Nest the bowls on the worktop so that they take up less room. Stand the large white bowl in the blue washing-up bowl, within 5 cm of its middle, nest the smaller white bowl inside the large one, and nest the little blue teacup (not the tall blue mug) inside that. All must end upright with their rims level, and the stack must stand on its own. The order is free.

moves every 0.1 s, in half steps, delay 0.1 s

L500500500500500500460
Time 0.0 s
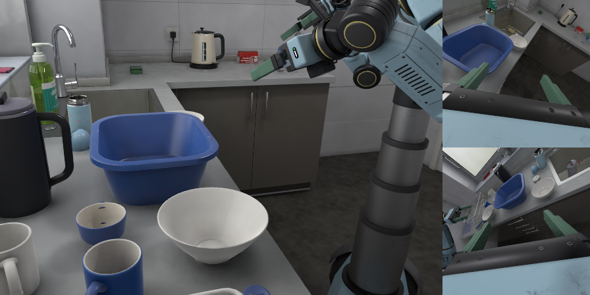C522 R555523549427545449468543584110e635560589 L527531433454548575581488557110e615547390

L499504496500496498460
L500508492503490496460
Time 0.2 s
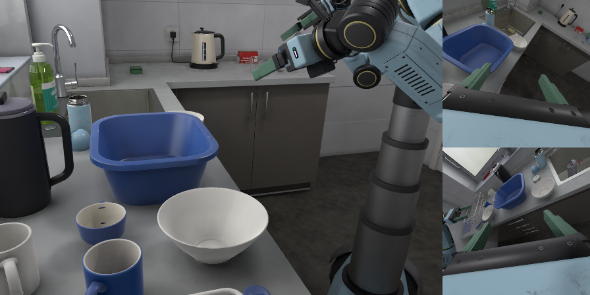C522 R555523549427545449468543584110e635560589 L527532433454548575581488558095e615547390

L499514486507484493460
L496520477510478490467
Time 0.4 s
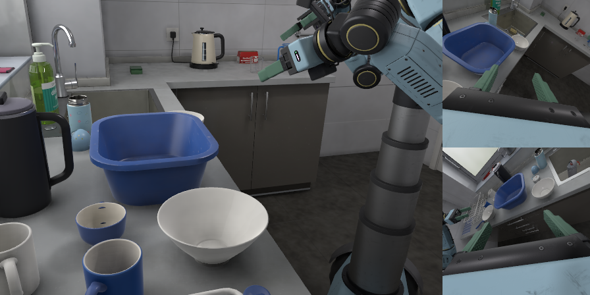C522 R555523549427545449468543584110e635560589 L527533432451548573578486561066e616548391

L495524473510472488500
L495526471510470488500
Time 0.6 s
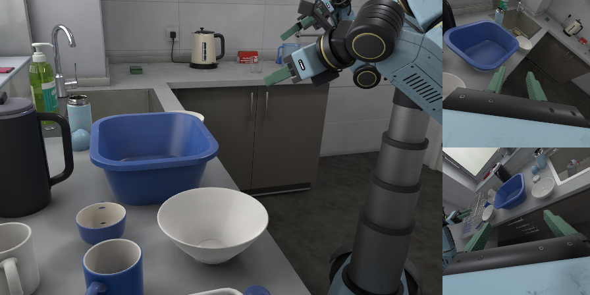C522 R555523549427545449468543584110e635560589 L527535429447547570571480567040e619549393

L496528469511468486500
L496530467511468486500
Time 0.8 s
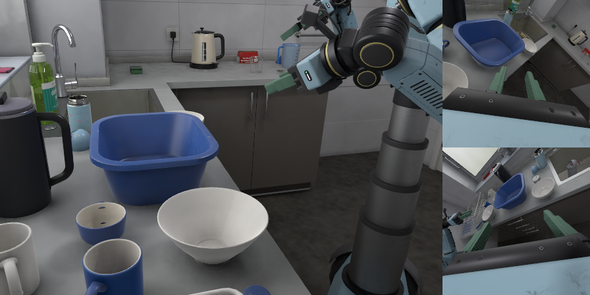C522 R555523549427545449468543584110e635560589 L526538426441547566562474574040e623550395

L496530469513468486500
L496528469513468486500
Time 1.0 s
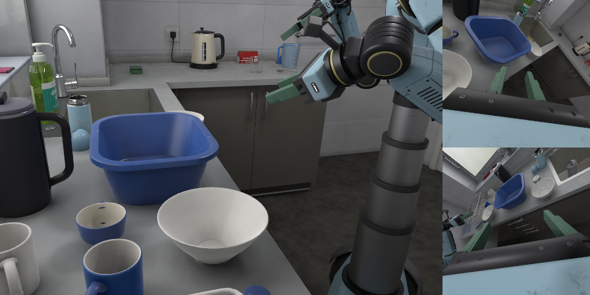C522 R555523549427545449468543584110e635560589 L526541423436547560550467580040e626551398

L498528469511468486500
L498530467511468486500
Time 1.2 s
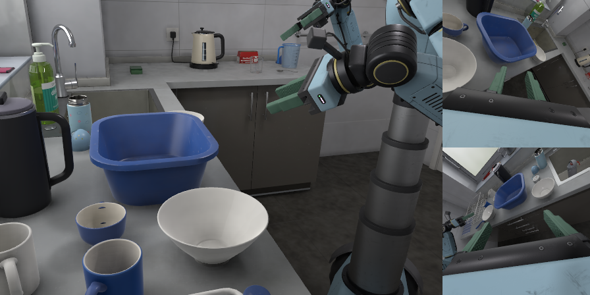C522 R555523549427545449468543584110e635560589 L525544419431548554538460583040e628551400

L498530467513468486500
L496530467513468486500
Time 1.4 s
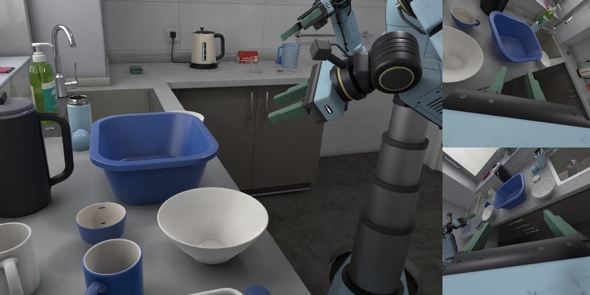C522 R555523549427545449468543584110e635560589 L525548415428550548526455585040e631552402

L498530469511468486500
L498530467511466486500
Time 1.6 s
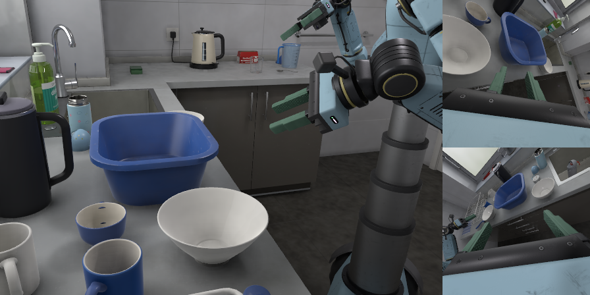C522 R555523549427545449468543584110e635560589 L524551412425551542513450585040e632553404

L498528467511468486500
L498530467511468486500
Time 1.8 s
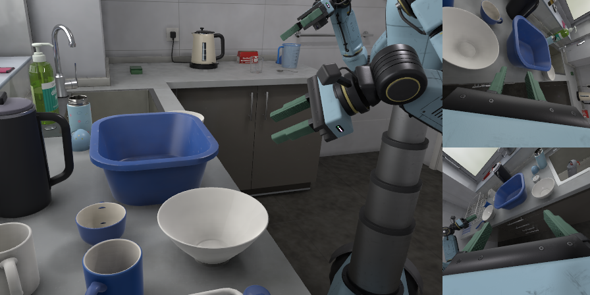C522 R555523549427545449468543584110e635560589 L524554408423554534499446584040e633554406

L500532467513468486500
L500530467513468486500
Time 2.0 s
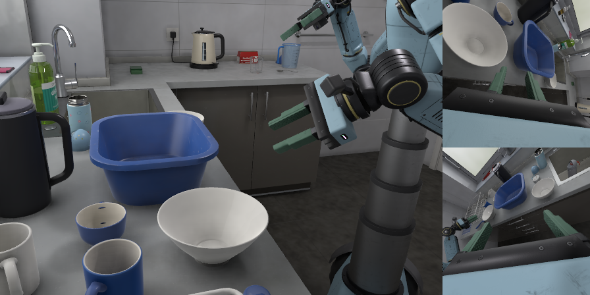C522 R555523549427545449468543584110e635560589 L524558405422557527486442580040e633555408

L500530467511468486500
L500530469511468486500
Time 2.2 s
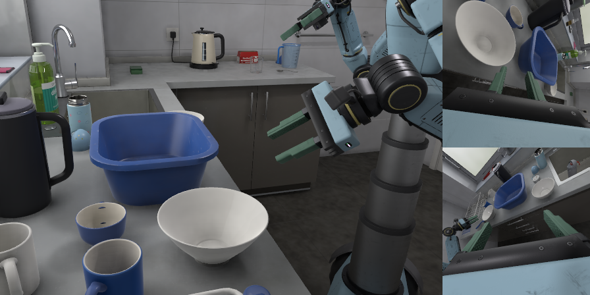C522 R555523549427545449468543584110e635560589 L524561401422560521473439575040e633556410

L500530469513468486500
L500530467513468486500
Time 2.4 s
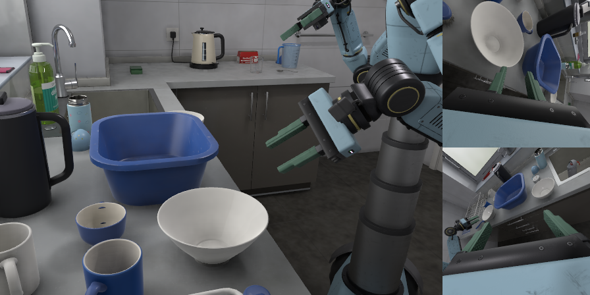C522 R555523549427545449468543584110e635560589 L523564398424563514461438568040e632557411

L502532468511468484500
L502532468511468484500
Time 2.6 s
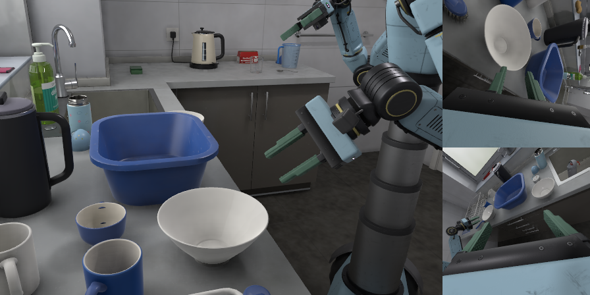C522 R555523549427545449468543584110e635560589 L523568394426567508450437559040e631558412

L502530468511468486500
L502530470511468486500
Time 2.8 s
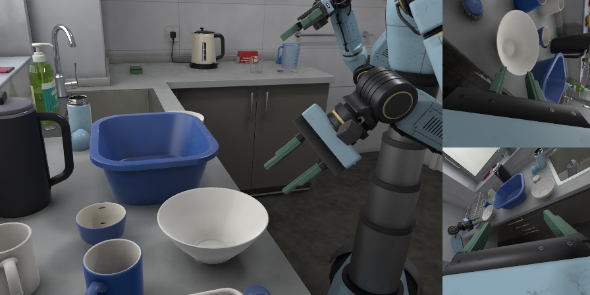C522 R555523549427545449468543584110e635560589 L524571390429571502440438550040e629560413

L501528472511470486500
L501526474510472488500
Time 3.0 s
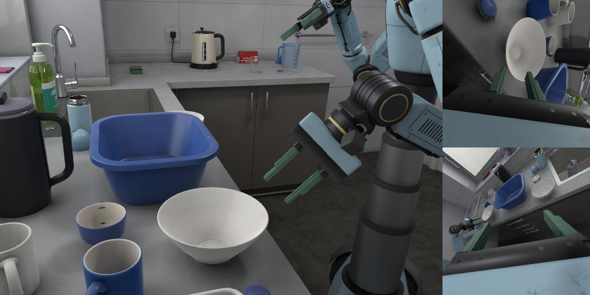C522 R555523549427545449468543584110e635560589 L524574387433574497431439539040e626561414

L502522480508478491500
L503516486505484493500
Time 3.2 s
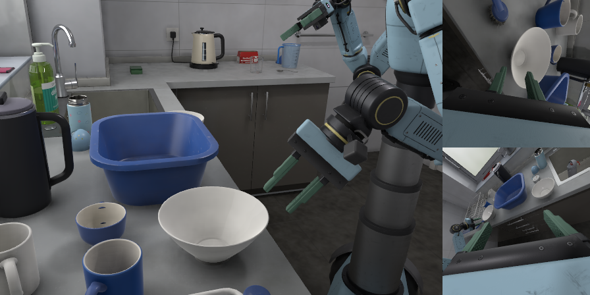C522 R555523549427545449468543584110e635560589 L524577384437577494425441530040e624562414

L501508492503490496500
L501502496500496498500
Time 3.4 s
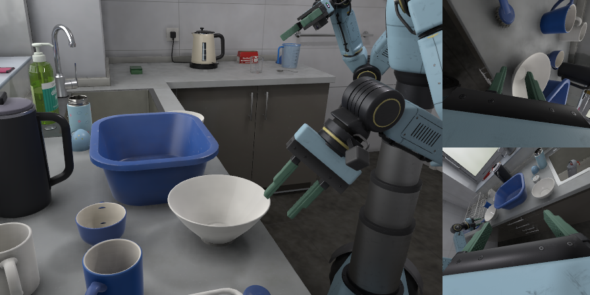C522 R555523549427545449468543584110e635560589 L524578383439579492422442525040e622563415

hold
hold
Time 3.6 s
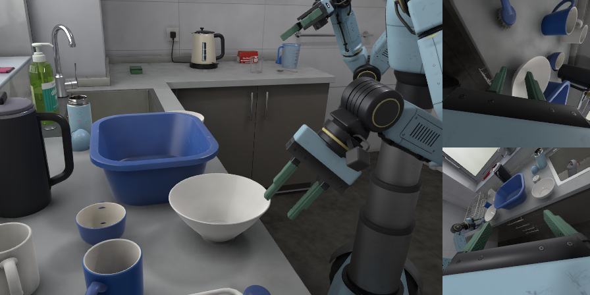C522 R555523549427545449468543584110e635560589 L524579383439579491422443524040e622563415

L500500502
L505498515
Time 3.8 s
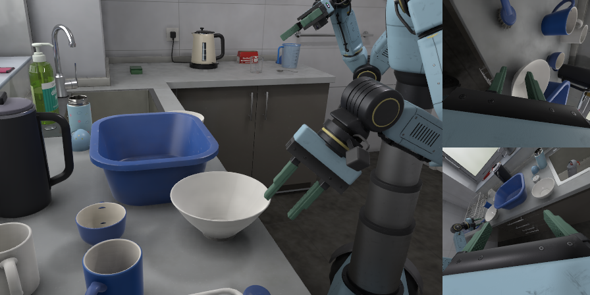C522 R555523549427545449468543584110e635560589 L524579383439579491422443524040e622563415

L510496534
L515492552
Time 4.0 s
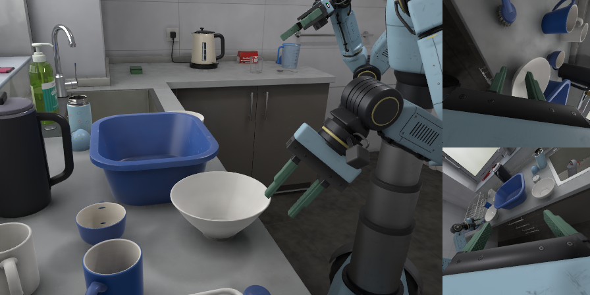C522 R555523549427545449468543584110e635560589 L525578385439579491422443524040e622563415

L517492562
L516494554
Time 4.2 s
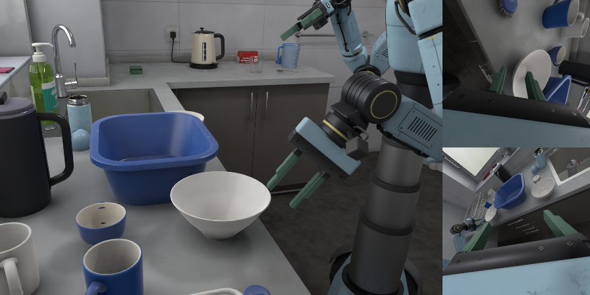C522 R555523549427545449468543584110e635560589 L527577391439579491422443524040e624564418

L511496537
L505498519
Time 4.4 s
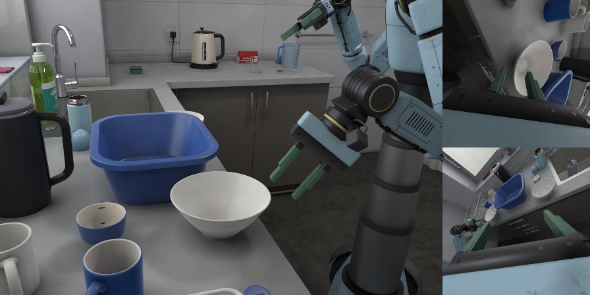C522 R555523549427545449468543584110e635560589 L528577397439579491422443524040e626565422

hold
hold
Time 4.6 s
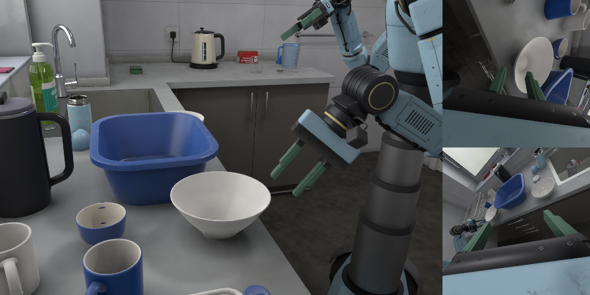C522 R555523549427545449468543584110e635560589 L529577398439579491422443524040e627565424

hold
L490514498
L478528498502502500500
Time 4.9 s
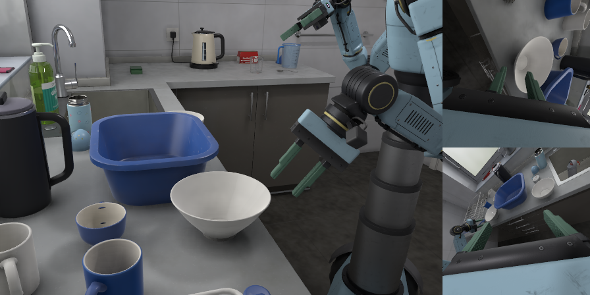C522 R555523549427545449468543584110e635560589 L529577398439579491422443524040e627565424

L468542498
L462550497
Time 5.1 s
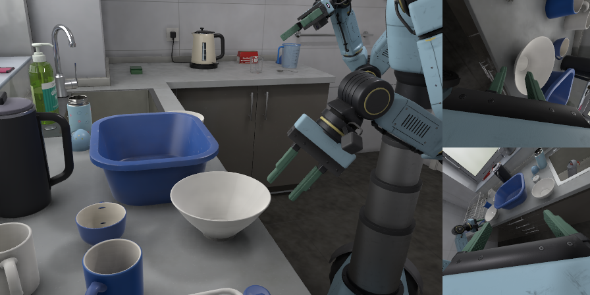C522 R555523549427545449468543584110e635560589 L526580398439579492422443524040e626565424

L462550495
L466546496
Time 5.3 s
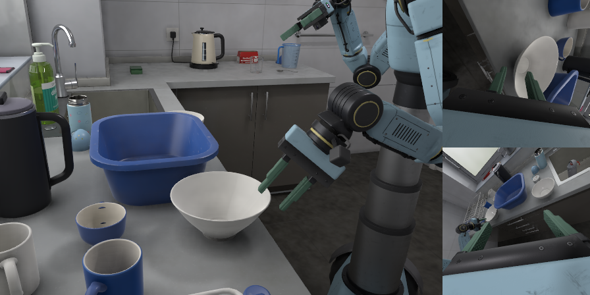C522 R555523549427545449468543584110e635560589 L522585397439579492422442524040e623567425

L474536495
L482524499
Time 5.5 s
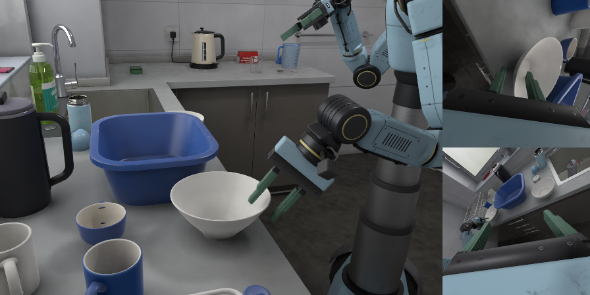C522 R555523549427545449468543584110e635560589 L518590397439579492422442524040e620567425

L490512500
L496504499
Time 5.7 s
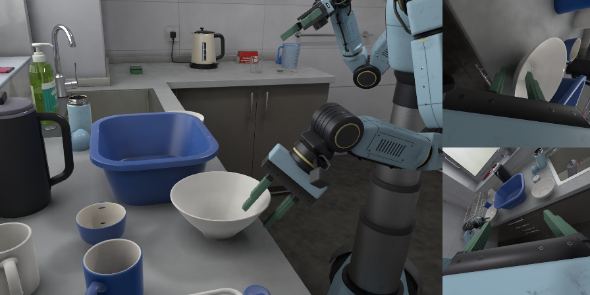C522 R555523549427545449468543584110e635560589 L516593397439579493422442524040e618568426

hold
hold
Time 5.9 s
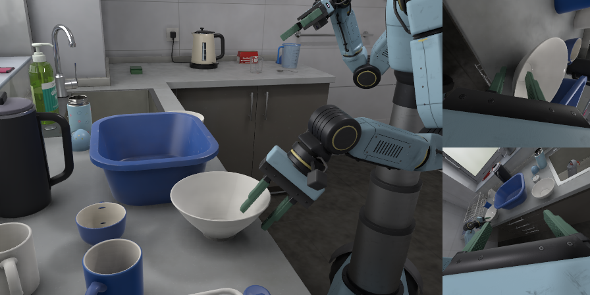C522 R555523549427545449468543584110e635560589 L515594397439579492422442524040e618568426

L502500500500500500460
hold
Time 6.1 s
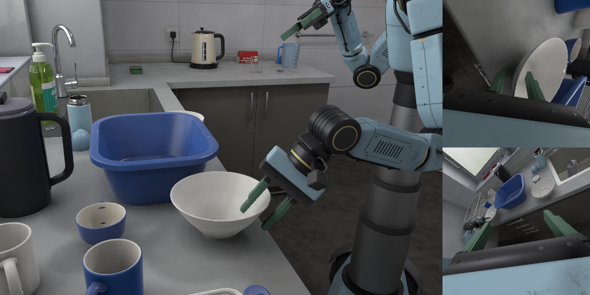C522 R555523549427545449468543584110e635560589 L516594397439579492422442524040e618568426

hold
hold
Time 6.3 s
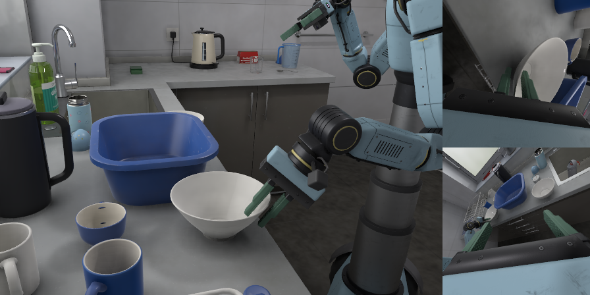C522 R555523549427545449468543584110e635560589 L516594397439579492422442524015e618568426

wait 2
L500496498
L504484489
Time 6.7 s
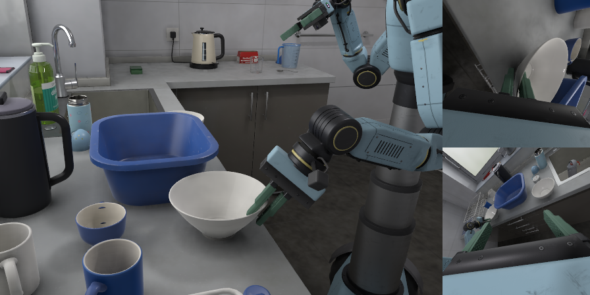C522 R555523549427545449468543584110e635560589 L516594397439579492422442524012e618568426

L508466479502500502500
L509442473501502506500
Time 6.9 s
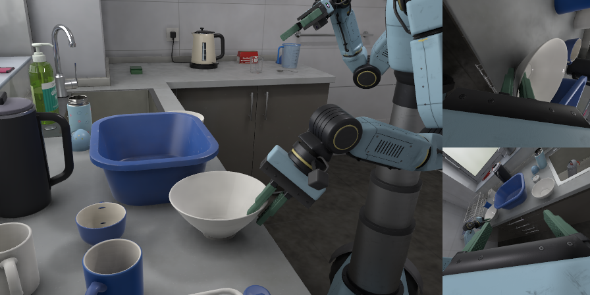C522 R555523549427545449468543584110e635560589 L516593396440580492422443524012e618568425

L509418475502506509500
L497398481504514511500
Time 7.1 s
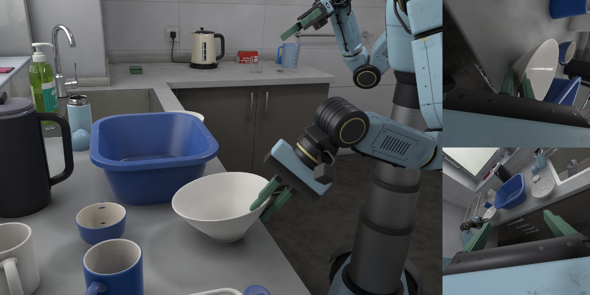C522 R555523549427545449468543584110e635560589 L517587393439579493422442525014e618567422

L489390492502520511500
L482388501502522509500
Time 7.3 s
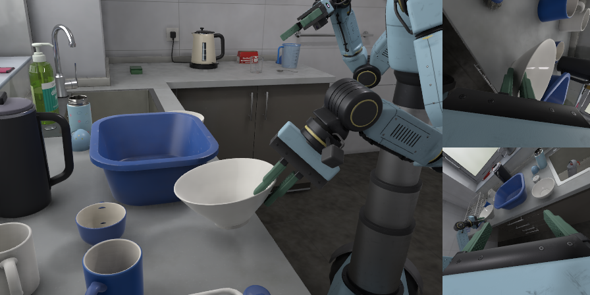C522 R555523549427545449468543584110e635560589 L518577391437577498425440528014e617564415

L474392509504522509500
L456408530502524509500
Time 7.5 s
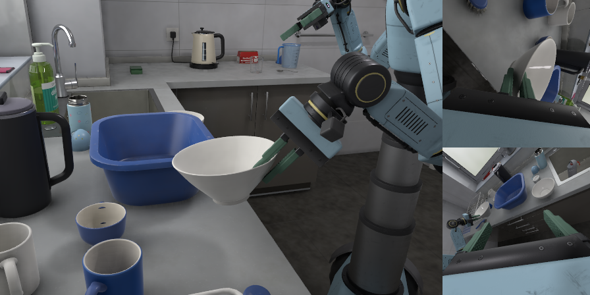C522 R555523549427545449468543584110e635560589 L516565391435576504429438534014e614561408

L441428552503524507500
L430458570503524505500
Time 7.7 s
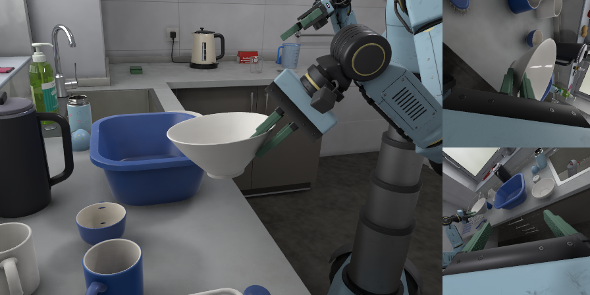C522 R555523549427545449468543584110e635560589 L512555394434575510434436540014e607558402

L426480580503520505500
L428492582501518504500
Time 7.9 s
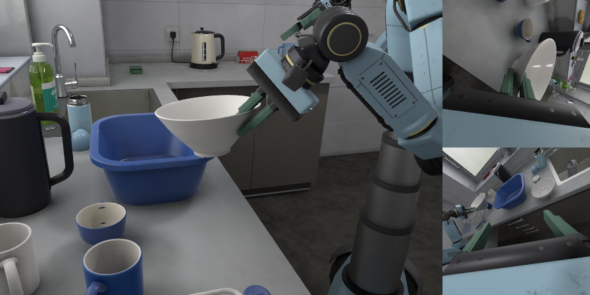C522 R555523549427545449468543584110e635560589 L504550401435574517438436545014e599556398

L427494584502518502500
L427496584504518503500
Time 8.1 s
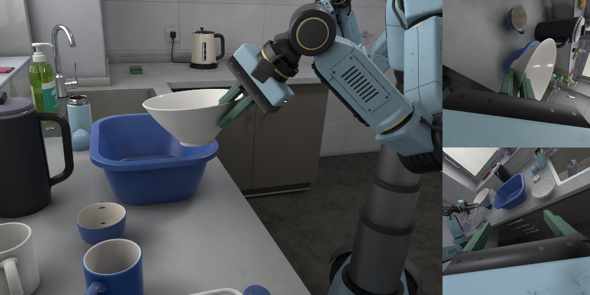C522 R555523549427545449468543584110e635560589 L496550410436574521442436550014e591555398

L427498584504518503500
L427500584503520505500
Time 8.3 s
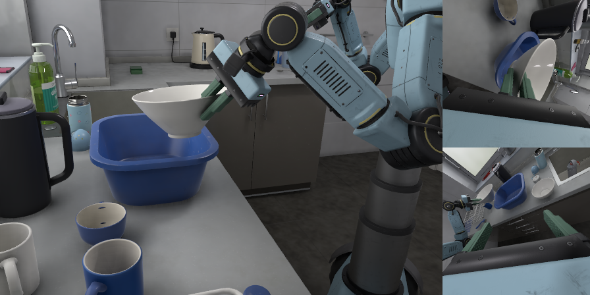C522 R555523549427545449468543584110e635560589 L488550419438574525445436553014e583553398

L428504582503518505500
L428516580504518503500e435494532
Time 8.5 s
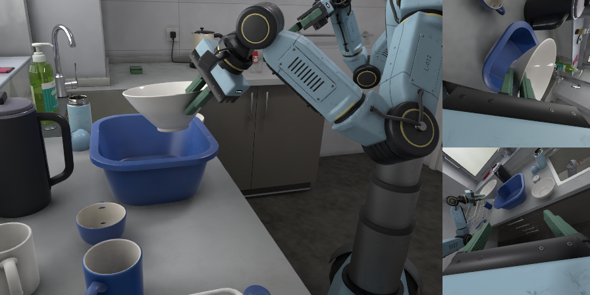C522 R555523549427545449468543584110e635560589 L481550428440574530449436557014e575551399

L433530577502518502500
L440542570504516503500
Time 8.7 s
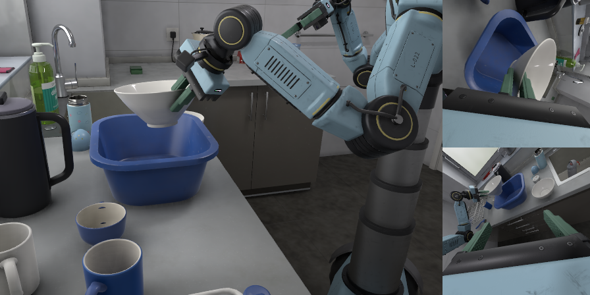C522 R555523549427545449468543584110e635560589 L473552437442574534453436560014e567550402

L450546558504514503500
L466536542504510503500
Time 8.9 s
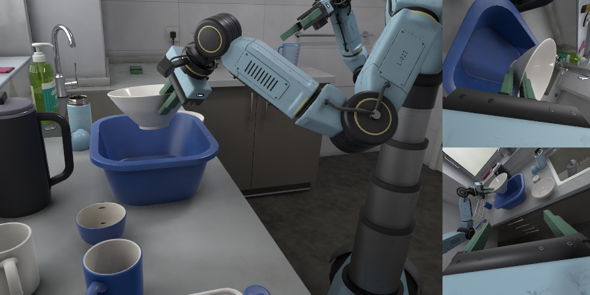C522 R555523549427545449468543584110e635560589 L466557445444574537457436563014e561550406

L476522528504506503500
L489510516
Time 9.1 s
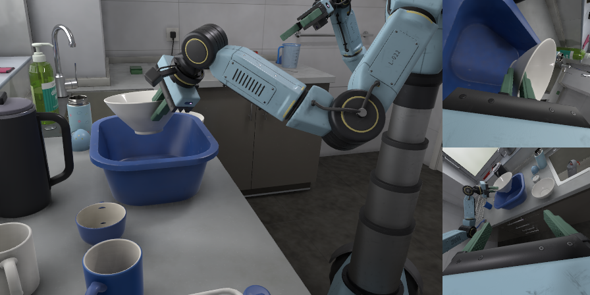C522 R555523549427545449468543584110e635560589 L462561449446574539459436565014e559550409

hold
hold
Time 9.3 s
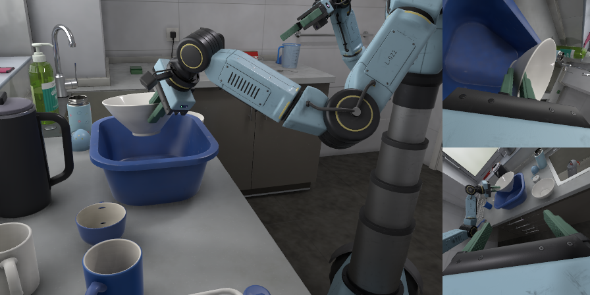C522 R555523549427545449468543584110e635560589 L460563451446574540460435565014e557550411

hold
L500496500504500503500
L500500500
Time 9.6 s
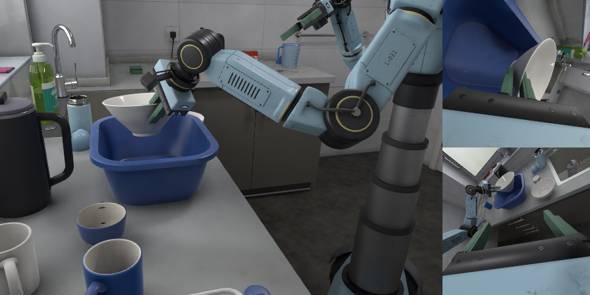C522 R555523549427545449468543584110e635560589 L460563451446574540460435565014e558550411

L502512500502500502500
L502528502500500500500
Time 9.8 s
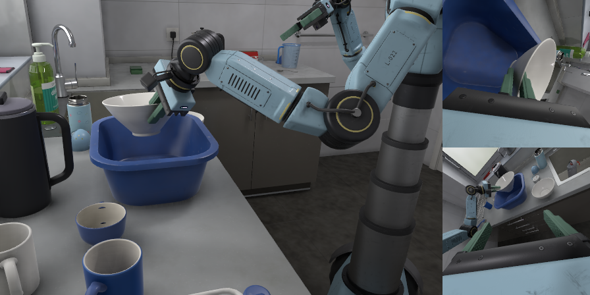C522 R555523549427545449468543584110e635560589 L460563451446573541461435565014e558550411

L501548504496502497500
L501562504494502497500
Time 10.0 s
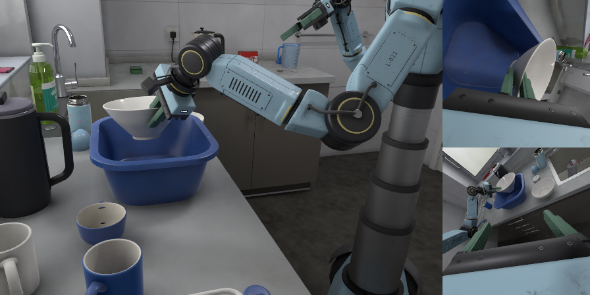C522 R555523549427545449468543584110e635560589 L460566452446574540460435565014e559551411

L501566504496500499500
L502562502498500500500
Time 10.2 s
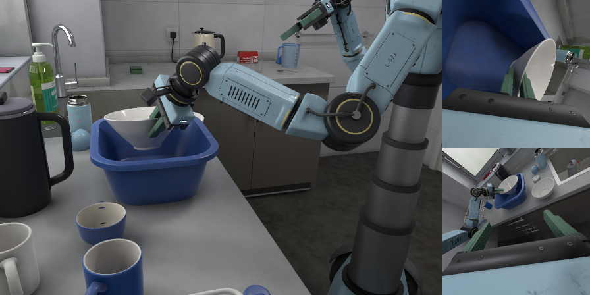C522 R555523549427545449468543584110e635560589 L460574452447576538460438568014e559552412

L504552503
L502540500
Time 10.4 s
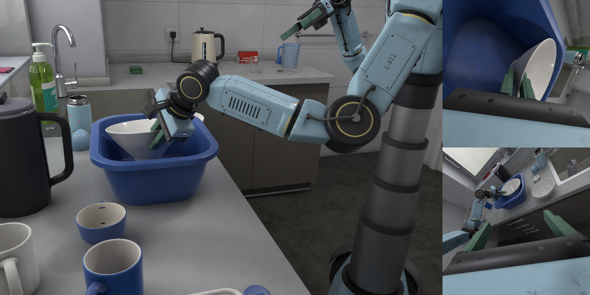C522 R555523549427545449468543584110e635560589 L460581452448577537459440569014e560554413

L502528500
L502518500
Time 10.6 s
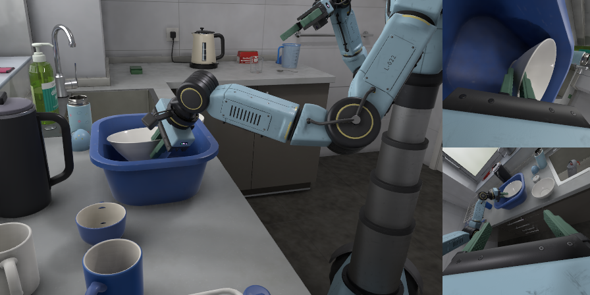C522 R555523549427545449468543584110e635560589 L460586452448577537459440569014e561555414

hold
L502506500
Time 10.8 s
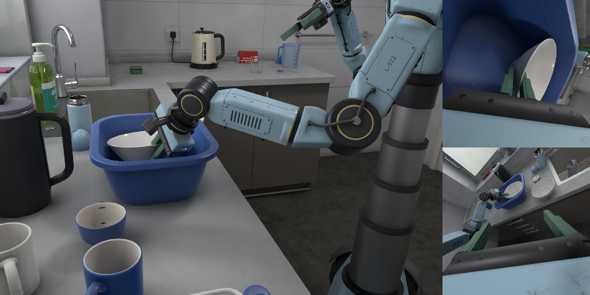C522 R555523549427545449468543584110e635560589 L460588452447576537460439568014e562555415

hold
hold
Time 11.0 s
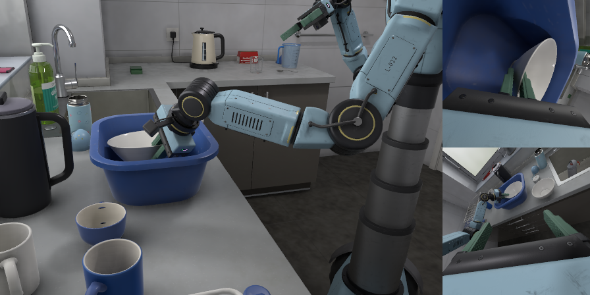C522 R555523549427545449468543584110e635560589 L460588452447576538460439568014e562555415

L500502502498500500540
L500502502498500500540
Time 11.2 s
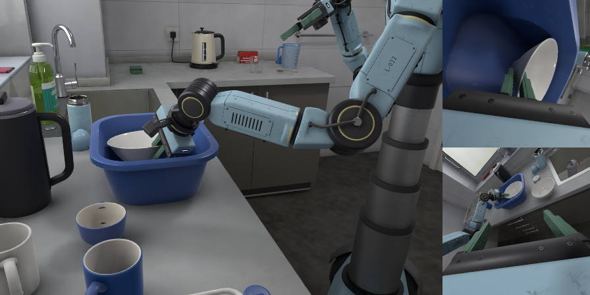C522 R555523549427545449468543584110e635560589 L460589452447576538460439568013e562555415

L500500500498500498538
hold
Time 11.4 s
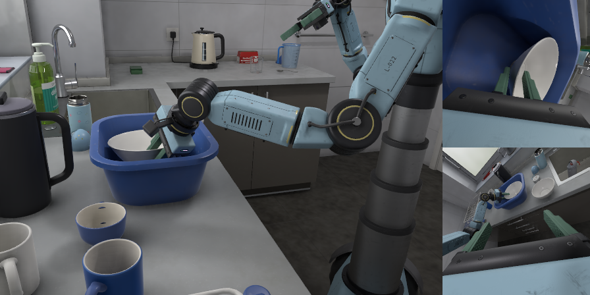C522 R555523549427545449468543584110e635560589 L460589453447577537460439569035e562555415

L500498500500500500500
L500500500
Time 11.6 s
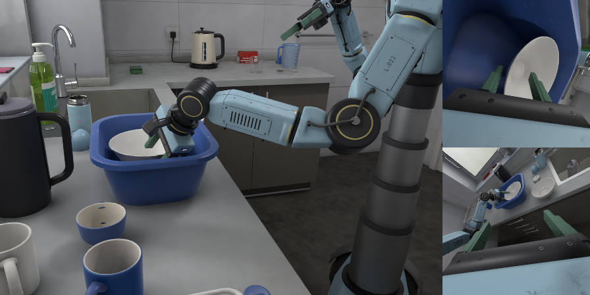C522 R555523549427545449468543584110e635560589 L460589453448577537459440569058e561555415

hold
hold
L509486494
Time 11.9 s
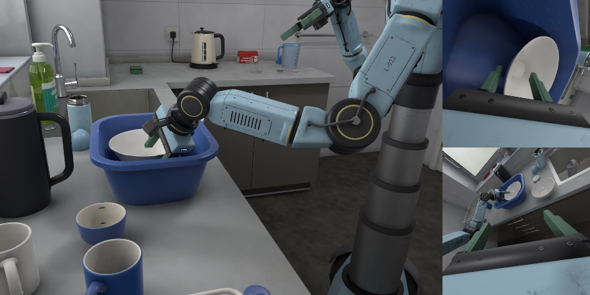C522 R555523549427545449468543584110e635560589 L460589453448577537459440569058e561555415

L519470485e517502485
L528454479
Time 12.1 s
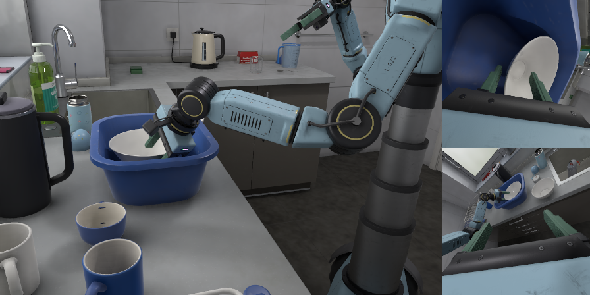C522 R555523549427545449468543584110e635560589 L461588452448577537459440569058e562555414

L533442478
L530424479
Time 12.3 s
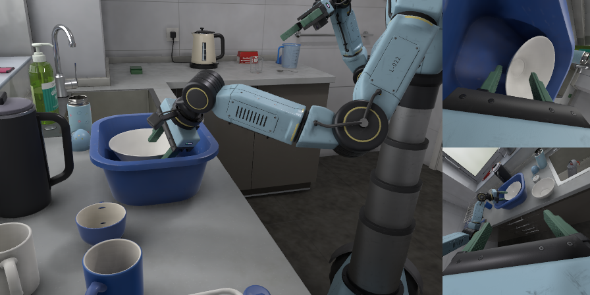C522 R555523549427545449468543584110e635560589 L464583450448577537459440569058e564555412

L526414493500500500500
L523428529494500501500
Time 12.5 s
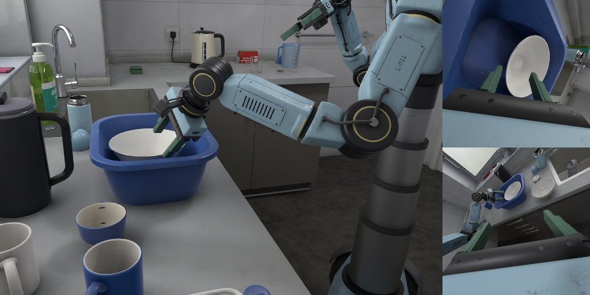C522 R555523549427545449468543584110e635560589 L468575447448577537460440569058e566554408

L522450567487500502500
L521470592483498503500
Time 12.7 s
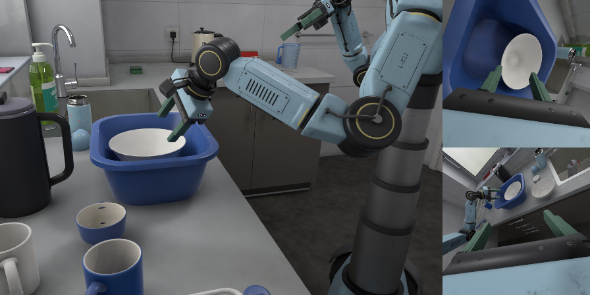C522 R555523549427545449468543584110e635560589 L470566450447577535460441570058e565552406

L520482599483498503500
L520488601483500503500e466512561
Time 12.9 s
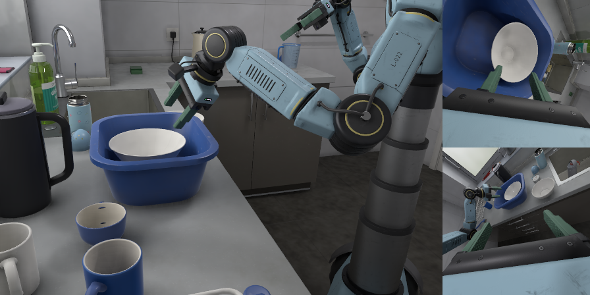C522 R555523549427545449468543584110e635560589 L473563459446579529460445573058e561552409

L520488601483500503500e463508566
L522490602483498503500e454490552
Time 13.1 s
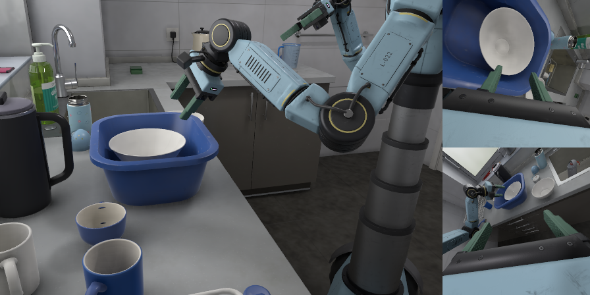C522 R555523549427545449468543584110e635560589 L475562470445580524460449576058e558553416

L522494602483498505500e444472538
L520508599483500505500e444466540
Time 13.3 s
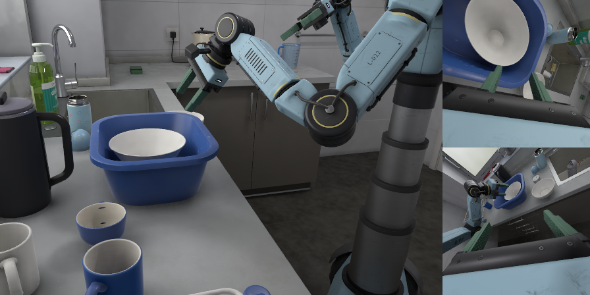C522 R555523549427545449468543584110e635560589 L478561482444581518460454579058e553552422

L519522595485500503500e448468549
L519536593486500501500e457472555
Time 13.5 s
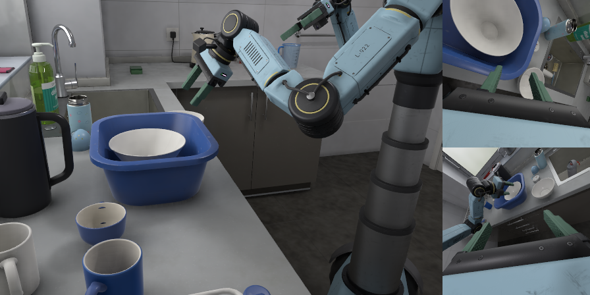C522 R555523549427545449468543584110e635560589 L480561492442580513460458582058e546549427

L518548587486500501500e466478561
L517554574487500502500e472480554
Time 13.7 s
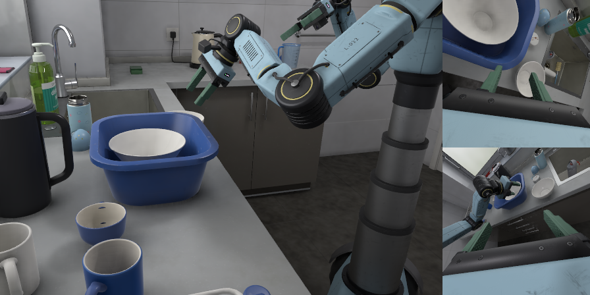C522 R555523549427545449468543584110e635560589 L482565503441580508460463584058e541545433

L515556562491500502500e477480547
L510544543493500503500e483484535
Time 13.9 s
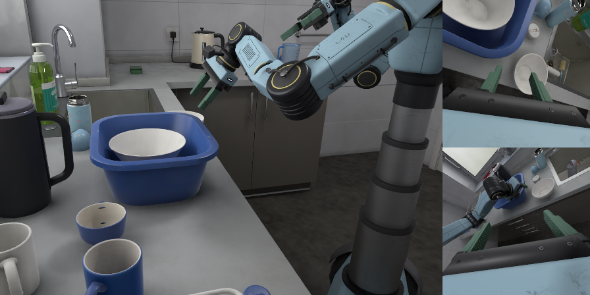C522 R555523549427545449468543584110e635560589 L484571511440580503460467586058e538543440

L507530528496500501500e491490525
L504514513
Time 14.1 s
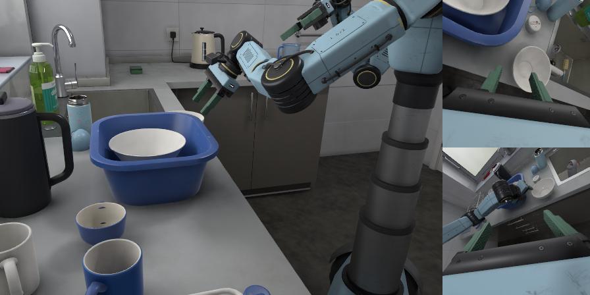C522 R555523549427545449468543584110e635560589 L485576516439580501460469586058e536541444

L501504504
hold
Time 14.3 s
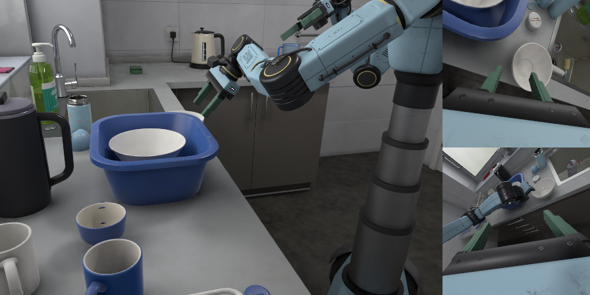C522 R555523549427545449468543584110e635560589 L485578518439579500460470587058e536541446

hold
L491514494498500500468e493492495
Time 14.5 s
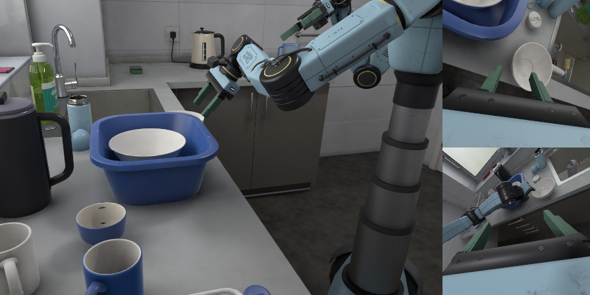C522 R555523549427545449468543584110e635560589 L485578518439580500460470586058e536541446

L480532488498500498500e487484492
L470544488e485478493
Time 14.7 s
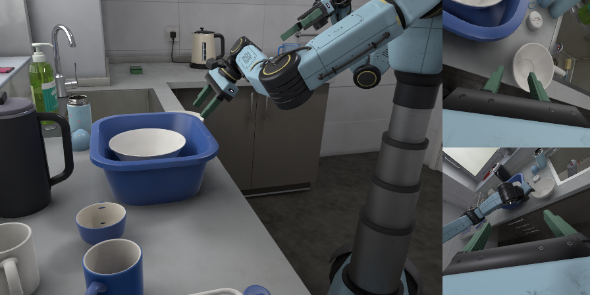C522 R555523549427545449468543584110e635560589 L484580517440580499460470587044e535540445

L465548491e484476499
L471540494e485478503
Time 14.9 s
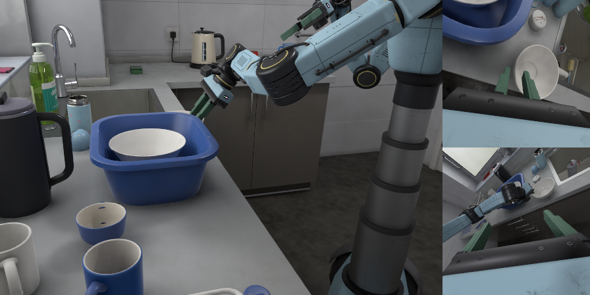C522 R555523549427545449468543584110e635560589 L480585516440580499460471587026e534538445

L480528496e489482506
L490514500
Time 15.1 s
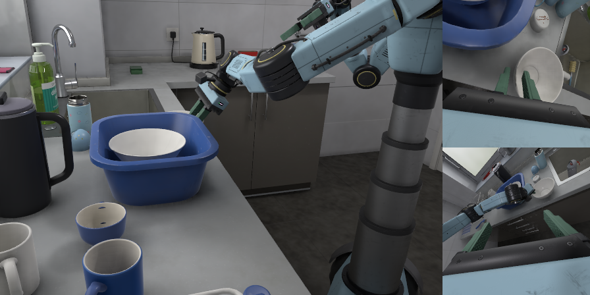C522 R555523549427545449468543584110e635560589 L477590516440580499460471587026e532536445

hold
L500500500
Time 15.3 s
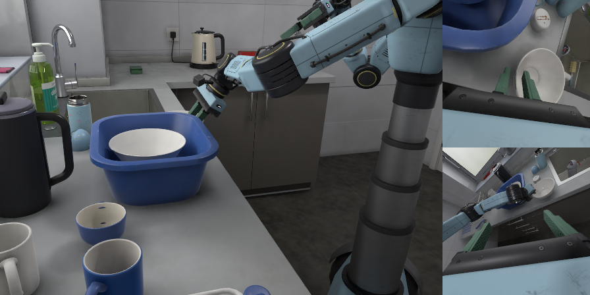C522 R555523549427545449468543584110e635560589 L476591516440580500460471587026e531534446

hold
L500500500500500500474
hold
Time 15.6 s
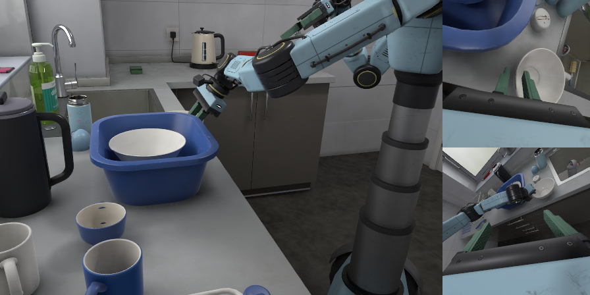C522 R555523549427545449468543584110e635560589 L476591516440580500460471587026e532534446

hold
hold
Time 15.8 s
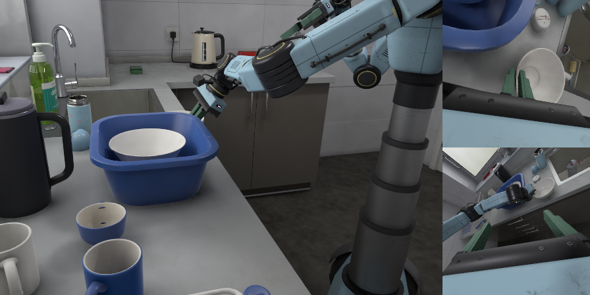C522 R555523549427545449468543584110e635560589 L476591516440580500460470587003e532534446

L500498498
L500484498
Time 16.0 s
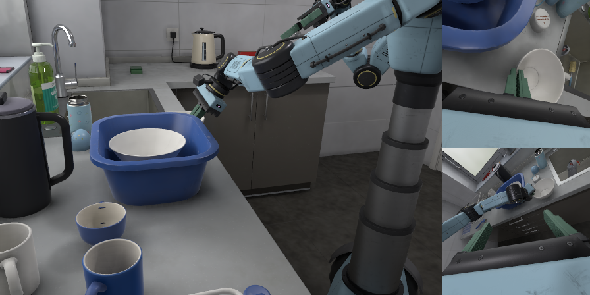C522 R555523549427545449468543584110e635560589 L476590516440580500460470586003e532534446

L498464498
L495436495
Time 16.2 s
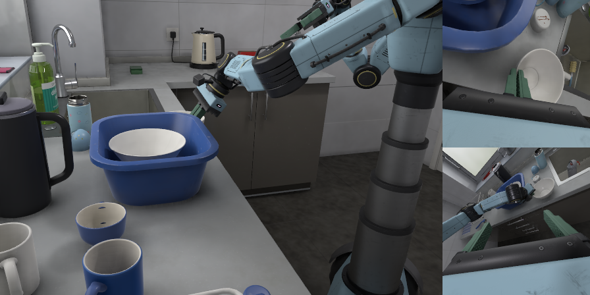C522 R555523549427545449468543584110e635560589 L476590515441581499460471587003e531534445

L494416489502502502500
L494404480502504502500
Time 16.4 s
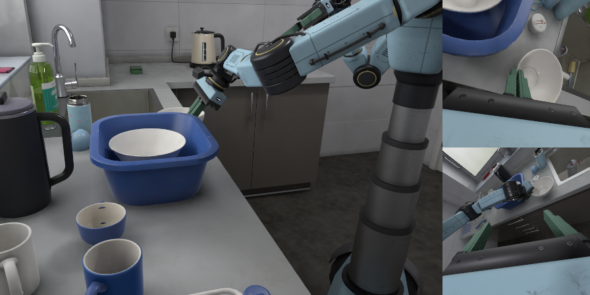C522 R555523549427545449468543584110e635560589 L476583515441581499460472587003e530532444

L491402472
L488408457502502500500
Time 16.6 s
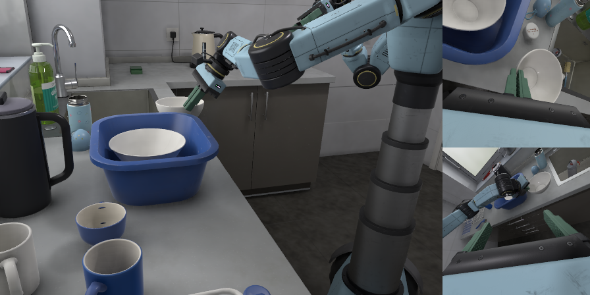C522 R555523549427545449468543584110e635560589 L476573513441580500461471588003e528528441

L484418442502504500500
L480440423502504502500
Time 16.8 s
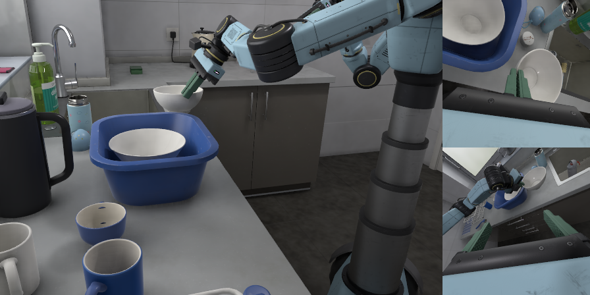C522 R555523549427545449468543584110e635560589 L474563508441581501462471588003e527524436

L479462408500504502500e512466415
L478482402e521472412
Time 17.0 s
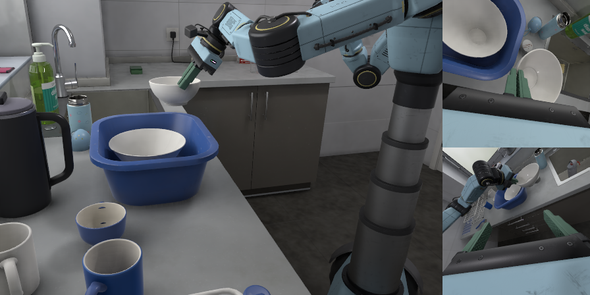C522 R555523549427545449468543584110e635560589 L472556500441580502464471589003e527520428

L476492402502502500500e526472415
L478500400502502500500
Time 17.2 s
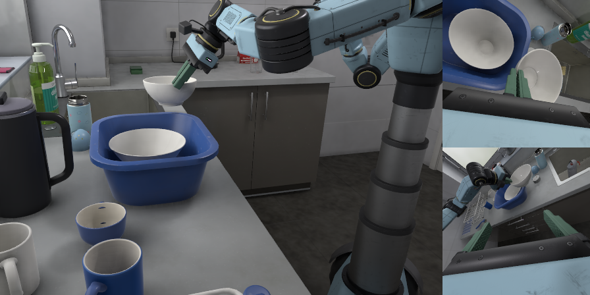C522 R555523549427545449468543584110e635560589 L470554489441580502465472589003e529516419

L478502398502502502500
L478508400502502502500
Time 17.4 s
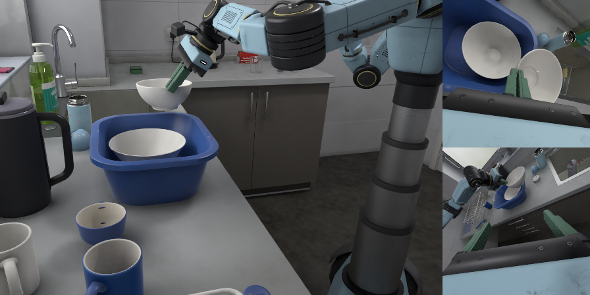C522 R555523549427545449468543584110e635560589 L467555478441581503466472590003e532513410

L480516403502502502500
L482524413502502500500
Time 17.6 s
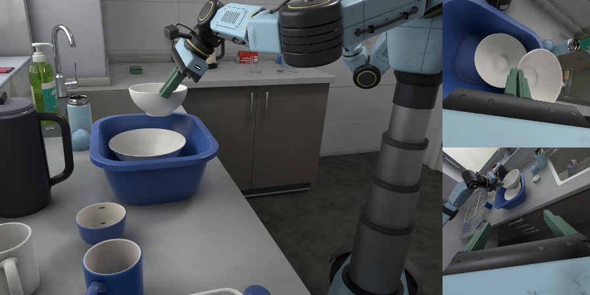C522 R555523549427545449468543584110e635560589 L465556467441580504467471590003e536511402

L485528426502502500500
L490524447
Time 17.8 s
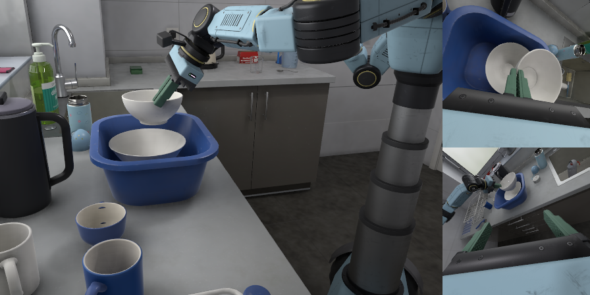C522 R555523549427545449468543584110e635560589 L463558458441580505468471590003e540509396

L494516466
L497508483
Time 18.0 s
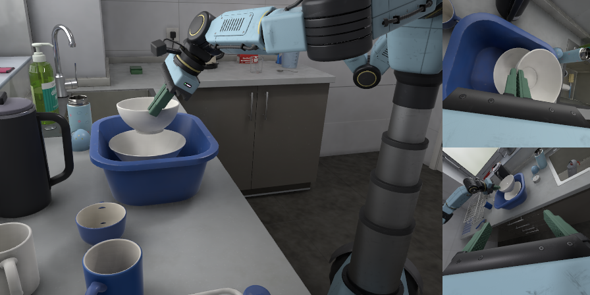C522 R555523549427545449468543584110e635560589 L461562451441580505469471590003e543507393

hold
hold
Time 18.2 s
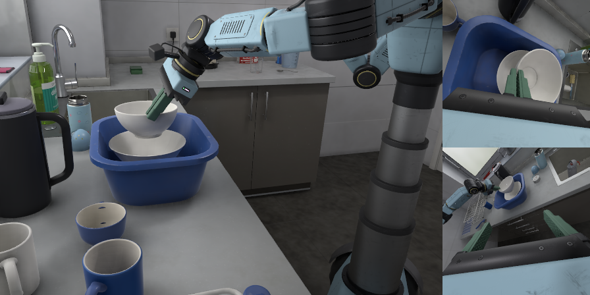C522 R555523549427545449468543584110e635560589 L461563449441580505469471590003e543507392

hold
L502514502502502502500
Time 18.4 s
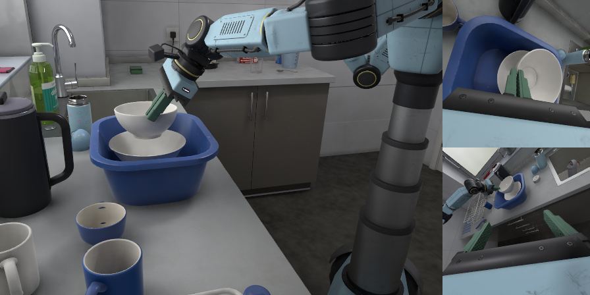C522 R555523549427545449468543584110e635560589 L461563449441580505468471590003e543507392

L501536504504502503500
L504556503504500503500
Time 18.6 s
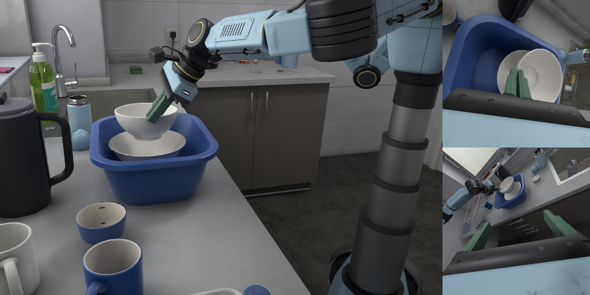C522 R555523549427545449468543584110e635560589 L461565449440580506469471591003e543507392

L502564502503500505500
L503562505504500503500
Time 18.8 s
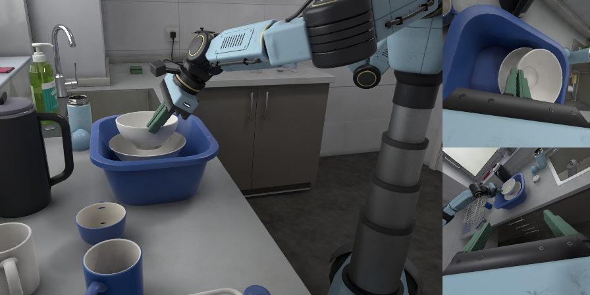C522 R555523549427545449468543584110e635560589 L461572450439579506469469590003e543510393

L502550502
L502536500
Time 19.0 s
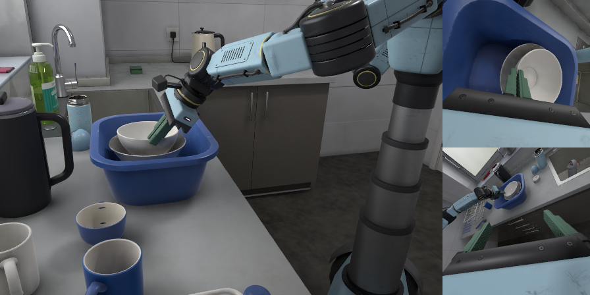C522 R555523549427545449468543584110e635560589 L461579450439579507470468590003e543513394

L502524500
L502512500e498498502
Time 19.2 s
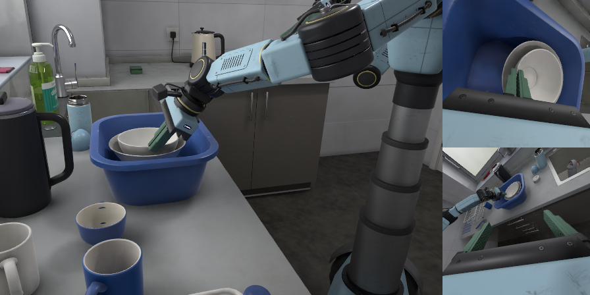C522 R555523549427545449468543584110e635560589 L461583450439579507470469590003e543515395

hold
hold
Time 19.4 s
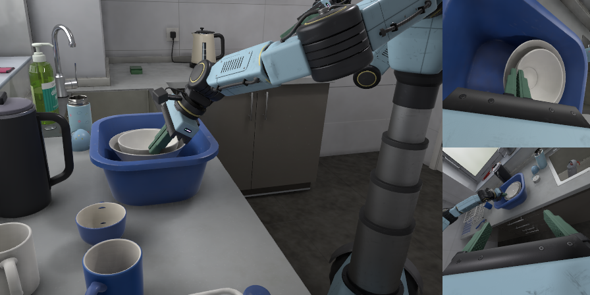C522 R555523549427545449468543584110e635560589 L461584450439579507469468590003e543515395

hold
L500500502500502500510
hold
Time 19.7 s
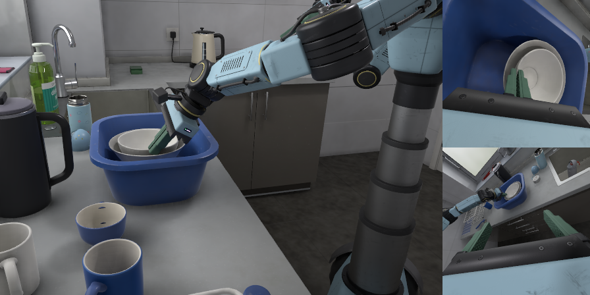C522 R555523549427545449468543584110e635560589 L461584450439579507469468590003e543515395

hold
hold
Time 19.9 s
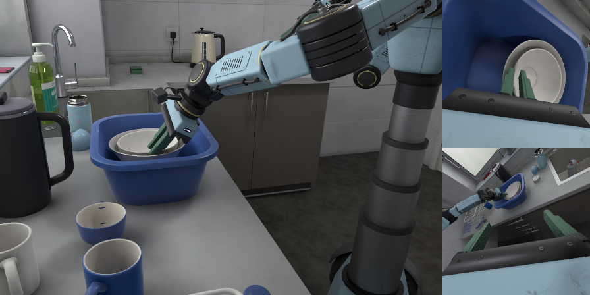C522 R555523549427545449468543584110e635560589 L461584450439579507470468590013e543515396

L502498498
L511488496
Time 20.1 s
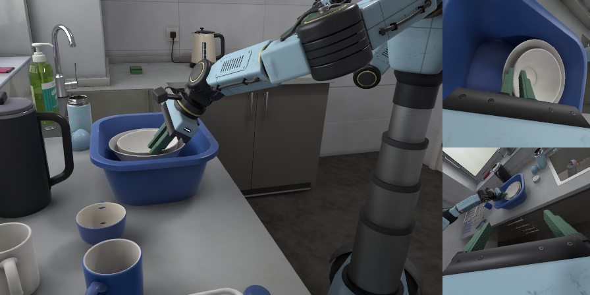C522 R555523549427545449468543584110e635560589 L461584450439579508470468590013e543515395

L520476494
L526460493
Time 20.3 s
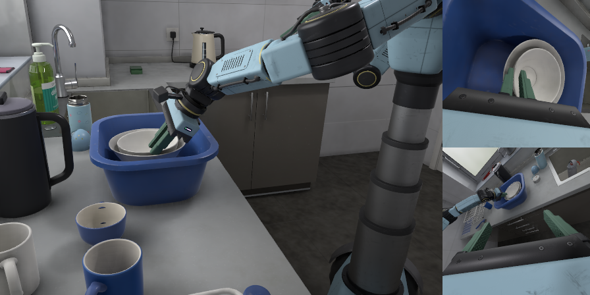C522 R555523549427545449468543584110e635560589 L462582450439579508470468590013e543514394

L527450495
L525454497
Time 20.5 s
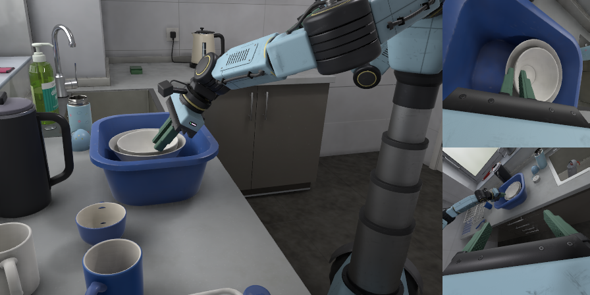C522 R555523549427545449468543584110e635560589 L465578449439579508470468590013e545511392

L518466499
L508482500
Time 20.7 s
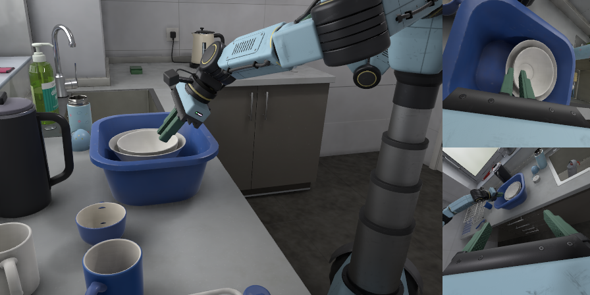C522 R555523549427545449468543584110e635560589 L468573449439579508470468590013e546508389

hold
hold
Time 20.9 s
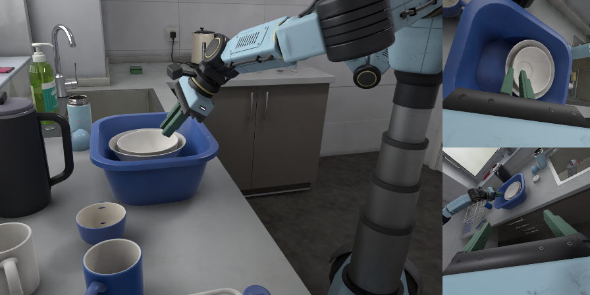C522 R555523549427545449468543584110e635560589 L469571449439579508470468590013e547506389

L497496481498498500511
L495490460494494499500
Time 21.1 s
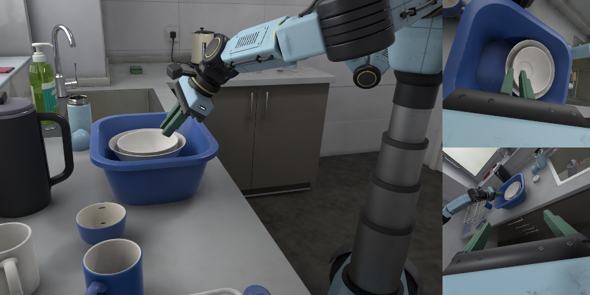C522 R555523549427545449468543584110e635560589 L469571448439579508470468590013e547506388

L490482433492492499500
L488478414490492498500
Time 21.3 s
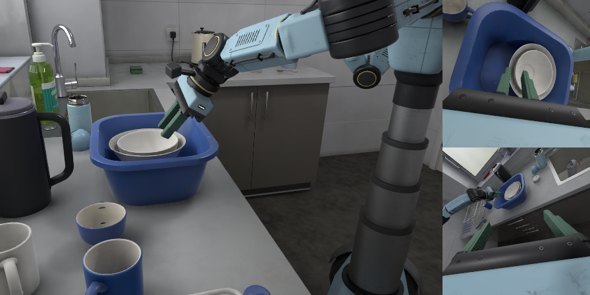C522 R555523549427545449468543584110e635560589 L468570444439579505468470590024e548505387

L486474400490490500500
L485474395488488500500
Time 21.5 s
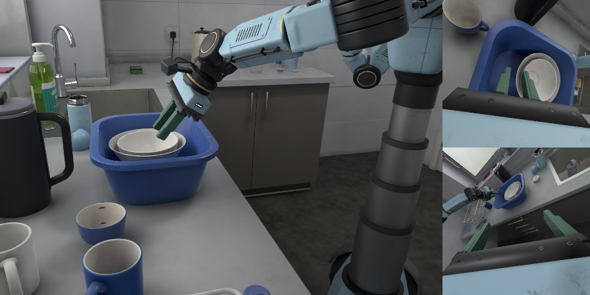C522 R555523549427545449468543584110e635560589 L467567435439580500465474590024e550501385

L486482392488486498500
L486496392488486498500
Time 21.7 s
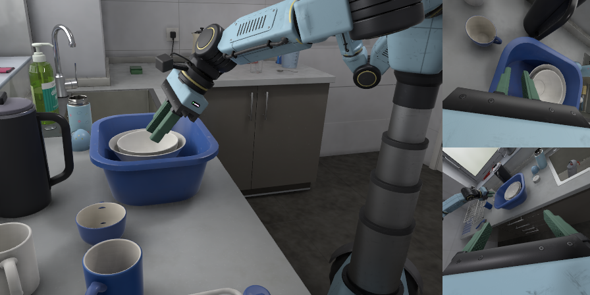C522 R555523549427545449468543584110e635560589 L465564424440579494461477589024e553498382

L485518393488488498500
L488540402488490500500
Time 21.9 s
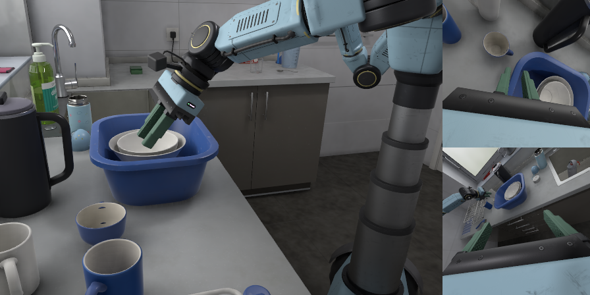C522 R555523549427545449468543584110e635560589 L463564412441580487456482588024e555495381

L491558419490490500500
L493564438492492499500
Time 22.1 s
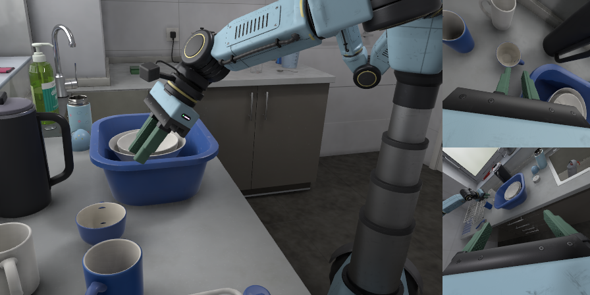C522 R555523549427545449468543584110e635560589 L462568401442579481453485587024e555495380

L496550457494496499500
L499534473496498499500
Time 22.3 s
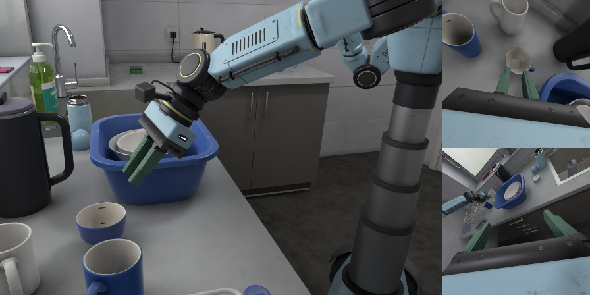C522 R555523549427545449468543584110e635560589 L461575393443579477450488586024e554498381

L498516487
L500506498
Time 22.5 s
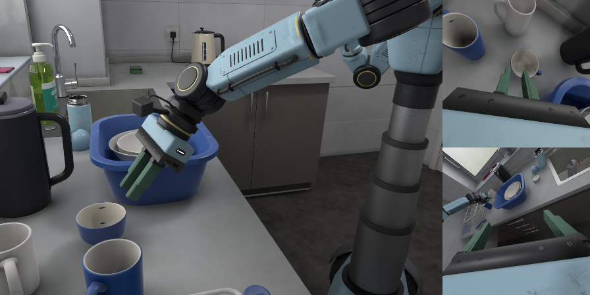C522 R555523549427545449468543584110e635560589 L460579390443579476449490586024e553500382

hold
L500500500
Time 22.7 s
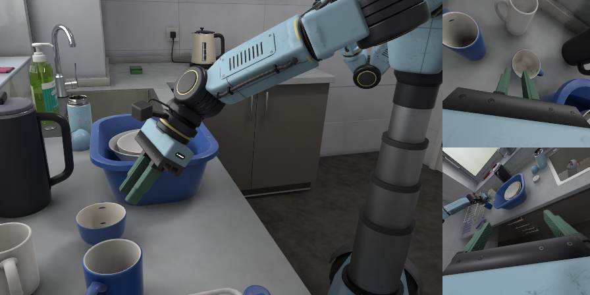C522 R555523549427545449468543584110e635560589 L460580390443579476449490585024e553500382

L498502498
L493510495
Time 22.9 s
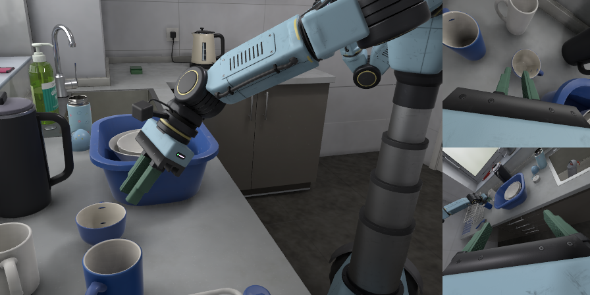C522 R555523549427545449468543584110e635560589 L460580390443579475449490585024e553500382

L488520488
L482530478500498502500
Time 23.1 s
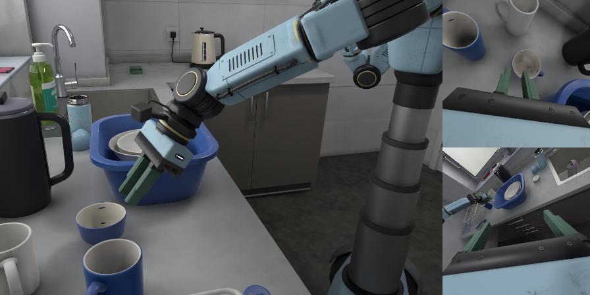C522 R555523549427545449468543584110e635560589 L460580389443579476449490585024e553501383

L476538477
L473540481
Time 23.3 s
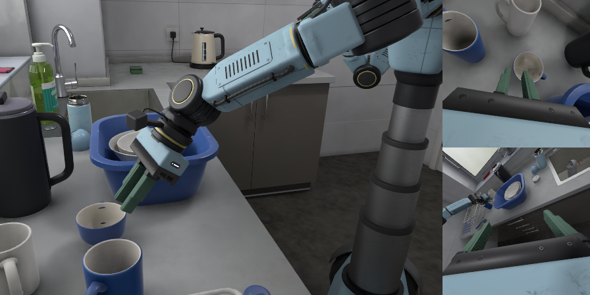C522 R555523549427545449468543584110e635560589 L458584387443578475449489585024e551504384

L476534487
L481526490
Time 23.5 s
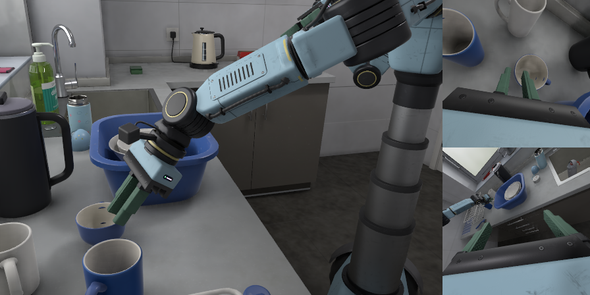C522 R555523549427545449468543584110e635560589 L455588385443578475448489585024e549508387

L485518493
L493510497
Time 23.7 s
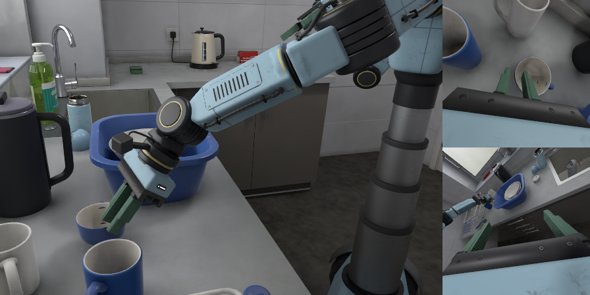C522 R555523549427545449468543584110e635560589 L453591384443578475448489585024e548511389

hold
hold
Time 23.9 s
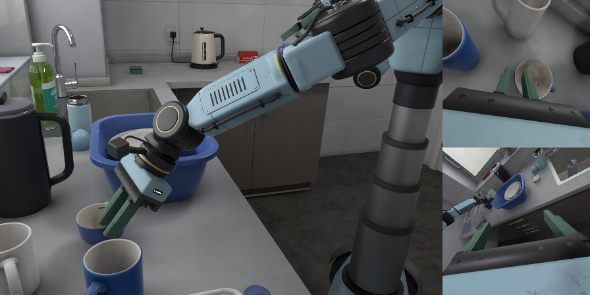C522 R555523549427545449468543584110e635560589 L451593383443578475449489585024e547512390

hold
L500500500498500500476
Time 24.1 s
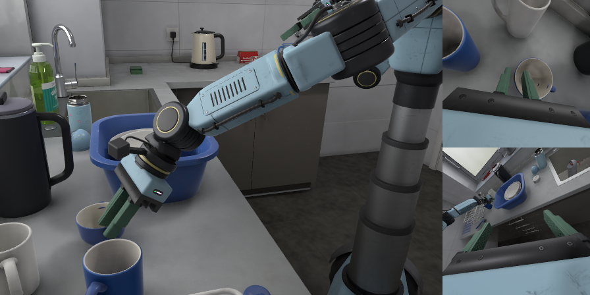C522 R555523549427545449468543584110e635560589 L452593383443578475448489585024e547512390

hold
hold
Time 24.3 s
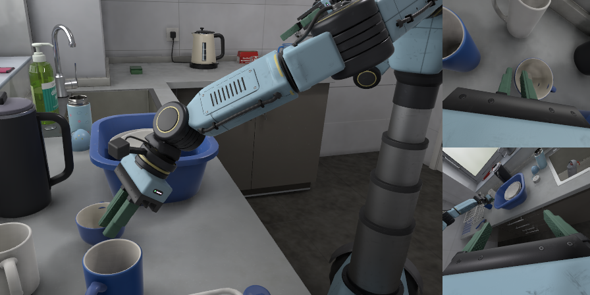C522 R555523549427545449468543584110e635560589 L452593383443578475448490585012e547512390

hold
hold
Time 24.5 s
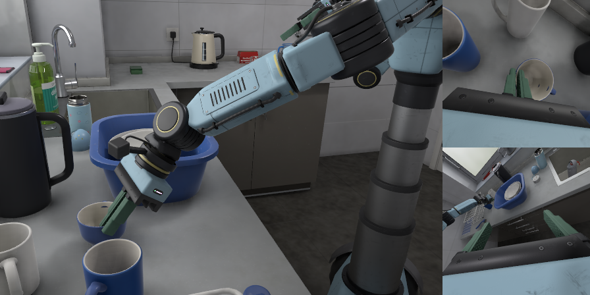C522 R555523549427545449468543584110e635560589 L452593383443578474448490585005e547513390

hold
L500490498
L498470498500502500500
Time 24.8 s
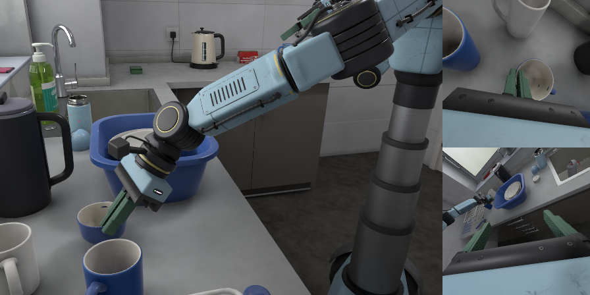C522 R555523549427545449468543584110e635560589 L452593383443578474448490585005e547513390

L496444499502506500500
L498420502502510500500
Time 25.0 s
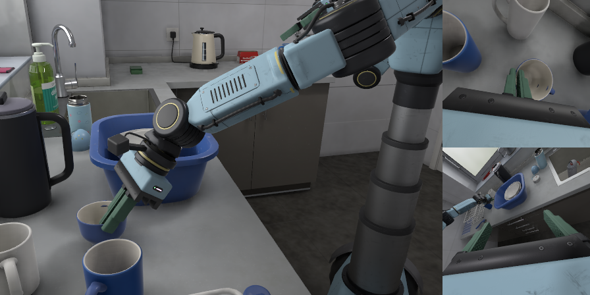C522 R555523549427545449468543584110e635560589 L452590383443578474449491585005e548511389

L496402501502514500500
L493392503502518500500
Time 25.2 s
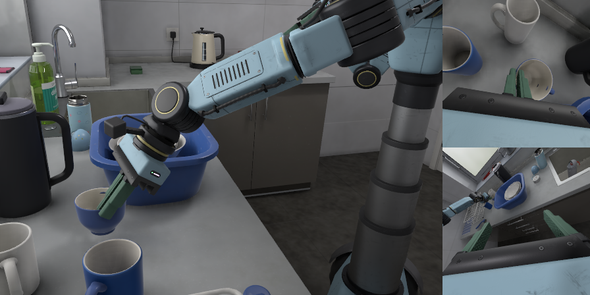C522 R555523549427545449468543584110e635560589 L451582383442578477452490587005e549506386

L494398521500520500500
L496412554500522500500
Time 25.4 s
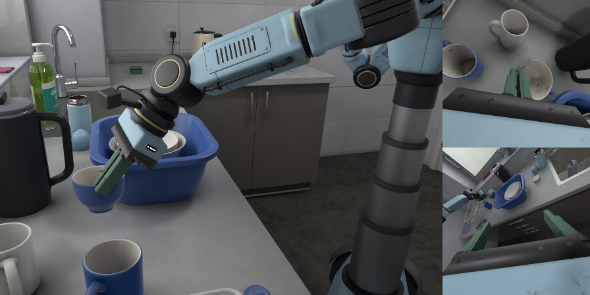C522 R555523549427545449468543584110e635560589 L451570383441578481458490590005e552500383

L499440583500522500500
L503470602500520500500
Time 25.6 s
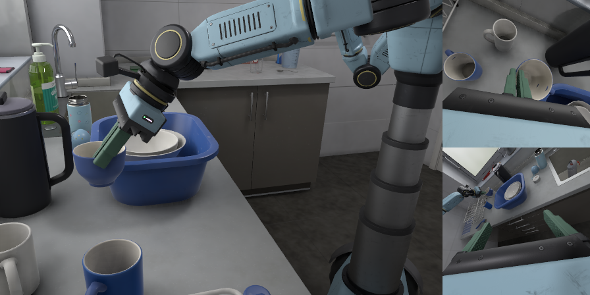C522 R555523549427545449468543584110e635560589 L451560389440578486466490593005e554496381

L505492613502516500500
L505498615502514500500
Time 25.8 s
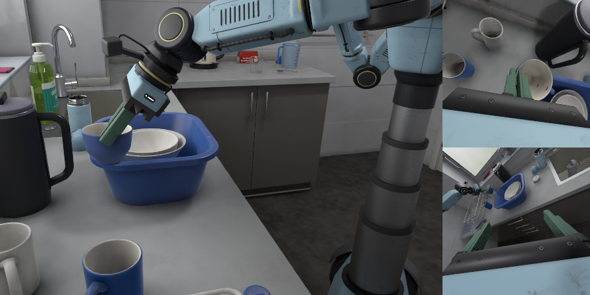C522 R555523549427545449468543584110e635560589 L451556400439578490473491596005e553496382

L505500613502516500500
L507500615502516500500e473522523
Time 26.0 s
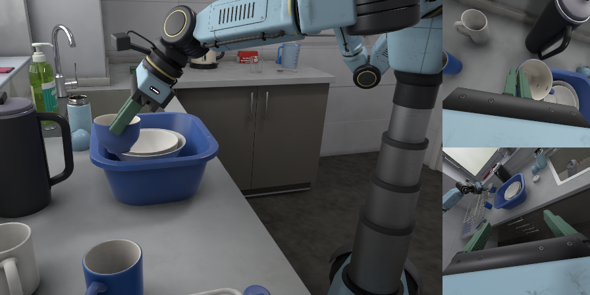C522 R555523549427545449468543584110e635560589 L452556412438578494478490597005e551498383

L507504613500514500500e468518529
L507508613500514500500e465528536
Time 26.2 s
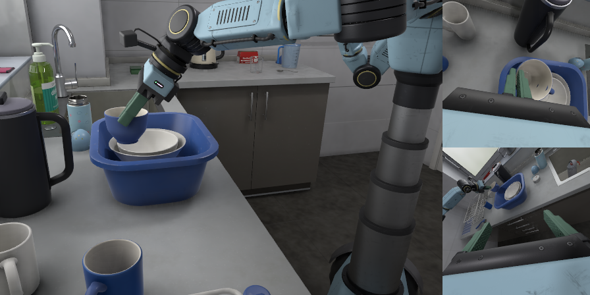C522 R555523549427545449468543584110e635560589 L453556425438579498484490598005e549501386

L506514609502516500500e469532537
L506524599502514500500e470534539
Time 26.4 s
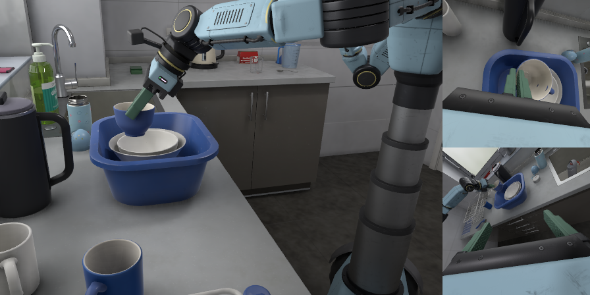C522 R555523549427545449468543584110e635560589 L454557437438578501489490599005e545504390

L505522580502512500500e475526534
L506518556502508500500
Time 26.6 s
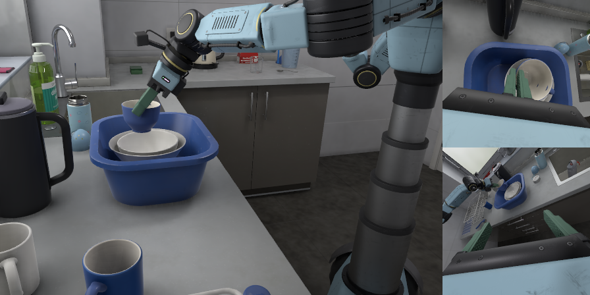C522 R555523549427545449468543584110e635560589 L454560448438578505495490599005e541507394

L502508531502504500500
L502504513500502500500
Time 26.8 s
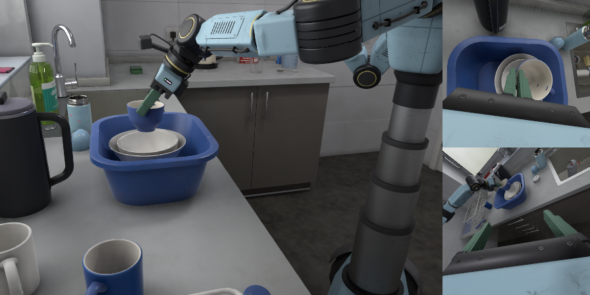C522 R555523549427545449468543584110e635560589 L455562455438578507498490599005e540509397

L500500502
hold
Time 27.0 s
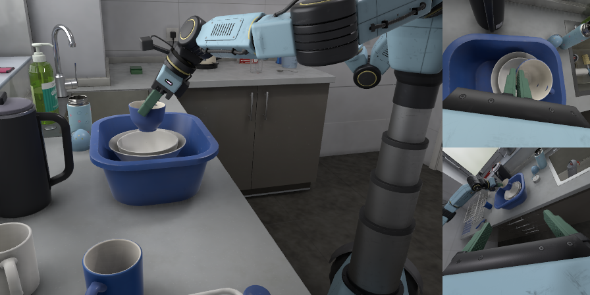C522 R555523549427545449468543584110e635560589 L455562456438578507499490599005e539510398

hold
L499518496
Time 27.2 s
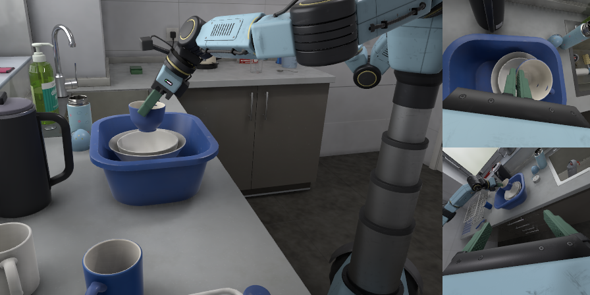C522 R555523549427545449468543584110e635560589 L455562456438578507499490599005e539510398

L497540493502500500500
L497560493
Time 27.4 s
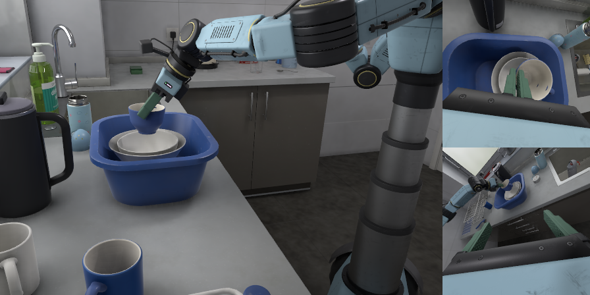C522 R555523549427545449468543584110e635560589 L455565456438578507499490599005e539511398

L497570493502500498500
L499568494502500498500
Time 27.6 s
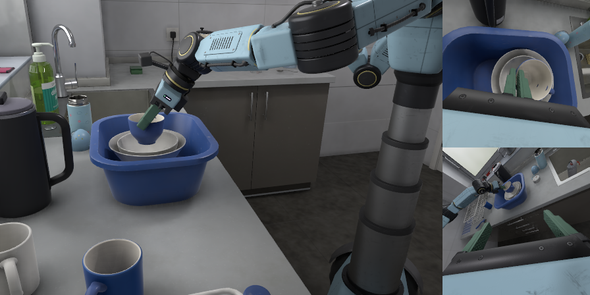C522 R555523549427545449468543584110e635560589 L454572455439578508499489599005e539513399

L501556496
L502540500
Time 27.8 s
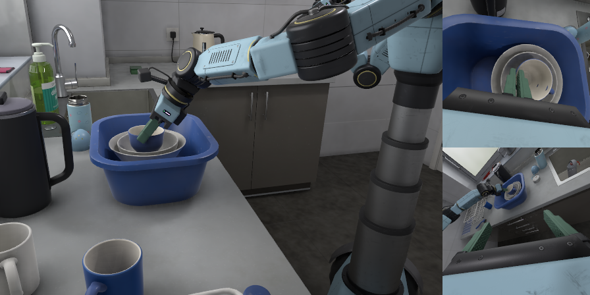C522 R555523549427545449468543584110e635560589 L454580454439579508499488599005e539516400

L502526500
L502512500
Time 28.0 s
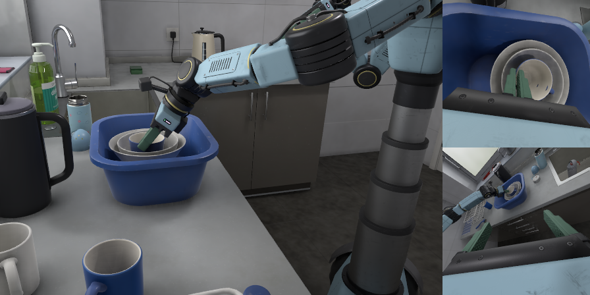C522 R555523549427545449468543584110e635560589 L454584455439579508499488599005e539518401

hold
hold
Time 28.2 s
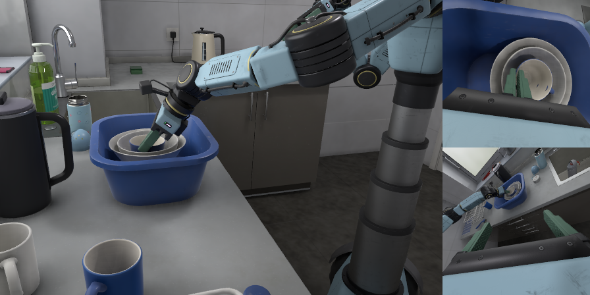C522 R555523549427545449468543584110e635560589 L454585455439579508499488599005e539519401

L498500500500500500510
L498500500500500500509
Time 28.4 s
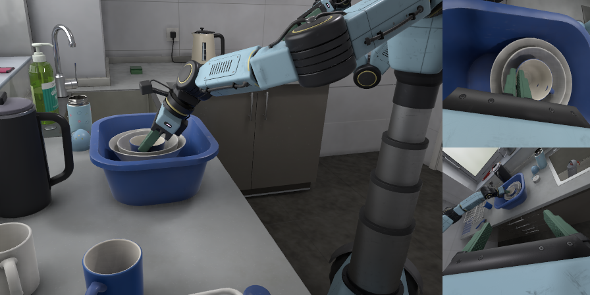C522 R555523549427545449468543584110e635560589 L454585455439579508499488599006e539519401

L500500500
hold
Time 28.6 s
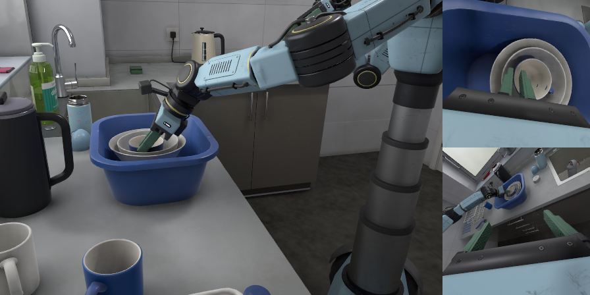C522 R555523549427545449468543584110e635560589 L454585455439579508499488599014e539519402

L507494497
L513482494
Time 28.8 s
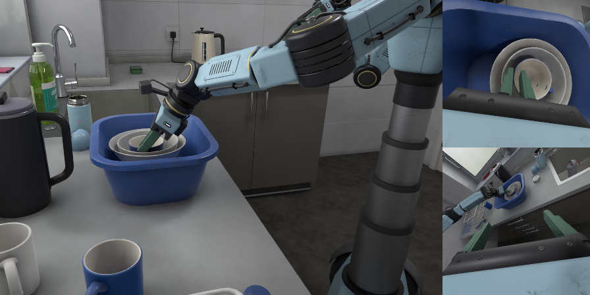C522 R555523549427545449468543584110e635560589 L454584454439579508499488599014e539519402

L522468494
L527454495
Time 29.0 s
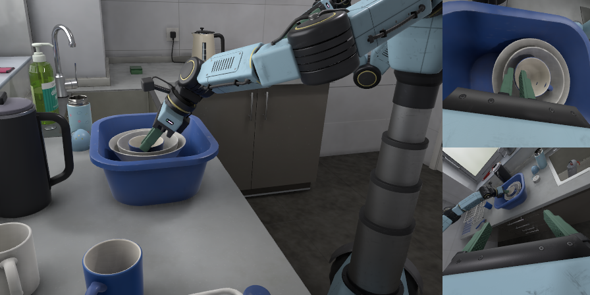C522 R555523549427545449468543584110e635560589 L456582454439579508499488599014e540517400

L527450497
L521458496
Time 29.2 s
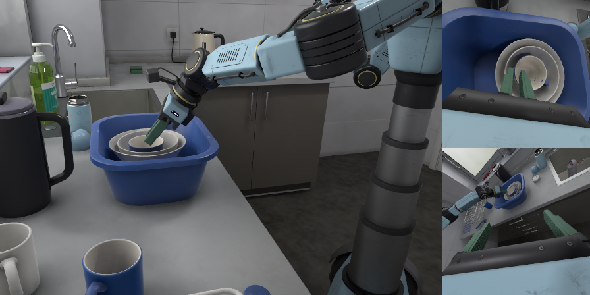C522 R555523549427545449468543584110e635560589 L459576453439579508499488599014e541514397

L513474498
hold
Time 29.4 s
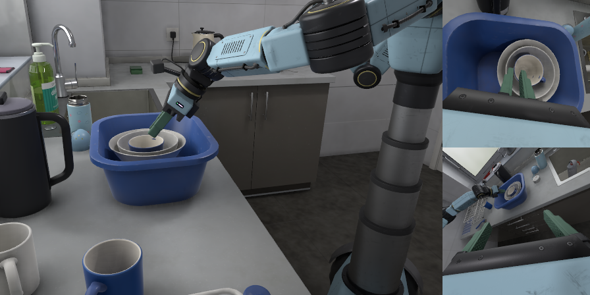C522 R555523549427545449468543584110e635560589 L461572453439579508499488599014e543512394

L502500500
hold
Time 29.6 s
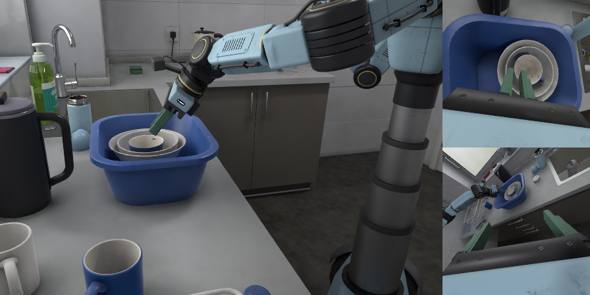C522 R555523549427545449468543584110e635560589 L462572453439579508499488599014e543511394

hold
L506484499500500500540
L514466501500500500540
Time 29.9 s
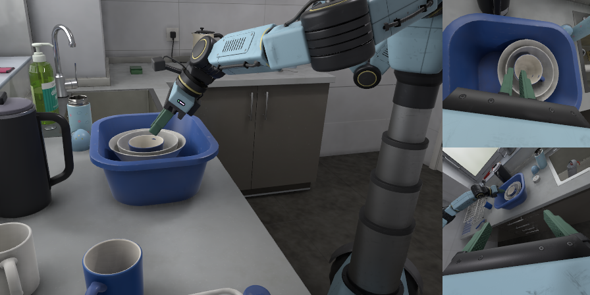C522 R555523549427545449468543584110e635560589 L462572453439579508499488599014e543511394

L527446499500500500540
L541434500500500500540
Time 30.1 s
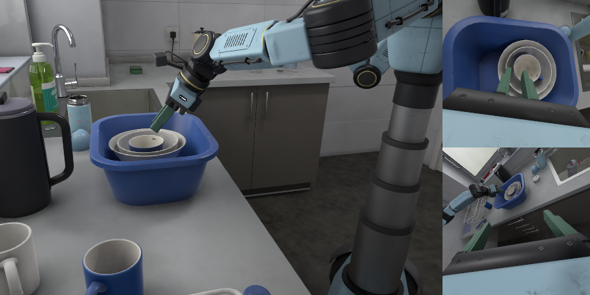C522 R555523549427545449468543584110e635560589 L463568453439579508499488599029e544509392

L559430499500500500540
L574438498500500500540
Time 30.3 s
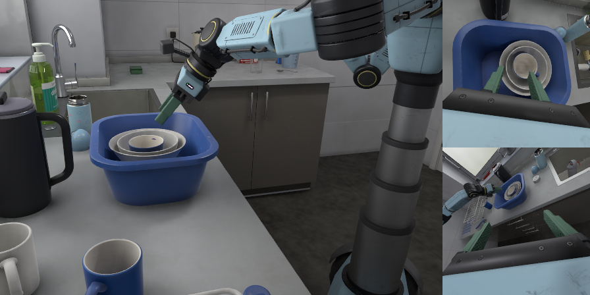C522 R555523549427545449468543584110e635560589 L468561453439579508499488599058e546506389

L578454496500500500538
L574468498
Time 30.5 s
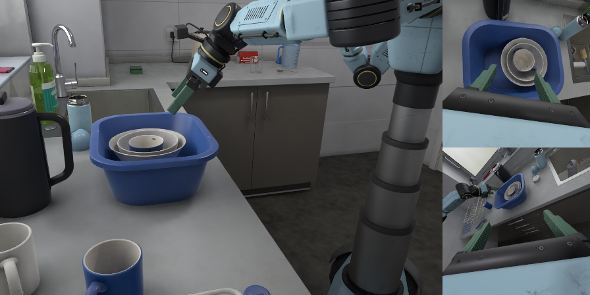C522 R555523549427545449468543584110e635560589 L476554452438578508499488599087e549500385

L555480498
L537488499
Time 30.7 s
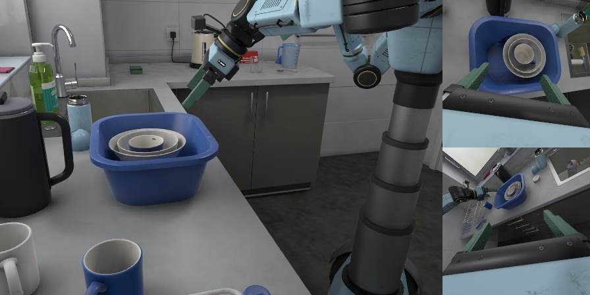C522 R555523549427545449468543584110e635560589 L484550452438578508499488599110e553496382

L518496499
L506500501
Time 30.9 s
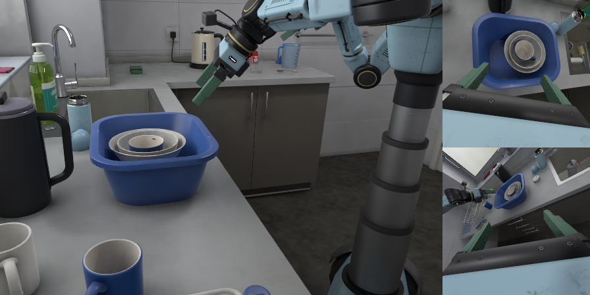C522 R555523549427545449468543584110e635560589 L488549452438578508499488599110e554494381

hold
L500500500
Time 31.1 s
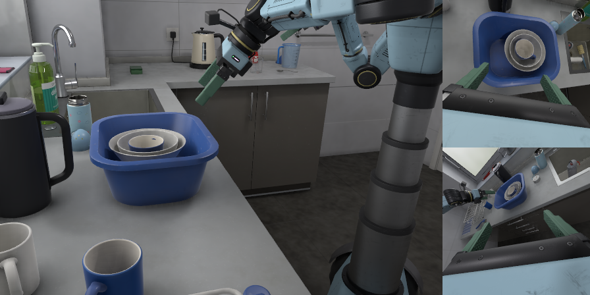C522 R555523549427545449468543584110e635560589 L489549452438578508499488599110e555494381

hold
hold
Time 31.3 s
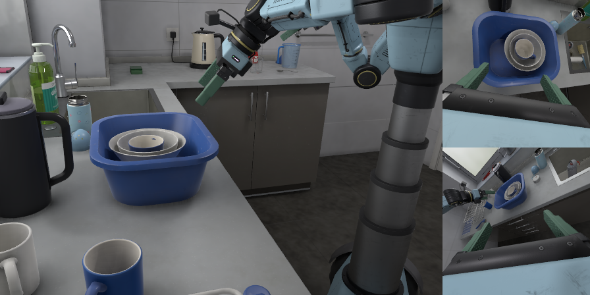C522 R555523549427545449468543584110e635560589 L489549452439578508499488599110e555494381

hold
hold
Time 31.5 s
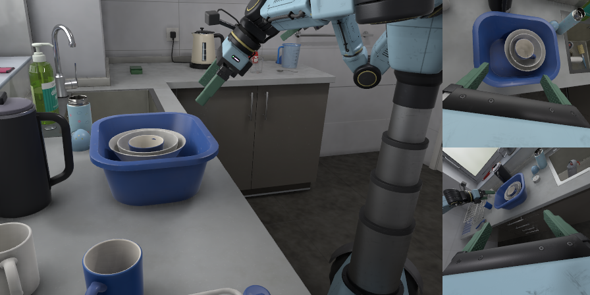C522 R555523549427545449468543584110e635560589 L489549452439578508499488599110e555494381

hold
hold
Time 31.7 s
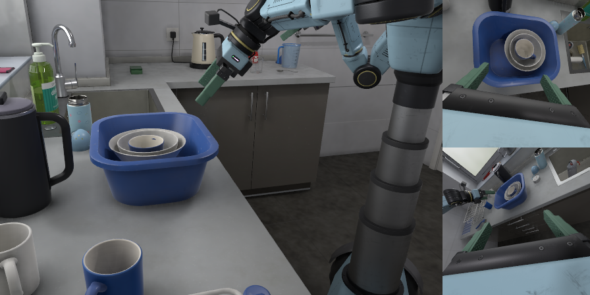C522 R555523549427545449468543584110e635560589 L489549452439578508499488599110e555494381

done
